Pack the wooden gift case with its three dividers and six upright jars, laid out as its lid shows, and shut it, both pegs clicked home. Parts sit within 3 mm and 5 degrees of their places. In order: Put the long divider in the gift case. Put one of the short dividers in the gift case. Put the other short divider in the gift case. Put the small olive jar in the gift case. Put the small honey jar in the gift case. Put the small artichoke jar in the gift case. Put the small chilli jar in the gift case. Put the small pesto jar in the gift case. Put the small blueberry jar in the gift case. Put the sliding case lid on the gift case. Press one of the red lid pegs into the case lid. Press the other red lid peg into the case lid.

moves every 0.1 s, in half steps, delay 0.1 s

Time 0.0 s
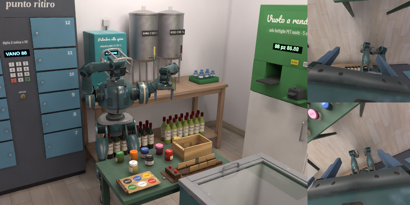C520 R442655706501600500402500478110e386621753 L522675755500600500402500479110e545631827

hold
B503501501
B509503504
B518506508
B528509512
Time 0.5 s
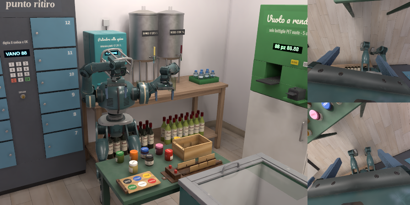C520 R444655705501600500403501477110e387621751 L524675754500600499402500478110e546631826

B538512516
B545514519
B552517523
B558519525
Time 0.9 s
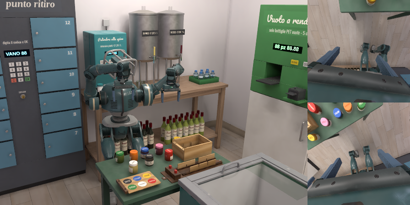C520 R456655693501600500404501473110e398621736 L534675745500600499403500474110e553631818

B562521527
B564522528
B566523529
B566522529
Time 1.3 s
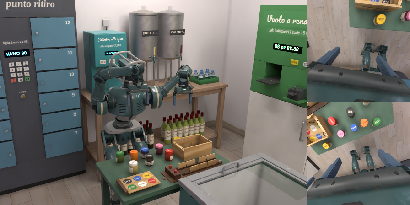C520 R484655670501600500406501465110e419621711 L557675729500600499406500465110e568631805

B566522529
B564521528
B560520526
B555519524
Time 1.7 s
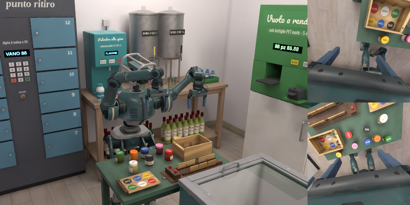C520 R512656650500600500410500457110e444621686 L580675715500600500409500458110e584631792

B550517522
B542514519
B534511515
B526508511
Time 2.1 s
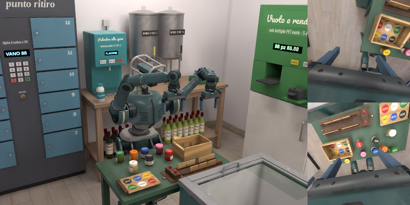C520 R532656639500600500412500452110e465621668 L596675707500600500412500453110e598631783

B517505507
hold
hold
hold
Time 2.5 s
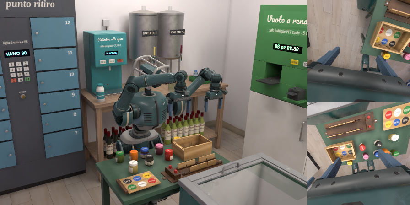C520 R540656634500600500413500450110e473621662 L603675704500600500413500451110e603631780

hold
hold
hold
hold
R496522484500514500460e491508482 L500500500500500500460
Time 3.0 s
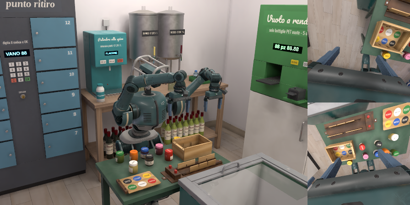C520 R540655635501600500413500450110e473621662 L603675705500600500413500451110e603631780

R492544469500528500460e483514470 L500500500500500500460
R486562456500532500460 L499500498500500500460
R486572450500534500460 L500500500500500500460
R485576448500534500460e482532456 L500500500500500500460
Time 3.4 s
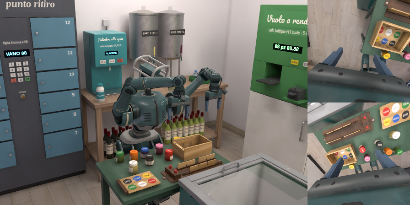C520 R539661630501600500408501461096e470623657 L603675704500600500413500451092e603631780

R485576448500532500460e481542447 L500500500500500500460
R486582456500532500460e483538453 L500500500500500500460
R491586467500534500460e485538459 L500500500500500500461
R494586479500534500467e488534466
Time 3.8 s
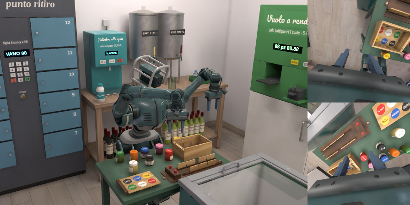C520 R535678619500600500401500485060e466630648 L603675704500600499413500451056e603631780

R497584486500532500500e490532470
R498568494498532501500e492528475
R499550498500530500500
R500528500500520500500
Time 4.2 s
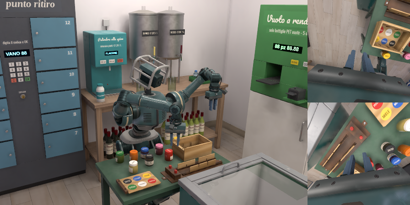C520 R534697615500600500401500512022e464637641 L603675704500600499413500451022e603631780

hold
hold
R500498500
hold
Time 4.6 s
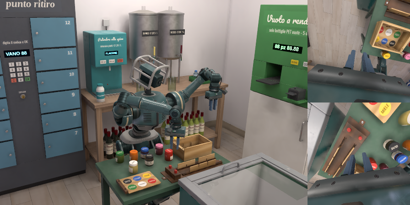C520 R534701615500600500402500521022e464638640 L603675704500600499413500451022e603631780

L503498501
L505496502497498499500
L511492506495496498500
L515488511493496499500
L521486513490494497500
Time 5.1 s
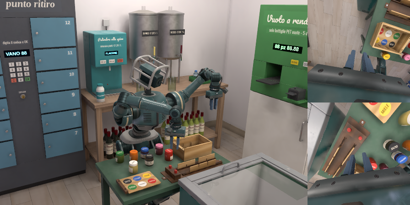C520 R534700615500600500402500521022e464638640 L604674705501600498414500450022e603632781

L526482515486492497500
L532480519484492498500
L536478524482490499500
L538478525481490497500
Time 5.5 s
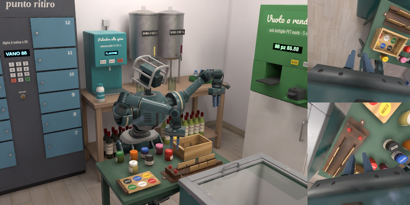C520 R534700615500600500402500521022e464638640 L610670709503599487417495445022e604636788

L541478526480488498500
L544480527478488498500
L544482529476488499500
L546484529474488500500
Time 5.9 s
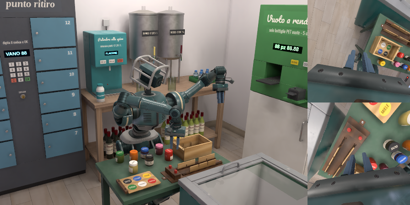C520 R534700615500600500402500521022e464638640 L618666714505596473421488440022e607646796

L545488525472488501500
L543490521472488501500
L543492515473490502500
L539494506473492502500
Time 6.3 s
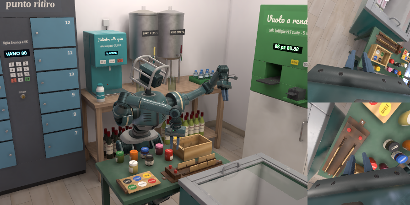C520 R534700615500600500402500521022e464638640 L629662720508588452427472437022e611663800

L537496496471494503500
Re498500501 L533494484472496505500e530576457
L529494471474500506500e532566441
L521496450476506505500e531560422
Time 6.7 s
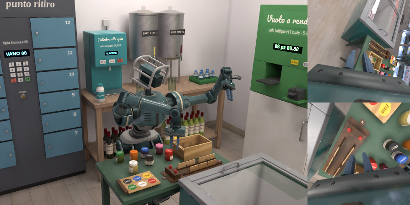C520 R534700615500600500402500521022e464638640 L637661718507576435431457442022e618681794

L516504429481516506500e530554405
L508514404485528506500e526542394
L493528377493540505500e521528381
L474542357501550502500
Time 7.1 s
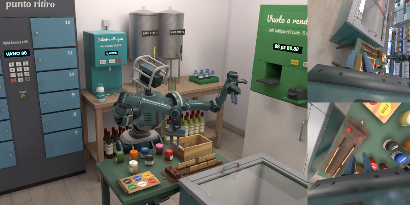C520 R534701615500600500402500521022e464639640 L639663702492567426426446459022e624692774

L456556345506558498500
L439566341508564494500e492498376
L424568347509564490500e483490386
L412566359508562488500e476482389
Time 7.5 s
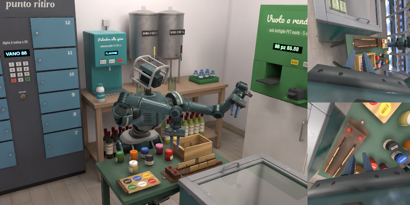C520 R534700615500600500402500521022e464638640 L631673674467570437415448487022e624693747

L404564371509562485500e466478391
L402560387508558482500e461474399
L403556401506556478500e457468410
L407552415507552475500e452462414
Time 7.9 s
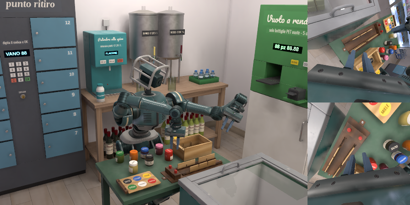C520 R534701615500600500402500521022e464638640 L608688644451579463413459527022e617688724

L415546429507548475500e448462420
Re500494500 L423542439506546474500e443462428
L434536449506542472500e442460437
L446528457504538472500e443460446
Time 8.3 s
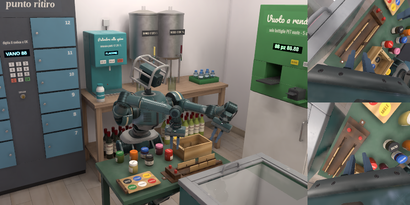C520 R534701615500600500402500521022e464638640 L590698629458590484421473556022e605680707

L455520464504536472500e441466455
L464514471504532472500e443468461
L471510477504528472500e448468467
L478502479502524473500e453470474
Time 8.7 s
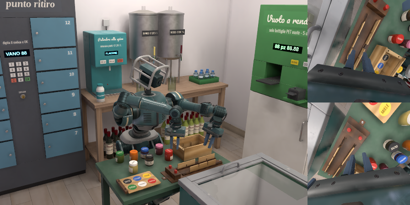C520 R534700615500600500402500521022e464638641 L581702622475597496434486574022e592672696

L484498483501522476500e456474477
L489496485502520480500e456478483
L491494489501516482500e465482484
L494492490500512485500e472484490
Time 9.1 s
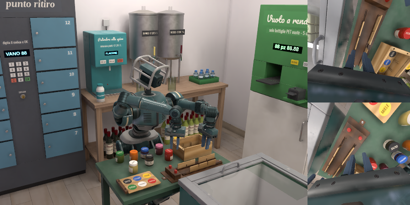C520 R534700615500600500402500521022e464638640 L578702618491600499445496583022e582666692

L497494493501510487500
L498496494501508491500
L497498499500504496500
hold
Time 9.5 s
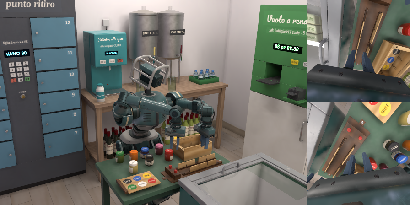C520 R534700615500600500402500521022e464638640 L577701617500600500450500587022e577664690

hold
hold
L500522500
L499548498
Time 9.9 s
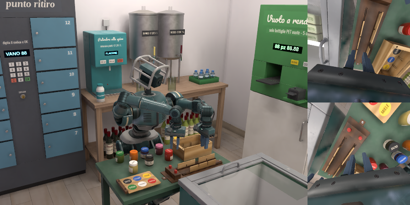C520 R534700615500600500402500521022e464638640 L577701617500600500450500587022e577664690

L501568497
L502570499
L500558500
L500542500
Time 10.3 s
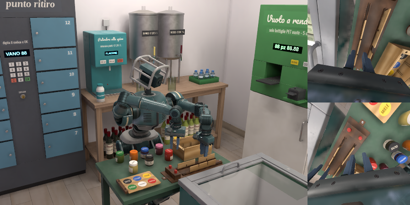C520 R534700615500600500402500521022e464638640 L577714617500600500450500587022e582671690

L500524500
hold
L500500500
hold
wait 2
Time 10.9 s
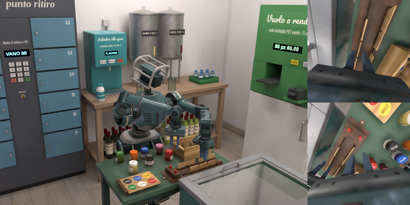C520 R534700615500600500402500521022e464638640 L577719617500600500450500587022e583674691

L498526501498498501500e510506503
L498552501499498503500
L501560502
L500548500
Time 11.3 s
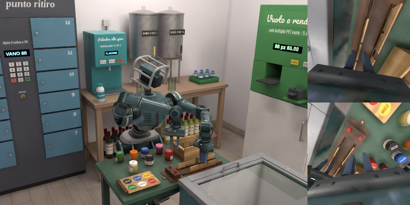C520 R534701615500600500402500521022e464638641 L577726617499600500449500586022e585676691

L500526500
hold
L500500500
L500500500500498500478
hold
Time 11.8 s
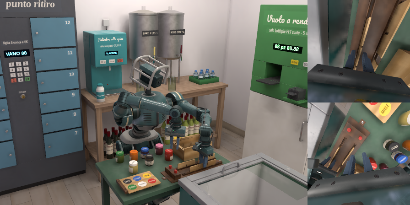C520 R534700615500600500402500521022e464638641 L577730617499600500449500586022e585679692

hold
hold
L500496500
L500470504
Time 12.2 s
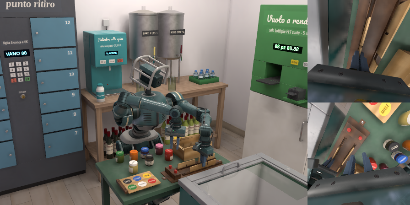C520 R534700615500600500402500521022e464638641 L577730617499600500449499586003e585679692

L497440514
L493426540500500500500
L487428564
L486440581e565468553
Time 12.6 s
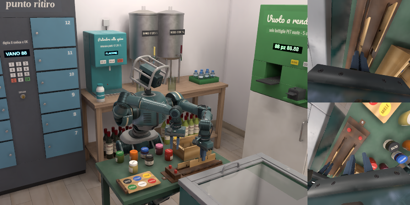C520 R534700615500600500402500521022e464638641 L576720621499600499449500586003e589675694

L481448592501502502500
L481456596
L480460599500502500500e551476561
L480464599502504499500e544464564
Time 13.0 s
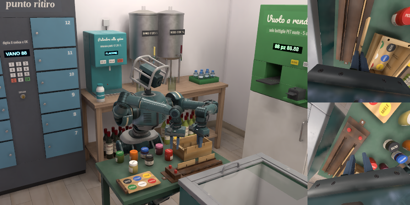C520 R534700615500600500402500521022e464638640 L573710637498600499450500586003e603670706

L478468600e538472562
L479478602503502501500e534486557
L480492595e534500555
L488516565501502502500e525512540
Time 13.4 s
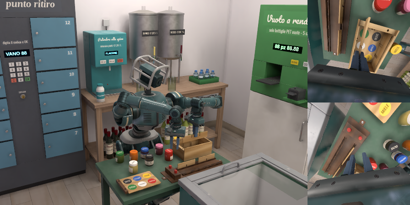C520 R534700615500600500402500521022e464638640 L569702661499600499451500587003e612665719

L492536533e515518520
L497530510
L499512503
hold
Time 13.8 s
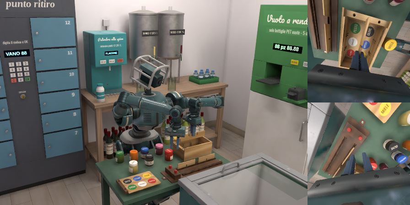C520 R534700615500600500402500521022e464638640 L567707670498600499452500588003e616667725

hold
L498510501502500499500
L499518503
L499522503
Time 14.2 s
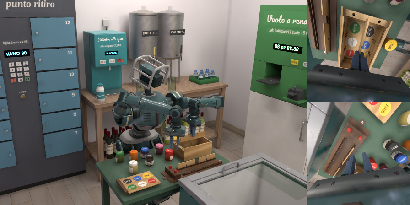C520 R534700615500600500402500521022e464638640 L567708670499600500452499588003e616668725

L501520502
L503516501
L505512502
L503514503
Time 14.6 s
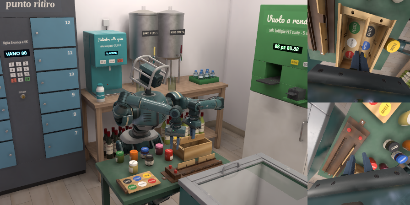C520 R534700615500600500402500521022e464638640 L567711670499600500452499588003e616670725

L501520502
L500526500
L499532498
L500530500501500502500
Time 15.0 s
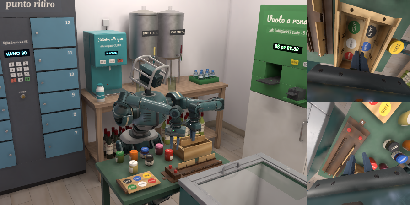C520 R534700615500600500402500521022e464638640 L567716671499600500452499588003e617672725

L500526500
L498530501
L498536501
L500538500
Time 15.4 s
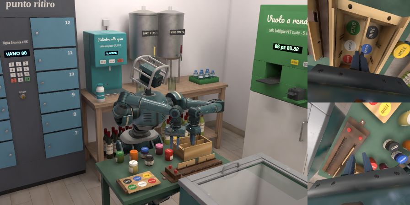C520 R534700615500600500402500521022e464638640 L567722671498600501452498588003e617675725

L500536500
L500528500e500506500
L500518500
hold
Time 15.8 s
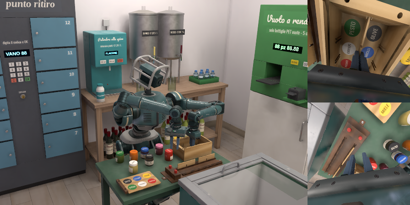C520 R534700615500600500402500521022e464638640 L567729671498600501452498588003e618678726

L500502500
hold
hold
L500502500500500500514
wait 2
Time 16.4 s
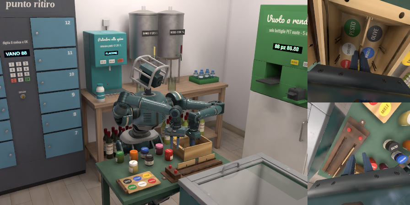C520 R534700615500600500402500521022e464638640 L567730671498600501452498588011e618678726

hold
R505504502500508500500 L500482500
R517510504500524500500 L500452500
R526516506500534500500 L502422499
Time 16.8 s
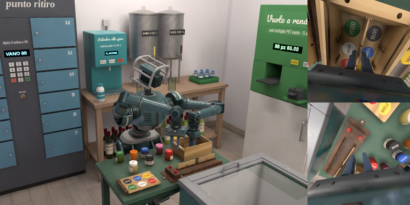C520 R535701615500600500403500525022e464638641 L567728671498600501452498588017e618678726

R533522508500538500500 L503404497
R539526510500538500500 L515402489499498498505
R543530510500538500500 L535410479
R541534511500538500500e538524502 L560432467e493456505
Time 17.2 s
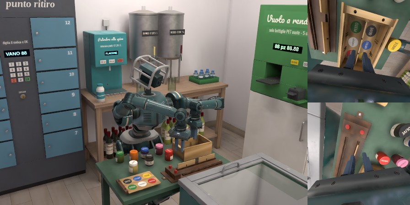C520 R542706617500600500414500550022e471640642 L569708669499600500451499587022e616670725

R534538510498538501500e530530494 L579460455502500499500e493460505
R525540507500538500500e520528492 L589480448e493478499
R514538503499538498500 L592488445499498498500e493494488
R507534501499538498500 L593492447499498498500e490500480
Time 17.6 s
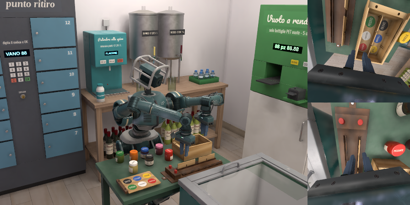C520 R549714619500600501431499572022e478645641 L586700659499600500451499587022e615663725

R503526501500538500500e501516493 L589496448e485500474
R500518500500530500500e498518490 L580502452
R499508498500514500500e497510493 L563508463
R500500500500504500500 L540510477
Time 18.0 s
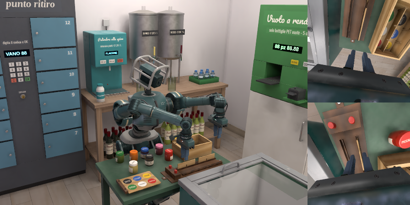C520 R549719619500600500450500587022e479649640 L603699648499600500451499587022e612663721

L519506488
hold
hold
hold
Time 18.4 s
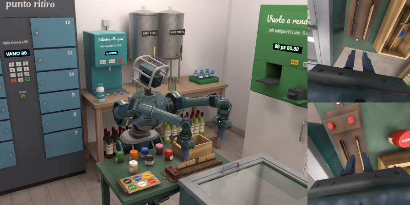C520 R549719619500600500451500587022e479649639 L607700646500600500451500587022e611663718

R498524505
R497546508
R498552505
R501542502
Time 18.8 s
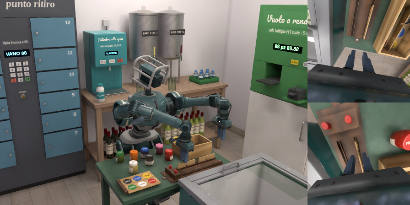C520 R549723620500600500450500587022e479650639 L607700646500600500451500587022e611663718

R500526500
hold
hold
R500500500500500500478
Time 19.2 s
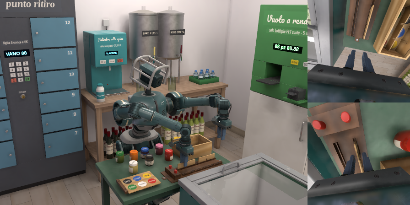C520 R549729620500600500451500587022e479653638 L607700646500600500451500587022e611663718

hold
hold
hold
R501494502
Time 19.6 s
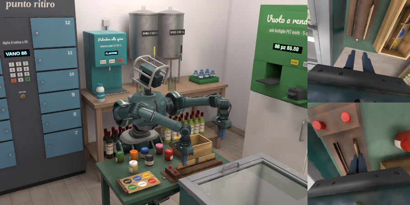C520 R549729620500600500451500587003e479653638 L607700646500600500451500587022e611663718

R501466502
R502434504500498500500
R502422510500486500500
R505430517500472500500
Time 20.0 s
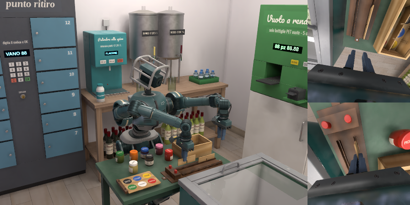C520 R549720620500600500449500586003e479650639 L607700646500600500451500587022e611663718

R509440527500464500500e500472515 L500502500
R510448535500462500500
R512456545500460500500
R514466550500460500500
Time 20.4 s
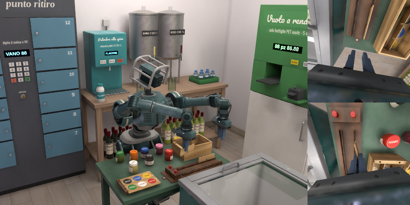C520 R551708627500600500428500570003e478644642 L607700646500600500451500587022e611663719

R514474555500462500500
R516480560500460500500
R516486560500460500500
R517492562501462502500
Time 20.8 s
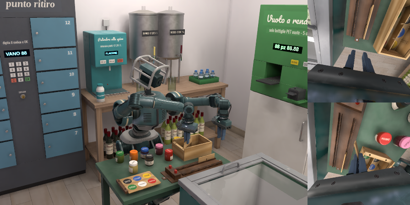C520 R555703639500600499411501546003e479641644 L607701646500600500451500587022e611663719

R517494562500462500500
R519494561502462499500e518492518
R518496560502462499500
R516498560500460500500
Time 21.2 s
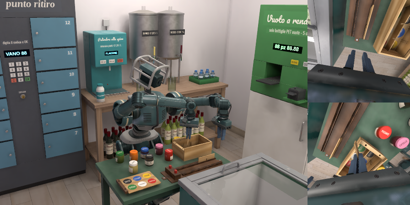C520 R559701651500600500402500519003e483640647 L607701646500600500451500587022e611663719

R513506553500460500500
R510512541500462500500
R506520521502462499500
R503524507500464500500
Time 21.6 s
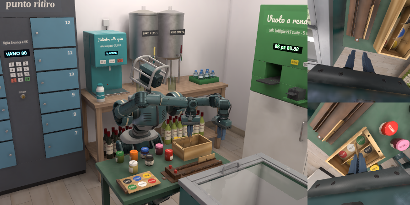C520 R561703662500600500400500490003e487641650 L607701646500600500451500587022e611663719

R500516500500478500500
R500506500
R500500500500498500500
hold
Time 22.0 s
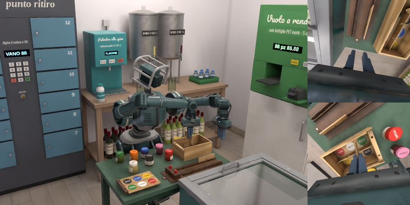C520 R561706662500600500403500477003e488643648 L607701646500600500451500587022e611663719

hold
R502510504
R504522505500502500500
R504528505
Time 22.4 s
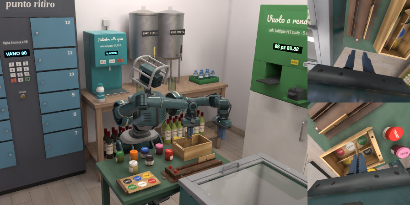C520 R562707662500600500403500476003e488643648 L607701646500600500451500587022e611663719

R501528502500498500500
R500526500500486500500
R504524500500472500500
R505522502500466500500e510514498
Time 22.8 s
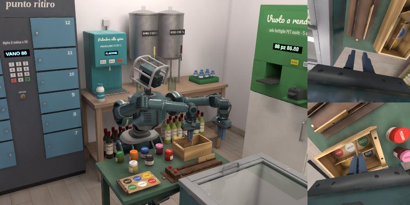C520 R562713663500600500405500470003e489646647 L607701646500600500451500587022e611663719

R505522502500468500500e508512499
R503520501500480500500
R500518500
R500518500500498500500
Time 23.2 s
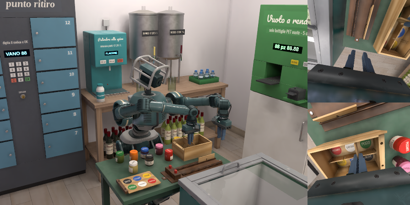C520 R563717663500600500412500453003e491649647 L607701646500600500451500587022e611663719

R500520500
R500526500
R500528500
R500526500
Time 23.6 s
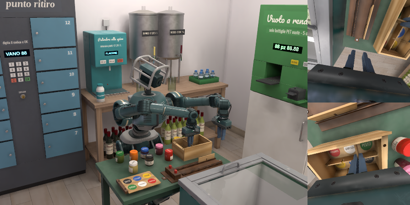C520 R563721663500600500412500453003e491651646 L607701646500600500451500587022e611663719

R500522500
R500522500
R501522502
R501520502
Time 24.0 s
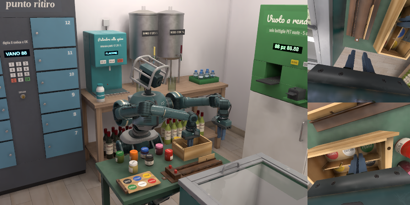C520 R563727663500600500412500453003e492654645 L607701646500600500451500587022e611663719

R500514500
R500508500
hold
hold
R500502500500500500514
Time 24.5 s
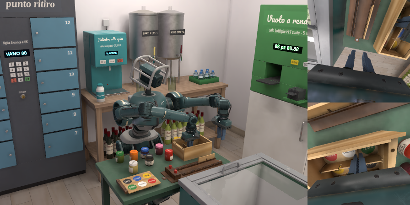C520 R563729663500600500412500453003e493655645 L607701646500600500451500587022e611663719

hold
hold
hold
R500480500
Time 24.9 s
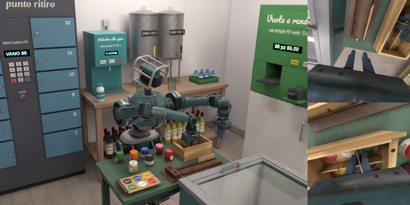C520 R563730663500600500412500453017e493655645 L607701646500600500451500587022e611663719

R500448500
R497416497500498500500e484458509
R494398496500494500500e479452511
R479396487500490500540e467454503
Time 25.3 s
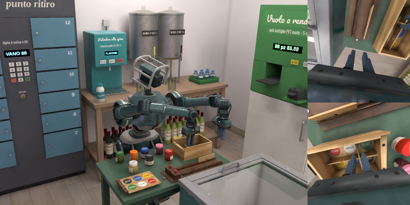C520 R563717663500600500412500452017e491651646 L607700646500600500451500587022e611663719

R458408476500486500540e448462489
R433432463500482500540e429472475 L484504493
R414464453501478502535e413486462 L459516484
R403492449501476502500e405500457 L436528475
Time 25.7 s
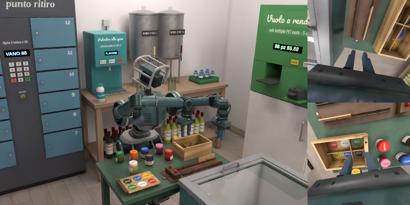C520 R552700657500600500419500442041e480642644 L605701646500600500450500587022e611663718

R400508446500474500500e399508459 L420536468
R403516447500474500500e399516466 L415544468
R403520447501474502500e402522471 L421552470
R403522447501474502500e402528477 L441558477
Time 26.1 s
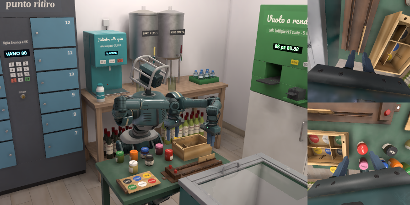C520 R531702646501600500431500428062e459643636 L588709639500600500451500587022e607666712

R402522445501476502500e398532483 L469558487
R405522448501480502500e401532491 L490542496
R405526448500482500500e404534498 L498520501
R420530457500486500500
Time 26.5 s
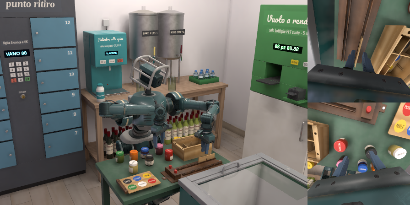C520 R510706636500600500444501417062e437650633 L582720637500600500450500587022e604671708

R443536472499490503500
R471532486499494503500
R491516493
hold
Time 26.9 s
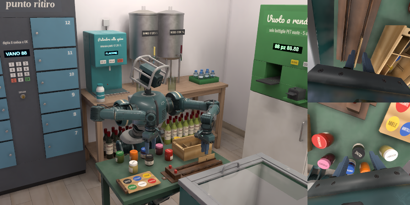C520 R500713630500600500450500414062e425656633 L582720637500600500450500587022e605671708

hold
R501500502
L500512500
L498534501499498503500
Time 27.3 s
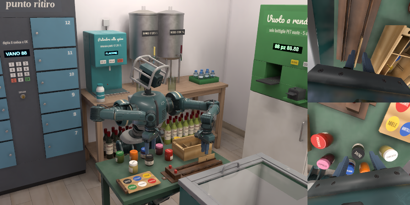C520 R500713630500600500450500414062e425657633 L582720637500600500450500587022e605671708

L499548503499496503500
L499548503
L500534500
L500518500
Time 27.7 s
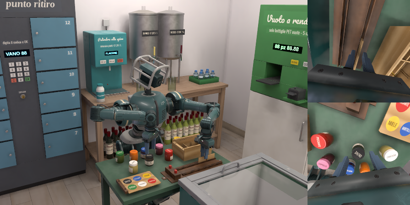C520 R500713630500600500450500414062e425657633 L582728638498600500449500586022e606675708

hold
hold
L500500500500500500478
hold
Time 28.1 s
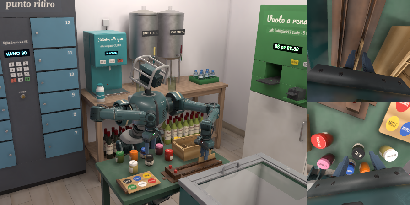C520 R500713630500600500450500414062e425657633 L582730638499600500449500586020e606676708

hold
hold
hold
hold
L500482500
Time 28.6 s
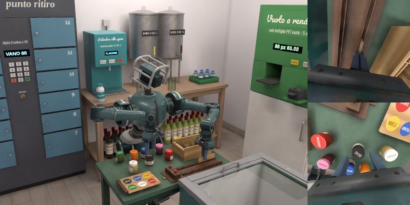C520 R500713630500600500450500414062e425657633 L582730638498600500449500586003e606676708

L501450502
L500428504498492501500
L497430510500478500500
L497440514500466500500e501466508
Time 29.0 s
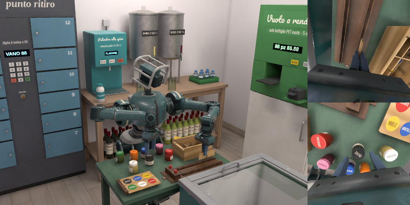C520 R500713630500600500450500414062e425656633 L582721638498600499447500585003e606673709

L495448519500462500500e503466514
L494452528500460500500
L492460533502462499500
L493464540502460499500
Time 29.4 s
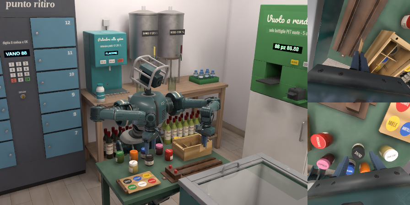C520 R500713630500600500450500414062e425657633 L581710642498600499427500568003e607666712

L490474545500460500500
L490480549500460500500
L491488551500462500500
L490492554500462500500e520490539
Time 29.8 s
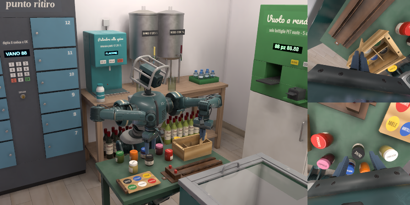C520 R500713630500600500450500414062e425657633 L579704651499600499410499545003e611663718

L490494554500460500500e518488538
L489496552501460502500e514488535
L490498549501462502500e514494535
L490504545501460502500
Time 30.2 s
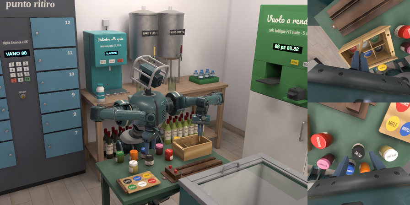C520 R500713630500600500450500414062e425657633 L577702661499600499402499521003e615661726

L492512533500460500500
L495518519500460500500
L499522507500460500500
L501518502500470500500
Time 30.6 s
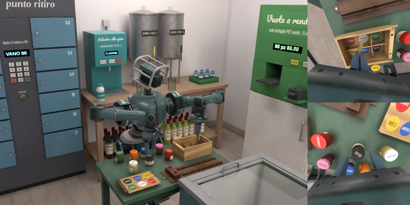C520 R500713630500600500450500414062e425657633 L575704670498600499401498488003e617661731

L500508500500486500500
L500502500
hold
hold
L504510498501502502500
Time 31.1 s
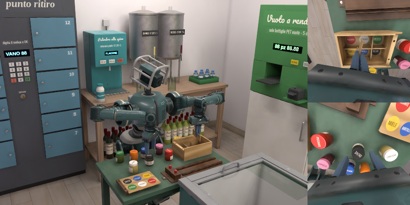C520 R500713630500600500450500414062e425657633 L575707670498600499403498475003e618662732

L506520498
L506526498
L502524499501498502500
L502524499501486502500
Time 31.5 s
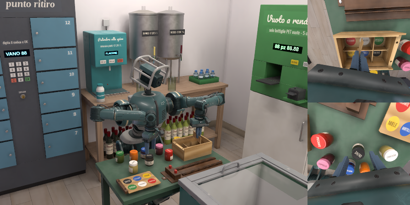C520 R500713630500600500450500414062e425657633 L576711670498600499403497476003e618664732

L503524501500472500500
L505524502500466500500
L503522503500468500500e502500506
L503520501500478500500
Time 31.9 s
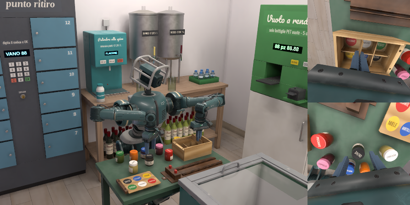C520 R500713630500600500450500414062e425657633 L577715670497600500408497460003e619666732

L500516500
L500520500
L500522500
L500524500
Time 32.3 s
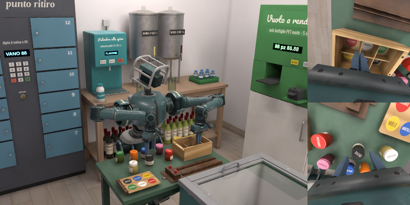C520 R500713630500600500450500414062e425656633 L577720670497600499413497451003e619667733

L499526498
L499526498
L500524500
L500522500
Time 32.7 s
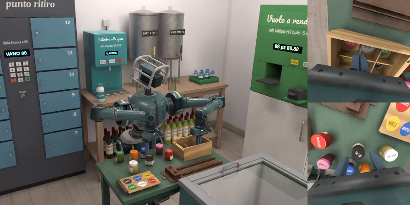C520 R500713630500600500450500414062e425657633 L577725670497600500413497451003e620669732

L500522500
L500520500
L500516500
hold
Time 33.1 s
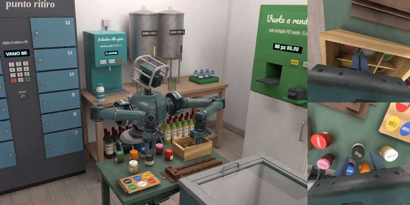C520 R500713630500600500450500414062e425657633 L577730670497600500413497451003e620672732

hold
R501526502
R500550506
R500552506
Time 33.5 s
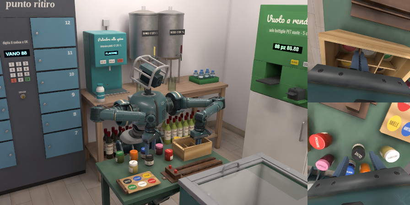C520 R500717631500600500450500414062e425657633 L577730670497600499413497451003e620672732

R501536502
R500518500
hold
hold
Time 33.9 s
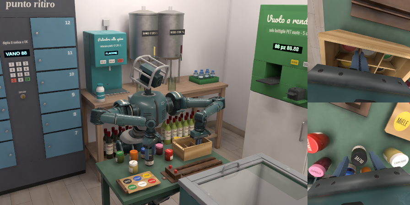C520 R500723631500600500450500414062e425661632 L577730670497600499413497451003e620672732

R502500499500500500460 L500504500500500500514
R502500499500500500460
R500500500500500500460 L500502500
R500500500500500500460
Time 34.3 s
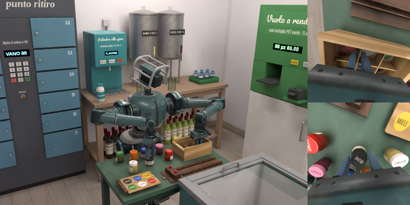C520 R500723631500600500450500414047e425661632 L577730670497600500413497451017e620672732

R500500500500500500490
R500500500500500500490
R500496500500500500490 L500496500
R503470503 L500474500
R512440508500498500500e507470508 L500446500
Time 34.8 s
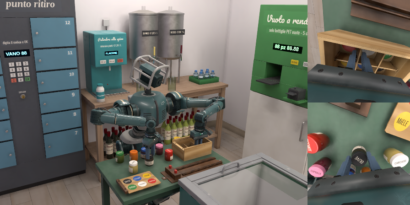C520 R500723631500600500450500414047e425661632 L577730670497600499413497451017e620672732

R529424523500496500500e527458508 L502422499500506500500e494462502
R548424539500494500500e547454504 L504414500502510499540e493458503
R564438550500492500500e564458504 L520412501501516497540e494462507
R572450555500490500500e575462504 L537420500501520497540
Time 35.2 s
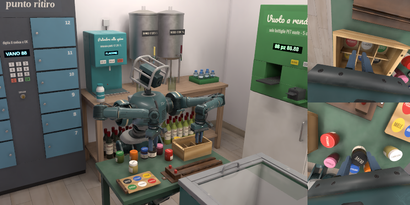C520 R506709636500600500452500412046e431653633 L577716670497600500411497455021e619665733

R576462560500490500500e581466508 L556434499501522497532
R580468562499490498500e584468511 L568452496501522497500
R582474564501488497500e589474516 L561474497501518497500
R581476562502488499500e588478520 L544492497499512498500
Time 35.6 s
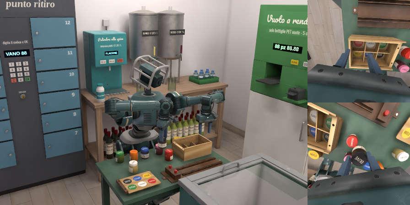C520 R522700648500600500458500409047e448645634 L588701669499600500405499469057e619661736

R580478562500488500500e590482526 L523500499
R580480564500488500500e589484533 L509502501500502500500
R578484563500490500500e586488536
R573490557499492498500e578494537
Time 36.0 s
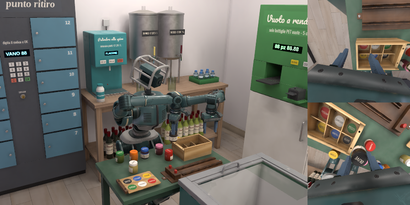C520 R539696661500600500467500406046e467641639 L594700669500600500403500474062e619661737

R553508541499494498500e556502525
R529524523
R512520508
hold
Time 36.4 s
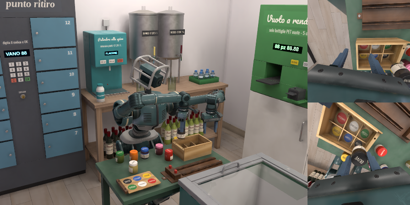C520 R551697670500600500471500404046e480641644 L594700669500600500403500475062e619661737

hold
hold
hold
R497510499500498500500
R497522499
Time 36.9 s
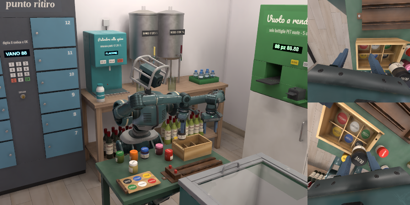C520 R551698670500600500471500404046e480642644 L594701669500600500403500475062e619661737

R499544498501498502500
R500562500
R501574502e509526490
R499572503e509526490
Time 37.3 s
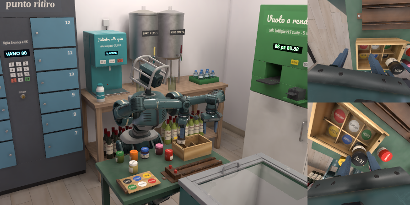C520 R551709670500600500472500404046e482646643 L594701669500600500403500475062e619661737

R498560501e507524491
R500544500e506518493
R500524500e504508498 L500500500
hold
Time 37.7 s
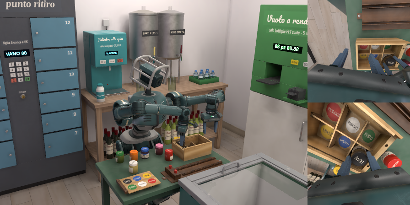C520 R551720670500600500472500404046e483651641 L594701669500600500403500475062e619661737

hold
hold
hold
R503500501
R503504501501502497510
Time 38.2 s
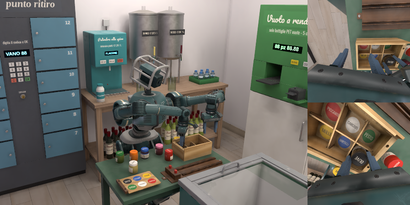C520 R551721670500600500472500404046e484651641 L594700669500600500403500475062e619661737

R503504501501502497504
R500502500500500500500
hold
R500498500
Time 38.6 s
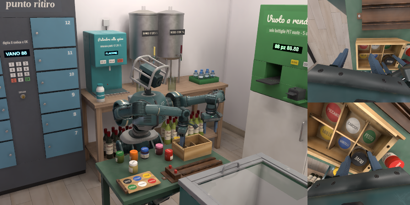C520 R552722670500600500471500404050e484651641 L594700669500600500403500475062e619661737

R500490500
R500476500
R497452497
R490430491500502500500
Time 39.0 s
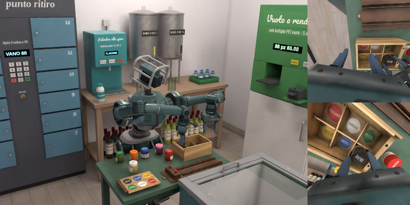C520 R552718670500600500471500404050e483650641 L594701669500600500403500475062e619661737

R467430472500504500500
R441444451500508500511e427474480 L494500502
R421466435500514500500e407482473 L471502510
R415484431500518500500e402494473 L444504523
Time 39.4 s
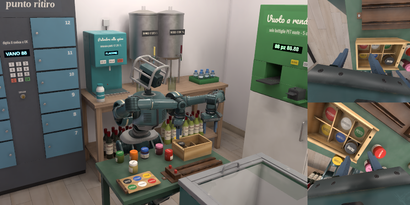C520 R543705663501600500467500405056e474645639 L593701669500600500403500475062e619661737

R413494430501522502500e401504476 L420506533
R412498428501526502500e401508480 L407508538
R412502428499530503500e404512487 L402510540500500500500
R415502429498532501500e404514494 L404510539
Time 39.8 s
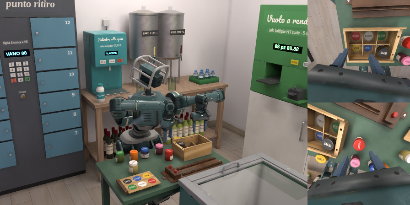C520 R526704650501600501454501411061e452645635 L578702676500600500403500475062e619660737

R414502427500534500500e404518498 L402512540500500500500
R415502429501532502500e411520504 L404514539
R413504430499532503500e415524509 L406524539
R413504430499532503500e420526511 L415532535
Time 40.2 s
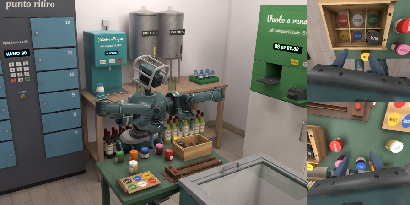C520 R505704633501600501432501427061e432649634 L555705686501600500403501474062e615656731

R415506429500530500500e425528513 L442540522
R414508427500526500500e431530515 L470546512
R417516430498522501500e440532516 L491530504
R421522433499520503500e448534515
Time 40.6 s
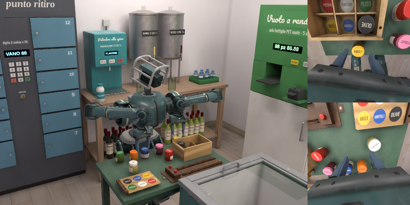C520 R487706618501600500418501442061e416655638 L545713690500600501403501474062e611656723

R442534454501514502500e465528510
R467540472500508500500 L502500499
R487526490498504501500
R497510497
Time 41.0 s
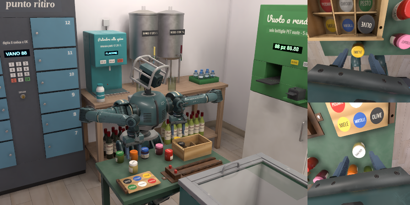C520 R476713610501600500413501450061e407661640 L545714690500600500403500474062e611657723

hold
hold
L500526504497500503500
L499550509495500504500
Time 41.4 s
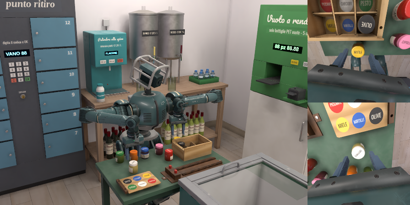C520 R476713610500600500413500450061e407662640 L545714690500600500403500474062e612657723

L499550509
L499534503
L500518500
hold
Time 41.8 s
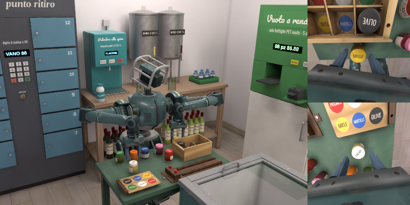C520 R476713610500600500413500450061e407662640 L545723692498600499403498474062e613662723

hold
L500500500500500500460
L500500500500500500460
L500500500500500500460
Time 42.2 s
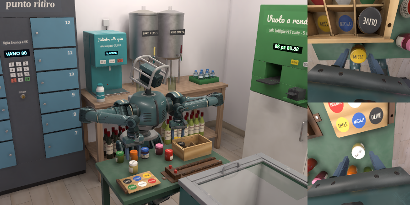C520 R476713610500600500413500450061e407662640 L545723692498600499403498474057e613662723

L500500500500500500460
L500494500500500500490
L502468499500502500490
L504436498500506500490
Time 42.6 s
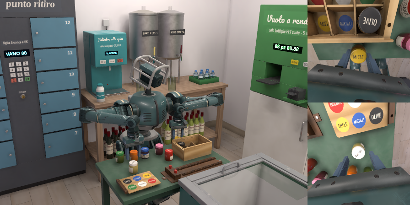C520 R476713610500600500413500450061e407662640 L545723692498600499403498474046e613662723

L507410497500514500500
L516400496500522500500
L534400493500528500500
L554412489500532500500
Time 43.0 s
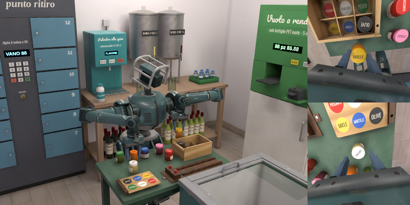C520 R476713610500600500413500450061e407662640 L547704691498600498401498486046e613656727

L577440483500536500500e518504544
L594470481502536499500
L601492478501534497500
L595508478499530498500
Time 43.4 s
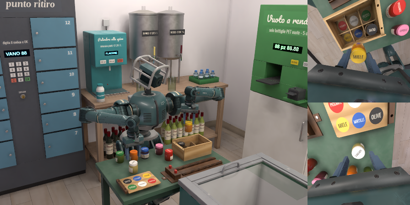C520 R476713610500600500413500450061e407662640 L565693687497600499401498512046e617657736

L567524485500522500500
L537536491500516500500
L514528497
hold
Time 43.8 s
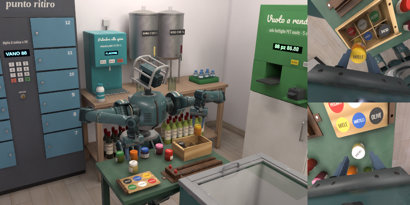C520 R476713610500600500413500450061e407662640 L577698684498600498404498527046e621663742

hold
hold
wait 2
L500508500502502499500
L501522502502504499500
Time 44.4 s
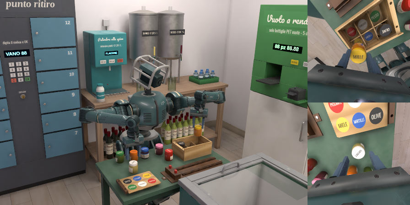C520 R476713610500600500413500450061e407662640 L577699684498600498404498527046e621664742

L501544502
L500562500
L499572498e507528506
L500572500e504524505
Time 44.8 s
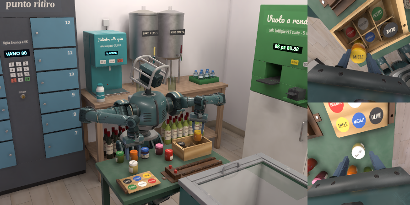C520 R476713610500600500413500450061e407662640 L577707684498600499404499528046e622668742

L498560501
L498544501
L500524500
hold
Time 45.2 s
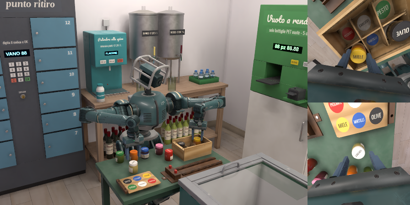C520 R476713610500600500413500450061e407662640 L577720684498600499404498528046e623673743

hold
hold
hold
R500526504
R499550509
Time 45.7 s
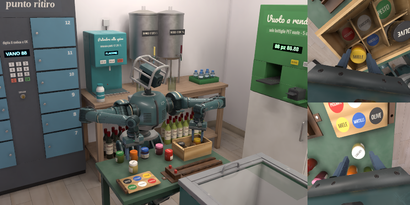C520 R476713610500600500413500450061e407662640 L577722684498600499404498528046e623674743

R499552507 L500500500
R500534504 L501502502
R501518502 L502504504
R500506500 L501502502
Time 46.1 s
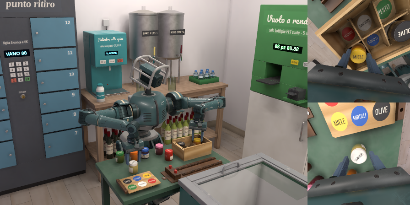C520 R476723611500600500413500450061e407665640 L577722684498600499404498528046e623674743

hold
R500500500502500499460 L500500500502500499510
R500500500502500499460 L500500500503500501505
R500500500500500500460
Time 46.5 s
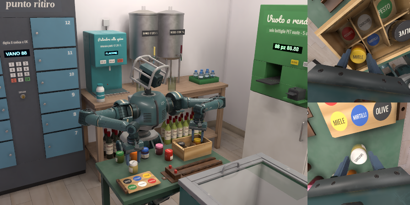C520 R476723611500600501413500450053e406665640 L577722684498600500404498528052e623674743

R500498500500500500460 L500500500500500500500
R503494501500500500490
R516476508500500500490 L500490500
R536456520499500498490 L500476500
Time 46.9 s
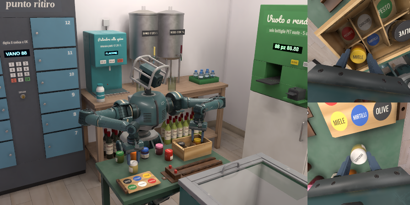C520 R476722611500600501413500450047e407665640 L577722684498600500404498528051e623674743

R562450535e545460488 L501456502500498500500
R580454547500500500500 L505442507500494500500
R590460552 L517438525500482500500
R593464553 L528442547499470498511
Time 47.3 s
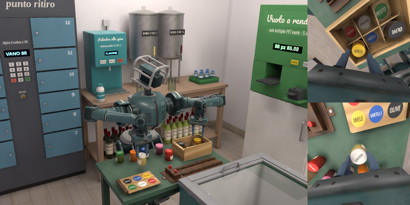C520 R488714618500600500413501450047e415658637 L577714685498600500404498526051e623671743

R593468553e583460487 L537452563499466498500e506484573
R593470553500502500500e584460494 L540462570501464497500
R593470553e589462500 L541470568502464499500
R591472553 L537476563502464499500
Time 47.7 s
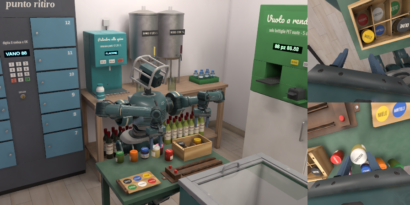C520 R508707629500600500413500451047e433650634 L585703697499600499400499503062e624668757

R593470553 L529488551502464499500
R593472553 L521498537501466497500
R593472553e593476522 L512502519500480500500
R593474553499502498500e594478529 L505502507500492500500
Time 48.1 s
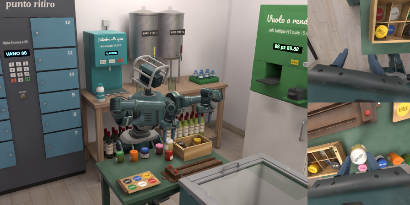C520 R530700641500600501413500451047e452644635 L592700708500600500403500475062e624670769

R593474553e592484534 L500500500
R593476553e593490537
R596476554e594494546
R593480553e591500549
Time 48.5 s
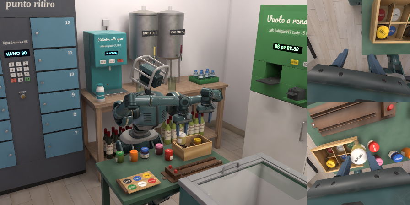C520 R550695652500600500412500452047e473641642 L592700708500600500403500474062e624670770

R593486553e592506555
R588494552e586514558
R563516537500502500500e562520540
R535534518e533520517
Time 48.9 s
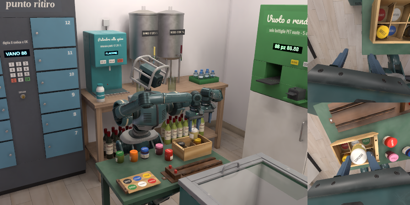C520 R569693663500600500412500452047e492642653 L592700708500600500403500474062e624670770

R512528504
hold
hold
hold
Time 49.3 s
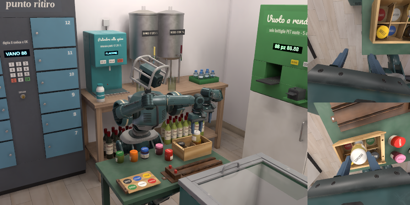C520 R572698664500600500412500453047e497645655 L592700708500600500403500474062e624670770

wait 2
R500510500
R500526500500498500500
R500548500
R500562500
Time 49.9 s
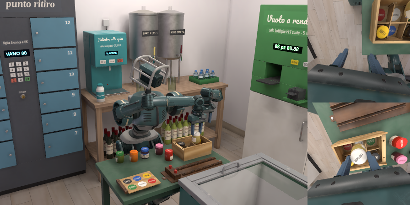C520 R572700664500600500412500452047e497646654 L592700708500600500403500474062e624670770

R500572500
R501572502
R500562500
R501546502
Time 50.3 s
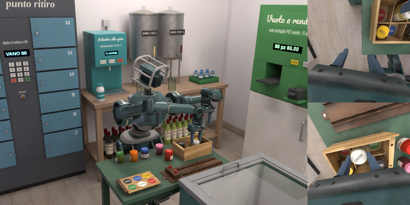C520 R572716664500600500412500452047e498652651 L592700708500600500403500474062e624670770

R500524500
hold
R500498500
hold
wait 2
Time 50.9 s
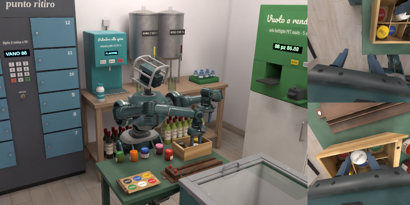C520 R572721664500600500412500452047e499655650 L592700708500600500403500474062e624670770

R497502499
R497504499497500499510
R497504499497500499504
hold
hold
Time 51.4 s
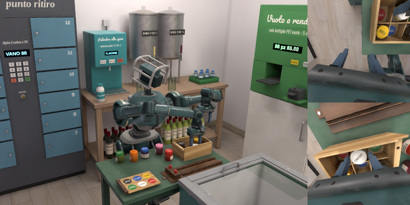C520 R572722664501600499412500452051e498655650 L592700708500600500403500474062e624670770

R500494500e500492504
R500464500e497480508
R496432500e489466509
R469418493500502500500
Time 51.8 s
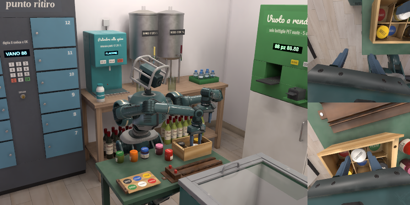C520 R572719664501600499412500452051e498653651 L592700708500600500403500474062e624670770

R438424486500506500511
R411442478502510499500
R395464476503512501500 L497500497
R391482476501514502500e397470464 L478502479
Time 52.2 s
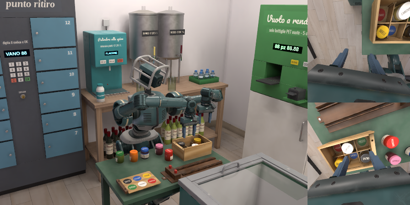C520 R557703661501600499410501457062e486643647 L592700708500600500403500474062e624670770

R388490475501518502500e394474472 L456504455
R384496474501522502500e390482474 L436506438
R384500474501524502500e388492479 L427506428
R388504475501526502500e388498485 L425504427
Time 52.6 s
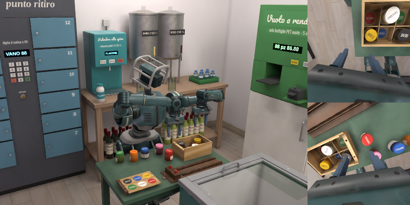C520 R533700656501600499405501469062e463638641 L581701698500600500403500474062e624667759

R388506475501528502500e387506492 L425506427
R385506473501528502500e383510498 L422506426497500499500
R384506476501528502500 L422506426
R386506475501528502500 L424504425
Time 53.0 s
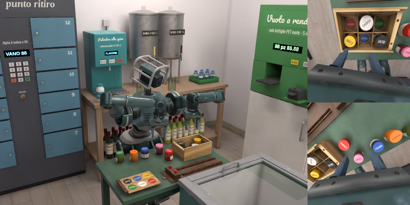C520 R510701651501600500401501489062e439639639 L565702683500600500403500474062e619661736

R388506475501528502500 L424506425e447482407
R387506473501526502500 L424508425e444484415
R385506473500526500500 L424508425e436488418
R386508475501522502500 L425512427
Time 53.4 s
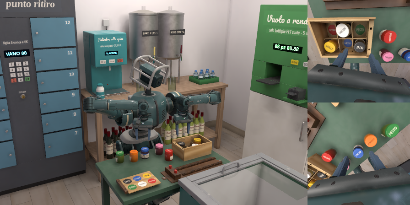C520 R486703646501600500400501508062e413647643 L549704668500600500403500474062e607657716

R386510475501520502500 L425514427
R390516474499518503500 L428518430
R397526475499514503500 L434526434
R426540483501510502500 L453536454
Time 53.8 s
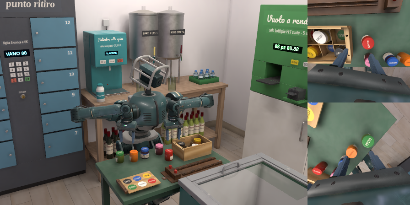C520 R462706642501600500403501523062e392666652 L533707653500600501403500474062e592658701

R457548490501506502500 L475540476
R483532496 L493528492
hold
L500500500
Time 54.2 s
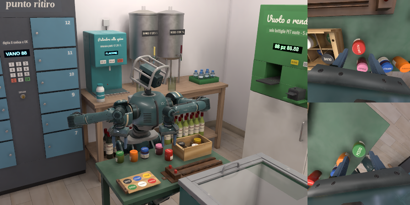C520 R454713640500600500403500526062e384679659 L528714648500600500403500474062e585662695

hold
L500504500
L500526504499502503500e510506504
L501546508500502504500
L502548506
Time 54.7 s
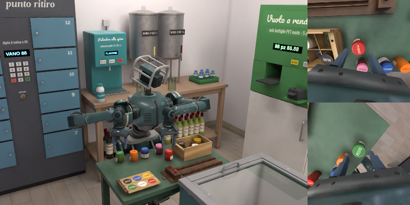C520 R454713640500600500403500526062e384679659 L528716648499600500403499474062e586662695

L501536502
L498518501
L500506500
hold
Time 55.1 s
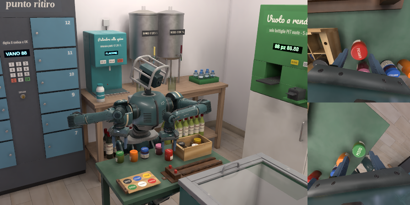C520 R454713640500600500403500526062e384679659 L528723649498600500403498475062e587666695

L500500500500500500460
L500500500500500500460
L500500500500500500460
L500500500500500500460
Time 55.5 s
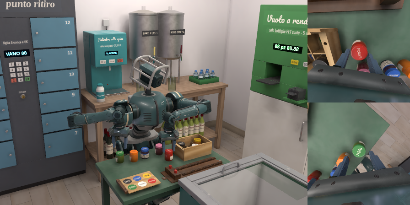C520 R454713640500600500403500526062e384679659 L528723649498600500403498475048e587666695

L500494500500498500490
L502466499500490500490
L504434500500482500490
L513408505498472501500
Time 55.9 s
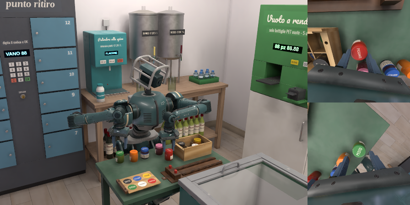C520 R454713640500600500403500526062e384679659 L528721649498600500404498472046e587665695

L524398512500466500500e511446528
R500500500 L545404520500464500500e522446538
L563420528500464500500e537458548
L582442536500462500500e552474559
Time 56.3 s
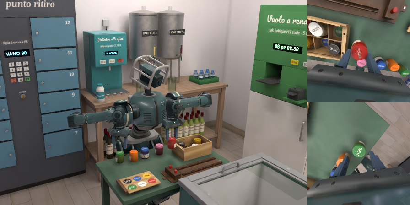C520 R454713640500600500403500526062e384679659 L533701651498600500413498451046e590655700

L594462539502462499500e559486565
L599482542502462499500e563498569
L603494544502462499500e563504574
L603500544500462500500e557510576
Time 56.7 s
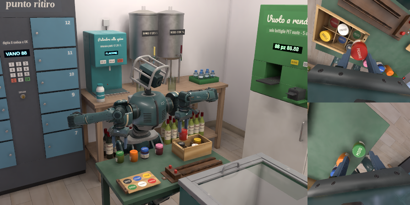C520 R454713640500600500403500526062e384679659 L552693659498600500429498429046e602651713

L602500543500462500500e551512576
L599502542502464499500e544516575
L593508542502464499500e537518569
L566522529500464500500e526516552
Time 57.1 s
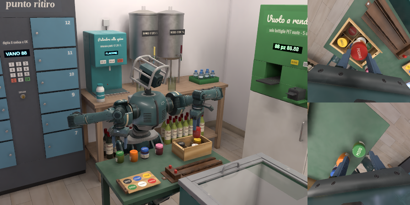C520 R454713640500600500403500526062e384679659 L571693667498600499449498414046e614654729

L539532516500468500500e517516532
L515524505500482500500
L503508501
L498498501499498498500
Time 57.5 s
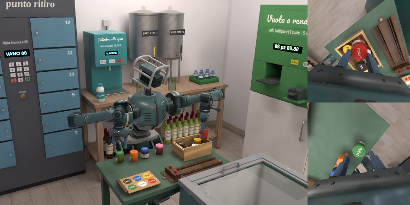C520 R454713640500600500403500526062e384679659 L584698672497600500471499404046e618657737

hold
hold
L501510497500502500500
L503526497
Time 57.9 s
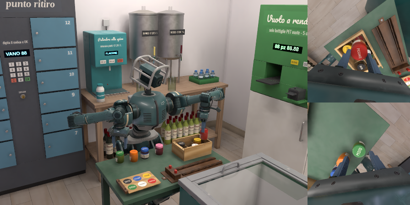C520 R454713640500600500403500526062e384679659 L584698672498600499472499404046e618657737

L504548498
L500562500
L500572500
L500570500
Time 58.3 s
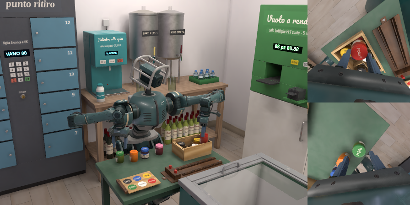C520 R454713640500600500403500526062e384679659 L584708672498600499472499404046e619661737

L501560502
L501544502
L500524500
Le501498502
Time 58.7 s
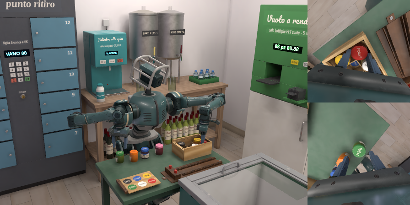C520 R454713640500600500403500526062e384679659 L584719672498600499472499404046e621667737

hold
hold
hold
hold
R500526506
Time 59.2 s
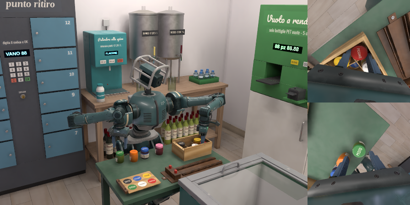C520 R454713640500600500403500526062e384678659 L584722672498600499472499404046e621667737

R500550511497500499500
R499550509 L498502501499500498500
R500536504 L498504501
R500518500
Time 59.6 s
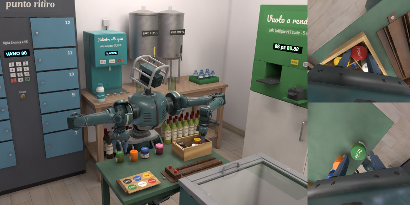C520 R454720641500600499403501526062e383682661 L584722672498600499472499404046e621667737

hold
hold
R500500500500500500460 L500502500500500500510
R500500500500500500460 L500502500500500500505
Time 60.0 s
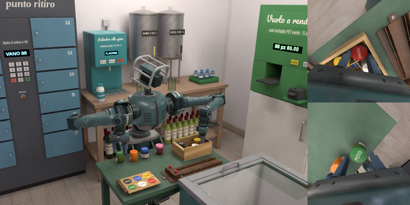C520 R454723641501600499403501526062e383682661 L584722672499600499472499404046e621667737

R500500500500500500460
R500500500500500500460
R500500500500500500490
R500500500500500500490
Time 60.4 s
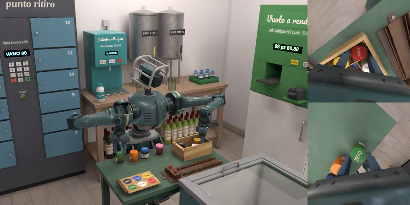C520 R454723641501600499403501526046e383682661 L584722672499600499472499404051e621667737

R500494500500500500490 L500498500
R503468501 L500488500
R507436501 L500476500
R523414504 L499458503
R541408505 L499444509
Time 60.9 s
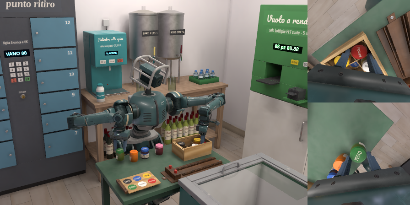C520 R455717642501600499403501526046e384680660 L584720672499600499472499404051e621666737

R563420511e552410457 L500438532
R581434514500502500500e565400458 L501442560500502500511e507478553
R593454516e577404462 L501452582500504500500
R600468517e585414465 L500462589502506499500
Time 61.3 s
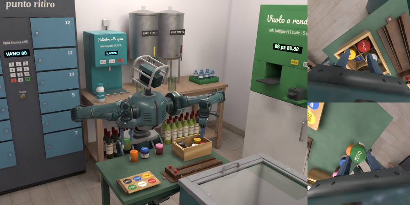C520 R467700643500600499404500526046e394662651 L584708678499600499471498404051e621662743

R605478518e593424468 L499470591504506498500
R606482517e600430474 L499474587502506499500
R605484518e600442481 L500486569502506499500
R605484518e603450488 L499498550
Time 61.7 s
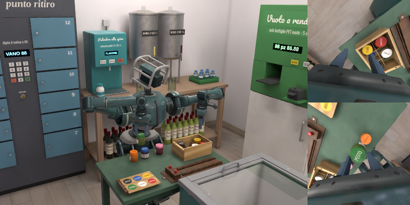C520 R489694647500600499404500527046e414645644 L584701697500600499467499406062e623662759

R604484516e603458492 L500502526
R606484517501502497500e605466498 L500502511
R606486517e605474502
R604488516e605480509
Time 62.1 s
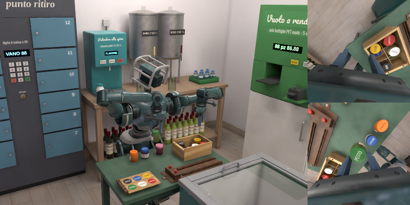C520 R508691650500600499404500527046e436635642 L584700704500600500466500406062e623663765

R604488516e603486514
R606490517e605492518
R606494517500502500500
R604500516
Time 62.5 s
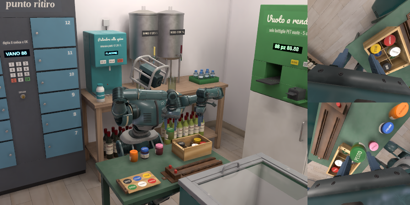C520 R533688654500600500404500528046e458632644 L584700704500600500466500406062e623664764

R601514515
R590528513
R559544508
R527548502e527516502
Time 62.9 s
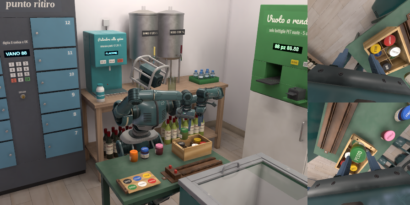C520 R554691657500600500404500529046e480636649 L584701704500600500466500406062e623664764

R507534497
hold
hold
hold
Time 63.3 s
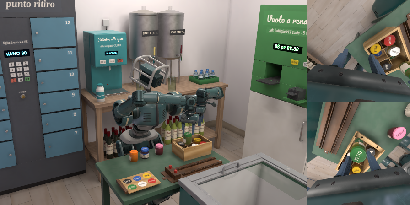C520 R558698657500600500404500529046e483638649 L584700704500600500466500406062e623663765

hold
hold
R498498501
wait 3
R500510500
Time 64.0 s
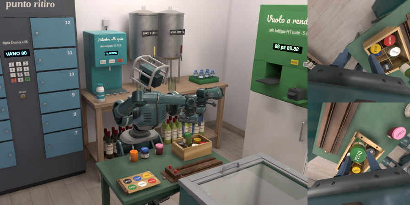C520 R558698657500600500404500529046e483638649 L584700704500600500466500406062e623663765

R500524500
R498546501
R498564501
R500574500
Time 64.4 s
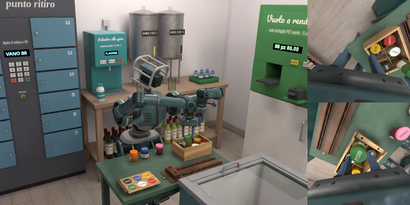C520 R558705658501600500404501529046e483640648 L584700704500600500466500406062e623663765

R500572500
R500560500
R500544500e508512499
R501522502
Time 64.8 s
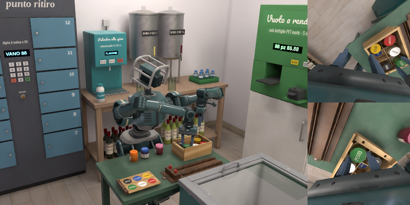C520 R558718657500600500404500529046e485646645 L584700704500600500466500406062e623663765

hold
R500498500
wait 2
R500502500
R498506501500500500510
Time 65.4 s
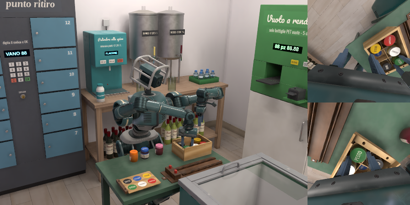C520 R558721657500600500404500529046e486646645 L584700704500600500466500406062e623664765

R498504501498500501505
hold
R500500500500500500500
hold
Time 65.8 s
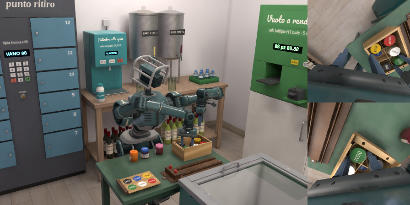C520 R558722658500600499404500529051e486646645 L584700704500600500466500406062e623664765

R500490500
R500476500
R498452496500504500500
R494434492500508500500
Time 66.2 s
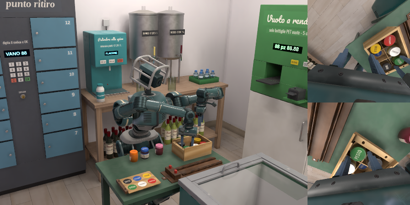C520 R558719657500600500404500529051e486646645 L584700704500600500466500406062e623664765

R478434477500520500500
R460450460500532500484 L495500498
R448472448500538500500 L471502482
R443486441500540500500e442482485 L440502464
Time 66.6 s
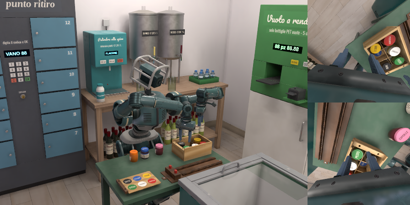C520 R552706652501600499411501545042e479640645 L583701703500600500466500406062e623663764

R441496440501540502500e442486485 L417504450
R441500440500540500500e442492485 L406504445
R442506442500540500500e445496486 L404506444
R441506440500538500500 L401506443498500501500
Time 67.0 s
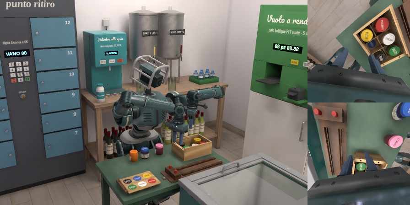C520 R539705639501600500427501569035e467637642 L566701693500600501466501406062e620656747

R441506440501538502500 L403504443
R441506440499540503500 L402504441e439468399
R442506442498538501500 L403504443
R442506442500538500500 L402504445
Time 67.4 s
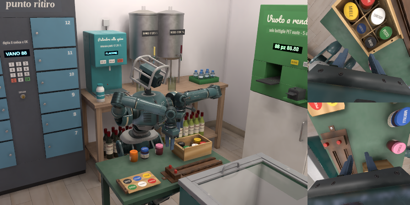C520 R527707627500600500450500587035e455638639 L545702682500600501466501406062e609649724

R442508442500538500500e449520486 L401506443
R443508439500538500500e452522487 L403506443
R443506441500540500500e454524488 L403508443
R442504442500540500500e453528487 L403508443497500499500
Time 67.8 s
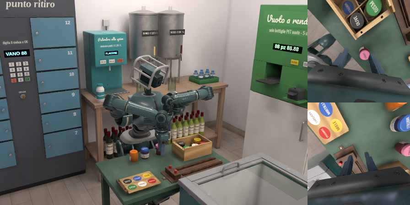C520 R514708614500600500476500597035e444641637 L524703670500600501466501406062e592646706

R442506442500538500500e457526490 L404510444
R443508439498538501500e461528490 L404512444
R441508440499538503500e464530491 L406518444
R442506442500538500500 L414524449
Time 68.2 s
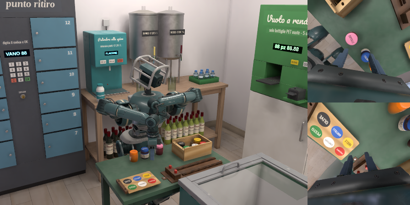C520 R501710602500600500505500600035e435647635 L503706659501600500466501406062e571647694

R442506442500540500500 L437536461
R443506441500540500500e474528495 L465542478
R443508441499538503500e478530494 L487528490
R441512440500538500500e483522496 L496510495
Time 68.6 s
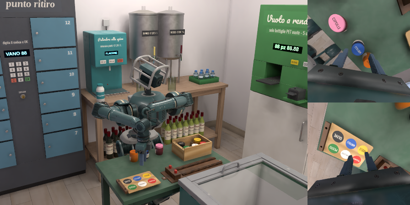C520 R490711591500600500530500595035e428652634 L491712652501600500466501406062e556652688

R443510441500538500500
R443512441498540501500
R443514441498538501500e494524492
R442516442500538500500e496528491
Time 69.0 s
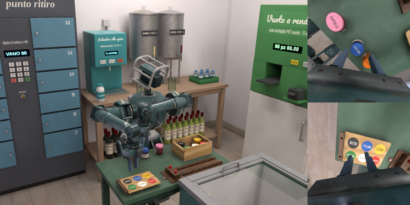C520 R476713578500600500559500581035e426656633 L491714652500600500466500406062e555653688

R445522445500540500500
R452526452498540501500
R469532467498538501500
R485534485500536500500
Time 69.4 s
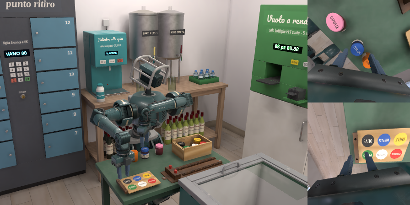C520 R465718567500600500579500561035e426661631 L491713652500600500466500406062e555653688

R496524495500522500500
hold
R500500500
R500498500498500501500
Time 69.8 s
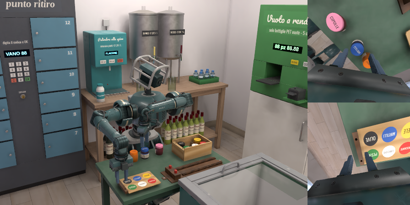C520 R464722566501600500587499550035e426663631 L491713652500600500466500406062e555653688

hold
R500500500
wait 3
R503502501
hold
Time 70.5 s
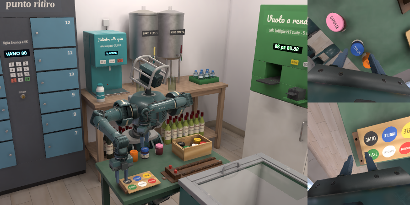C520 R464722566500600500587500550035e426663631 L491713652500600500466500406062e555653688

hold
hold
L500524506499500503500
L500548511497500503500
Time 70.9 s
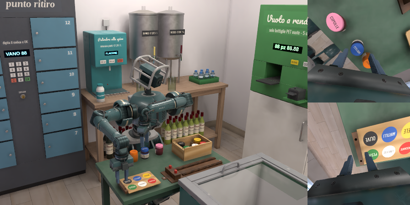C520 R464722566500600500587500550035e426663631 L491714652500600500466500406062e555653688

L501550508
L501536502e501510497
L500520500e500502500
L500506500500502500500
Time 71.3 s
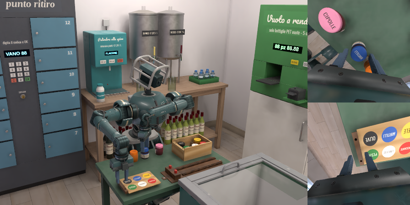C520 R464722566500600500587500550035e426663631 L491722653499600499466498406062e557656687

hold
L500500500500500500460
L500500500500500500460
L500500500500500500460
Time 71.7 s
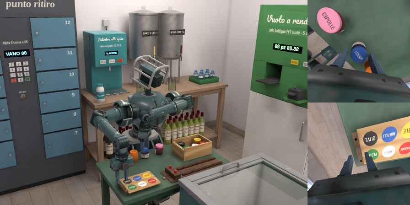C520 R464722566500600500587500550035e426663631 L491723653499600499466498406057e557656687

L500500500500500500460
L500500500500500500490
L500500500500500500490
L500494500500500500490
L503468501
L510436504
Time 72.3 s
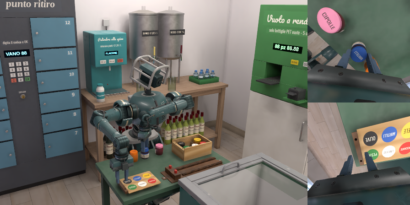C520 R464722566500600500587500550035e426663631 L491723653499600499465499406046e557656687

L529418512500502500500
L551416518500506500500
L570426523500508500500e566464535
L583440529502508499500e577470540
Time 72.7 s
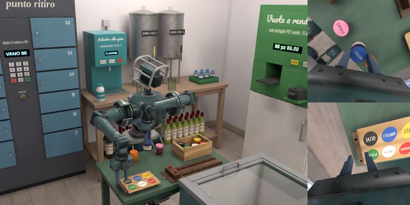C520 R464722566500600500587500550035e426663631 L497708655499600498463498407046e563650691

L592456534502510499500e583480544
L597468536502512499500e587492549
L601476536502514499500e588500552
L603482536502514499500e586506556
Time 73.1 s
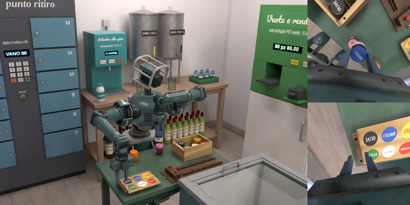C520 R464723566500600500587500550035e426664631 L515698662498600498457498410046e581645700

L601488534500512500500e581510560
L601490534500512500500
L601490536502512499500
L602492538502512499500
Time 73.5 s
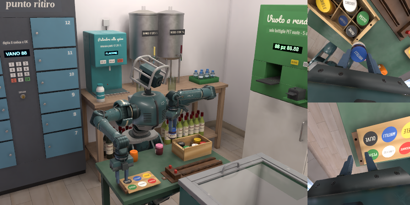C520 R464722566500600500587500550035e426663631 L534696668498600498449497414046e599647712

L599494537502510499500
L593498533502508499500
L568514524
L538528515500504500500
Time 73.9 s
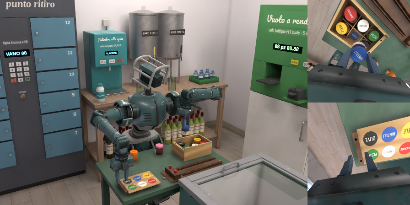C520 R464722566500600500587500550035e426663631 L558694676498600499442498419046e612653727

L515522505
L504508500
hold
hold
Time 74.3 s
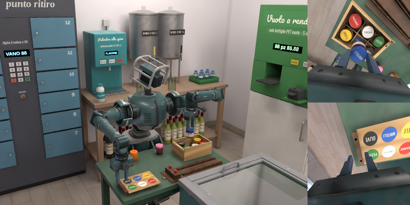C520 R464722566500600500587500550035e426663631 L563698678498600499440498420046e615656731

hold
L500498500
L500504500
L503514501502498499500e501500502
L503534501e505510502
L500554500e506518500
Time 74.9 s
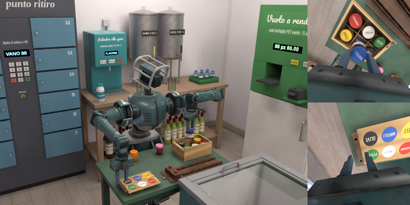C520 R464722566500600500587500550035e426663631 L564701678499600499441499419046e615657731

L500568500
L500572500
L500566500
L501554502
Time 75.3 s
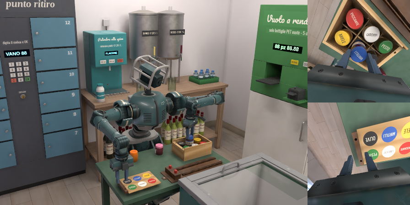C520 R464722566500600500587500550035e426663631 L563715678499600500441499419046e617662730

L500532500
L498514501
hold
hold
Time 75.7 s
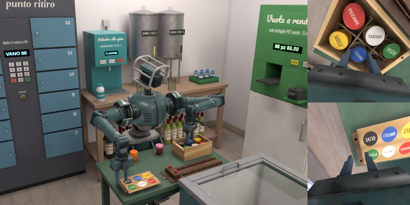C520 R464722566500600500587500550035e426663631 L563721678499600500441499419046e618666730

hold
R498520505
R496538510500502500500
R495542509 L500502500501502502500
R499534503 L502504499
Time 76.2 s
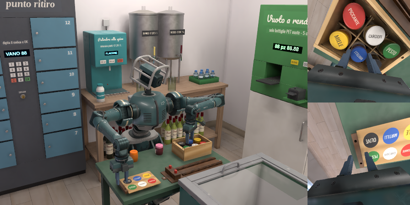C520 R464726567500600500587500549035e425665631 L563721678499600500441499419046e618666730

R500518500 L502504499
R500506500
hold
R500500500500500500465 L500500500498500501510
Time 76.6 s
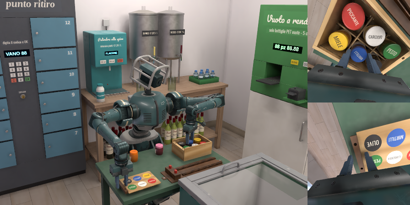C520 R464731567500600500587500549035e424666631 L564722678498600500441499420046e618666730

L500500500498500501504
hold
hold
hold
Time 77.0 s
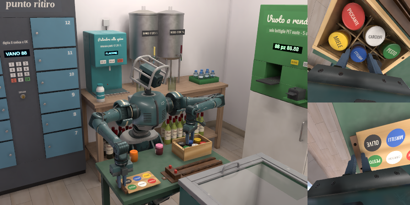C520 R464731567500600500587500549016e424666631 L564722678498600499441498420050e618667730

hold
R503486507 L500484500
R509462518 L500456500
R521448541 L503438501502506499500
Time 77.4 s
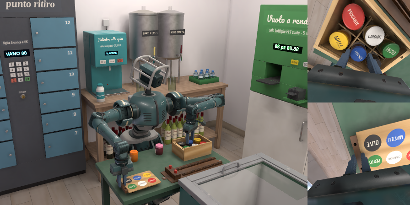C520 R464730568500600500587500549015e424666631 L564721678497600499441498420050e618666730

R532452567 L507444501502520499500
R539462585e470468521 L514456498502530499469
R544468592e475474519 L521464498500534500500
R545472594502502499500e480480515 L528468499500536500500
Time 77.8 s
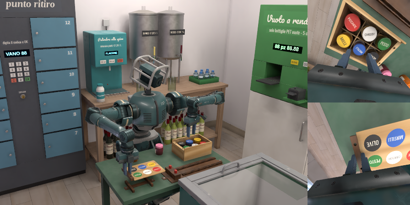C520 R470721580500600499587501549015e418660635 L565710678498600500431498427047e617662731

R546474596 L530470499502536499500
R546476596 L532474498501536497500
R545478594 L532476498501536497500
R545480594 L534476499500536500500
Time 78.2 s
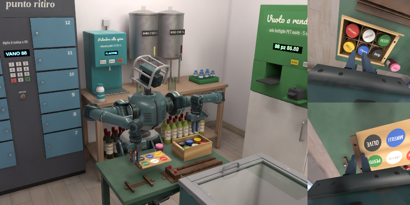C520 R481715602500600499588501548015e415656637 L572703677499600500413499451019e618661734

R546482596502502499500e513474505 L534478499500536500500
R546484596 L532480498500536500500e503498512
R545492594 L527482498502536499500e501494508
R539504579 L525484498502536499500
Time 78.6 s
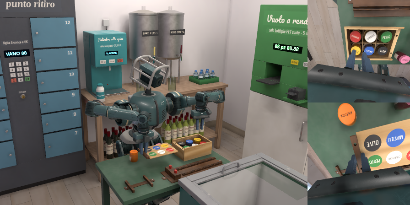C520 R490711620500600499588501547015e417651639 L578699677499600500404499472019e619662736

R526520554 L523490499500536500500
R515522531 L519496499500536500500e500492511
R505514513 L514502498499536498500e498486512
L508502499499528498500
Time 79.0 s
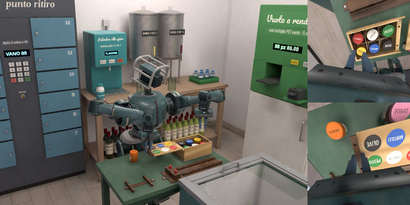C520 R496714632500600500588500547015e422649638 L584696676499600500400499502019e620661738

L504502500500514500500
hold
hold
hold
R510502504
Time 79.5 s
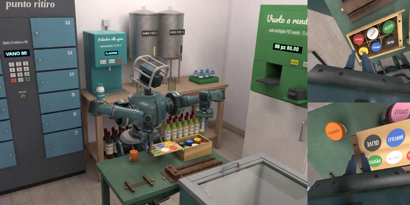C520 R496715632500600500588500547015e422649637 L584697676500600500401500511019e620660739

R521506509
R524508512
R522506512
R521506513
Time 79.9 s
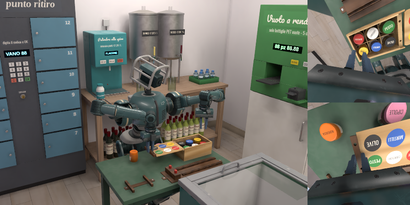C520 R500716634500600500588500547015e425649636 L584697676500600500401500511019e620660739

R523506514
R533504517
R545500525
R562498535e572478501
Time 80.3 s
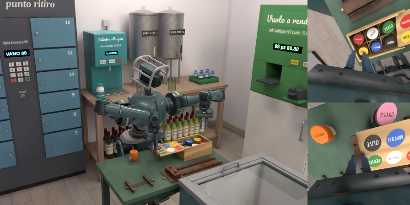C520 R506717637500600500588500547015e431648635 L584697676500600500401500511019e620660739

R579498545
R592498551 L500500500
R596500556
R594498555
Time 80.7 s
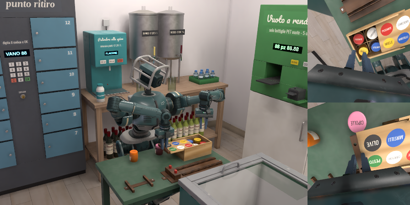C520 R521717646499600500588501547015e449644635 L584697676500600500401500511019e620660739

R590498552
R576498542
R559500534
R541500522
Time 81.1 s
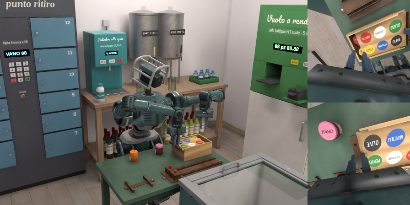C520 R541717657499600500588501547015e469643639 L584697676500600500401500511019e620660739

R525498514
R511498506
hold
hold
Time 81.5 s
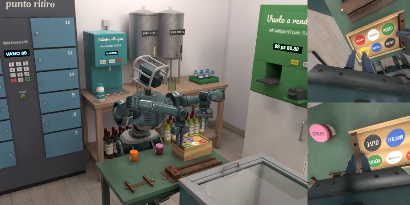C520 R545717659499600500588501547015e475644641 L584697676500600500401500511019e620660739

hold
hold
R503500501500500500511
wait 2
R500500500
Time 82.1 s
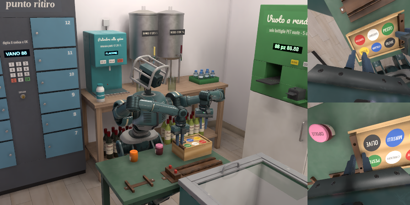C520 R546717659500600500588501547020e476644641 L584697676500600500401500511019e620660739

R497484493 L507502501
R496456480 L522506502
R494446453500500500506 L529514501
R490460422e470496491 L522520500
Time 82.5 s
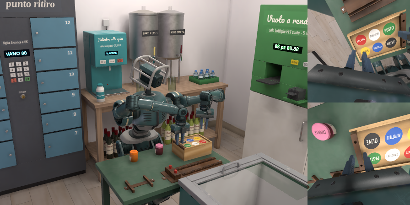C520 R545713657500600500588501547026e474643641 L586697676500600500401500511019e620661740

R485482396 L511518500
R484496388500498500500
R482506388
R483510386
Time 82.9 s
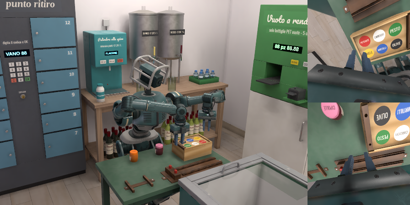C520 R543707638500600500588500548032e468644638 L589700677500600500401500511019e621663742

R485512389
R485514389500498500500
R485518389
R484520392
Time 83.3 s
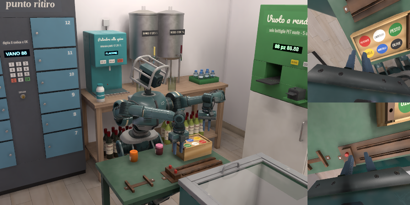C520 R539709617500600500587500549032e467651634 L589700677500600500401500511019e621663742

R487524410
R493532440
R498530468497498499500
R499516487
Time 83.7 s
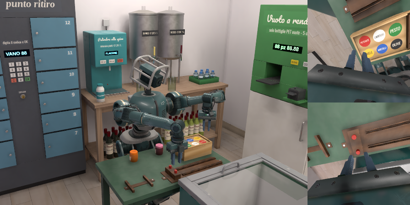C520 R536715596500600501587500549032e470659632 L589700676500600500401500511019e621663742

hold
hold
hold
hold
R500522506500502500500
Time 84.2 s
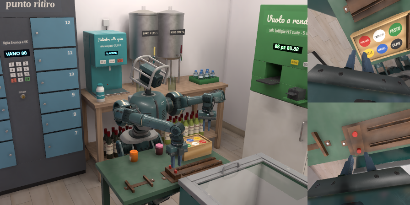C520 R535717594500600500587500550032e470660632 L589700677500600500401500511019e621663742

R500544511
R499550507503502501500
R499536503
R500520500500500500500
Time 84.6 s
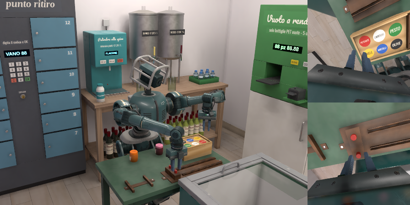C520 R535724595500600500587500549032e469662631 L589700676500600500401500511019e621663742

hold
hold
R500500500500500500468
hold
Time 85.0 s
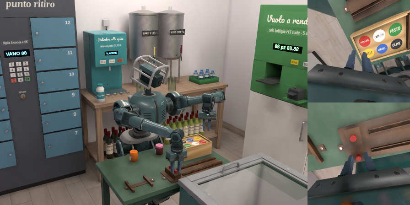C520 R535726595500600500587500549032e469664630 L589700677500600500401500511019e621663742

hold
hold
hold
hold
R500494500
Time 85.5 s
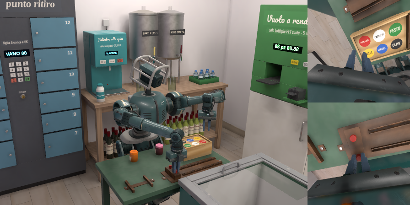C520 R535726595500600500587500549014e469664630 L589700677500600500401500511019e621663742

R500466500
R502434506e500466511
R508418529e498450516
R515420557
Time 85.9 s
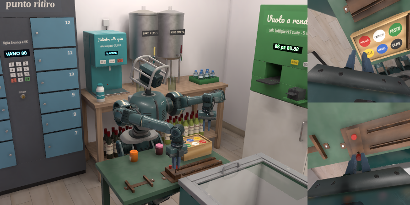C520 R536717596500600500587500549015e469660631 L589700676500600500401500511019e621663742

R521436582
R524454596 L502500499
R525468604
R529474607502502499500
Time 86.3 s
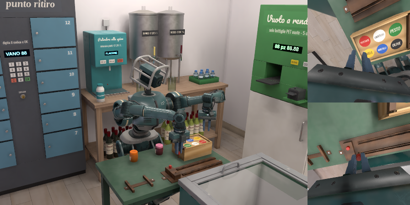C520 R540705614500600500587500549014e468650635 L589700676500600500401500511019e621663742

R529480607
R527482608
R527484608
R526490602
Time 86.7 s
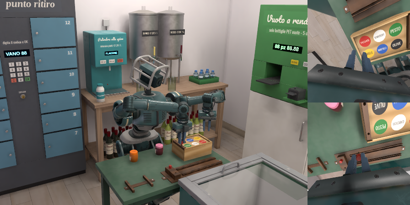C520 R547701637500600500588500548014e471644639 L589700676500600500401500511019e621663742

R519510572500502500500
R511526543
R503524518
hold
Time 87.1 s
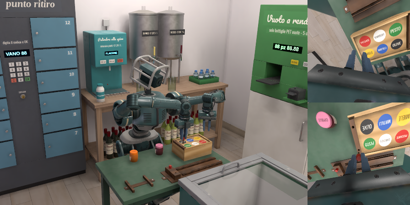C520 R550703650500600500588500547014e476641642 L589700676500600500401500511019e621663742

hold
hold
R501506497
R498512496
R499516498
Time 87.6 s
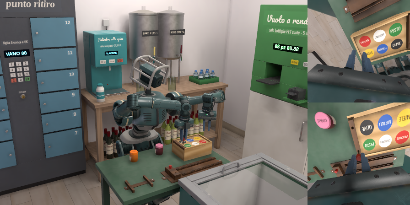C520 R550704650500600500588500547014e476642642 L589700676500600500401500511019e621663742

R499514498
R500516500
R500520500e502502499
R500526500e504504498
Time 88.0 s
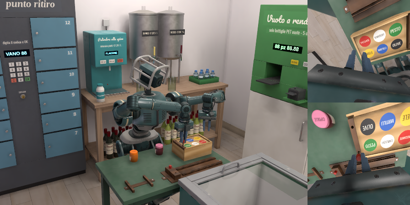C520 R550707650500600500588500547014e476643641 L589700676500600500401500511019e621663742

R500528500500498500500e504506498
R500530500e505510496
R500530500
R500530500
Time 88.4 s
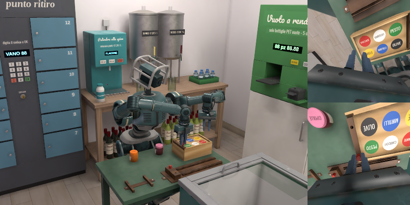C520 R550711650500600500588500548015e476644641 L589700677500600500401500511019e621663742

R500532500
R500526500
R500524500
hold
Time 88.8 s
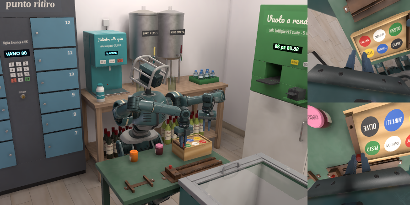C520 R550714650501600500588500548015e477645640 L589700677500600500401500511019e621663742

hold
hold
R502508499
R500500500501500502513
R500498500
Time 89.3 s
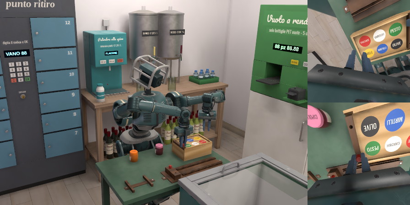C520 R550715650500600500588500548015e477645640 L589700677500600500401500511019e621663742

L500500500
hold
R502494499
R500470494
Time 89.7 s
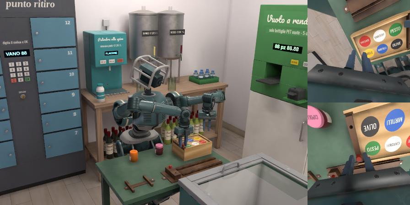C520 R550715650500600500588500548028e477645641 L589700676500600500401500511019e621663742

R492448481
R475452450
R460476419500500500504
R453494402500498500500
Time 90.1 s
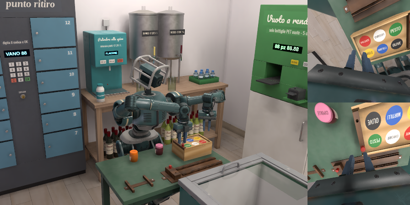C520 R548707645500600500588500548028e473643640 L589700677500600500401500511019e621663742

R453504400
R453510400
R453514402500498500500
R454522404
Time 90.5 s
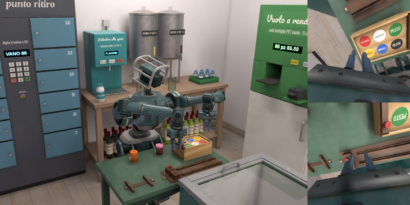C520 R538706625500600500587500549032e463647635 L589700676500600500401500511019e621663742

R460532413
R474542442
R486546471
R494532492498498501500e501506497
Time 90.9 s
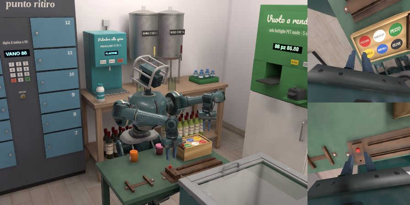C520 R529713608500600501587499549032e458653631 L589700676500600500401500511019e621663742

hold
hold
hold
R500522504499502498500
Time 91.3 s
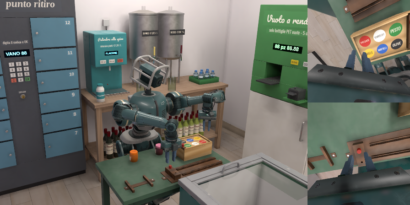C520 R528717606500600500587500550032e458654631 L589700677500600500401500511019e621663742

R499544509
R499550507502502499500
R501538502
R500520500
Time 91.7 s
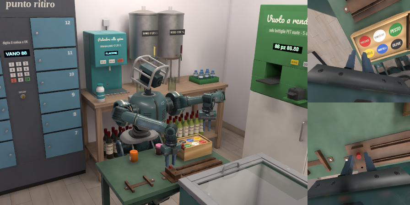C520 R528725608501600500587499549032e457656630 L589700676500600500401500511019e621663742

hold
hold
R500500500500500500468
hold
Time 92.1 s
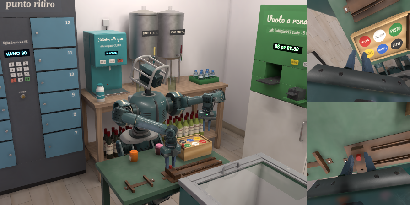C520 R528726608501600500587499549031e458658630 L589700676500600500401500511019e621663742

hold
hold
R500494500
R500470500
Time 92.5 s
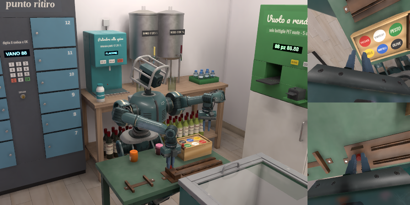C520 R528726608501600500587499549015e458658630 L589700676500600500401500511019e621663742

R502442504
R506430530
R512434560
R516446582
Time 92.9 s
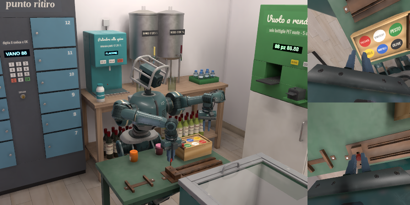C520 R529715612501600500587499549014e457653631 L589700676500600500401500511019e621663742

R517456590
R517464595500502500500
R518466596e514462523
R519468598e519462525
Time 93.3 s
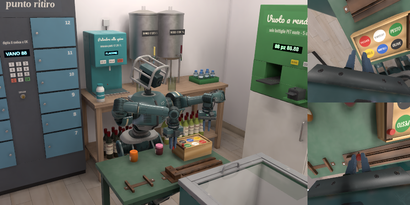C520 R533706631501600500588499548014e458646635 L589700676500600500401500511019e621663742

R519470598e521466526
R518474596e524470527
R519478598
R519486598
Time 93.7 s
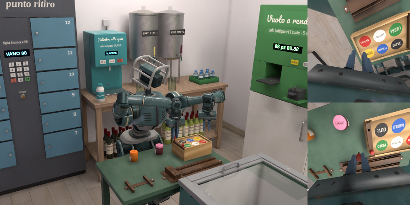C520 R537700651501600500588500548014e462638640 L589701676500600500401500511019e621663742

R517496590
R510518561
R505536528
R501530508
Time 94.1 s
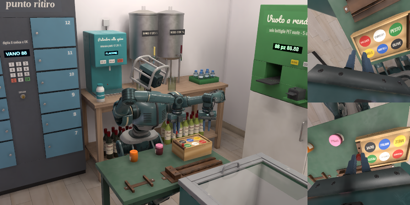C520 R541701667501600500588500548014e469634645 L589700677500600500401500511019e621663742

hold
R500500500
hold
hold
hold
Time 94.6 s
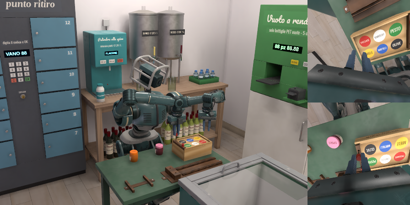C520 R541704668501600500588499548014e470635645 L589700676500600500401500511019e621663742

R500506500500502500500
R500512500
R500514500501502502500
R500514500
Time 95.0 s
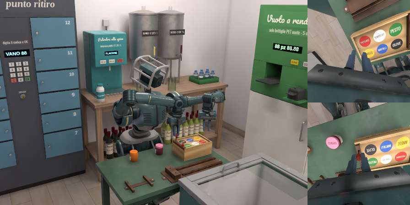C520 R541705668501600500588499547014e470636644 L589700676500600500401500511019e621663742

R500516500
R498522501
R500526500
R500528500
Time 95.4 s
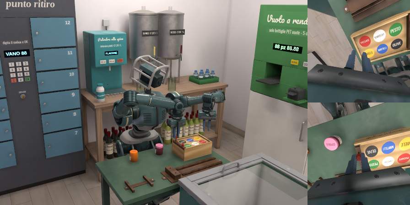C520 R541708668500600500588500547014e471637644 L589700676500600500401500511019e621663742

R500528500
R500526500
R500528500
R500526500
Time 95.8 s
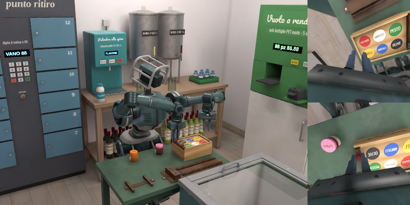C520 R541713668500600500588500547014e472638643 L589700677500600500401500511019e621663742

R500522500
R500524500
hold
hold
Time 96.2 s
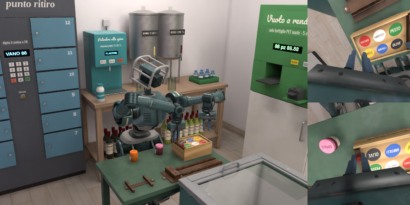C520 R541715668500600500588500547015e473639643 L589700677500600500401500511019e621663742

R500508500
R500500500500498500513
R500498500
hold
hold
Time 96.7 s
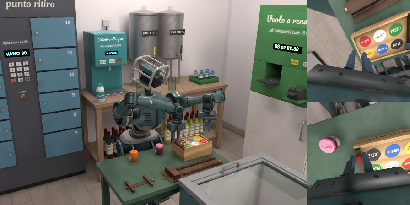C520 R541715668500600500588500547023e473639643 L589701676500600500401500511019e621663742

R502496499
R502478499
R500456500500500500528
R500430500
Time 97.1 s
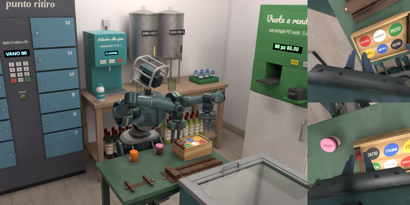C520 R541713668500600500588500547028e472639643 L589700676500600500401500511019e621663742

R500416500
R500422500e486470519
R500440500
R500468500
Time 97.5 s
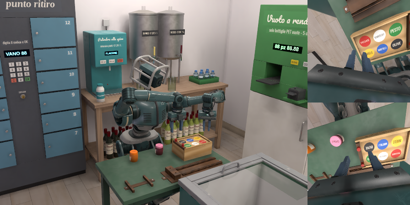C520 R541696668501600500588500547056e469633646 L589700676500600500401500511019e621663742

hold
hold
hold
hold
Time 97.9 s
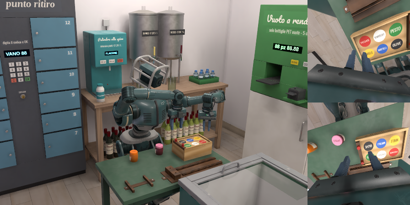C520 R541693668500600500588500547056e468632647 L589700676500600500401500511019e621663742

hold
hold
hold
hold
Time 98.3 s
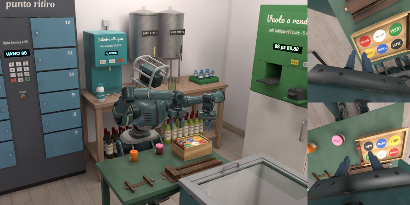C520 R541693668500600500588500547056e468632647 L589700676500600500401500511019e621663742

hold
hold
hold
hold
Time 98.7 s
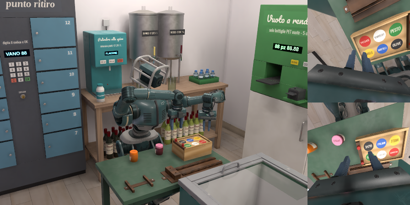C520 R541693668500600500588500547056e468632647 L589700676500600500401500511019e621663742

done
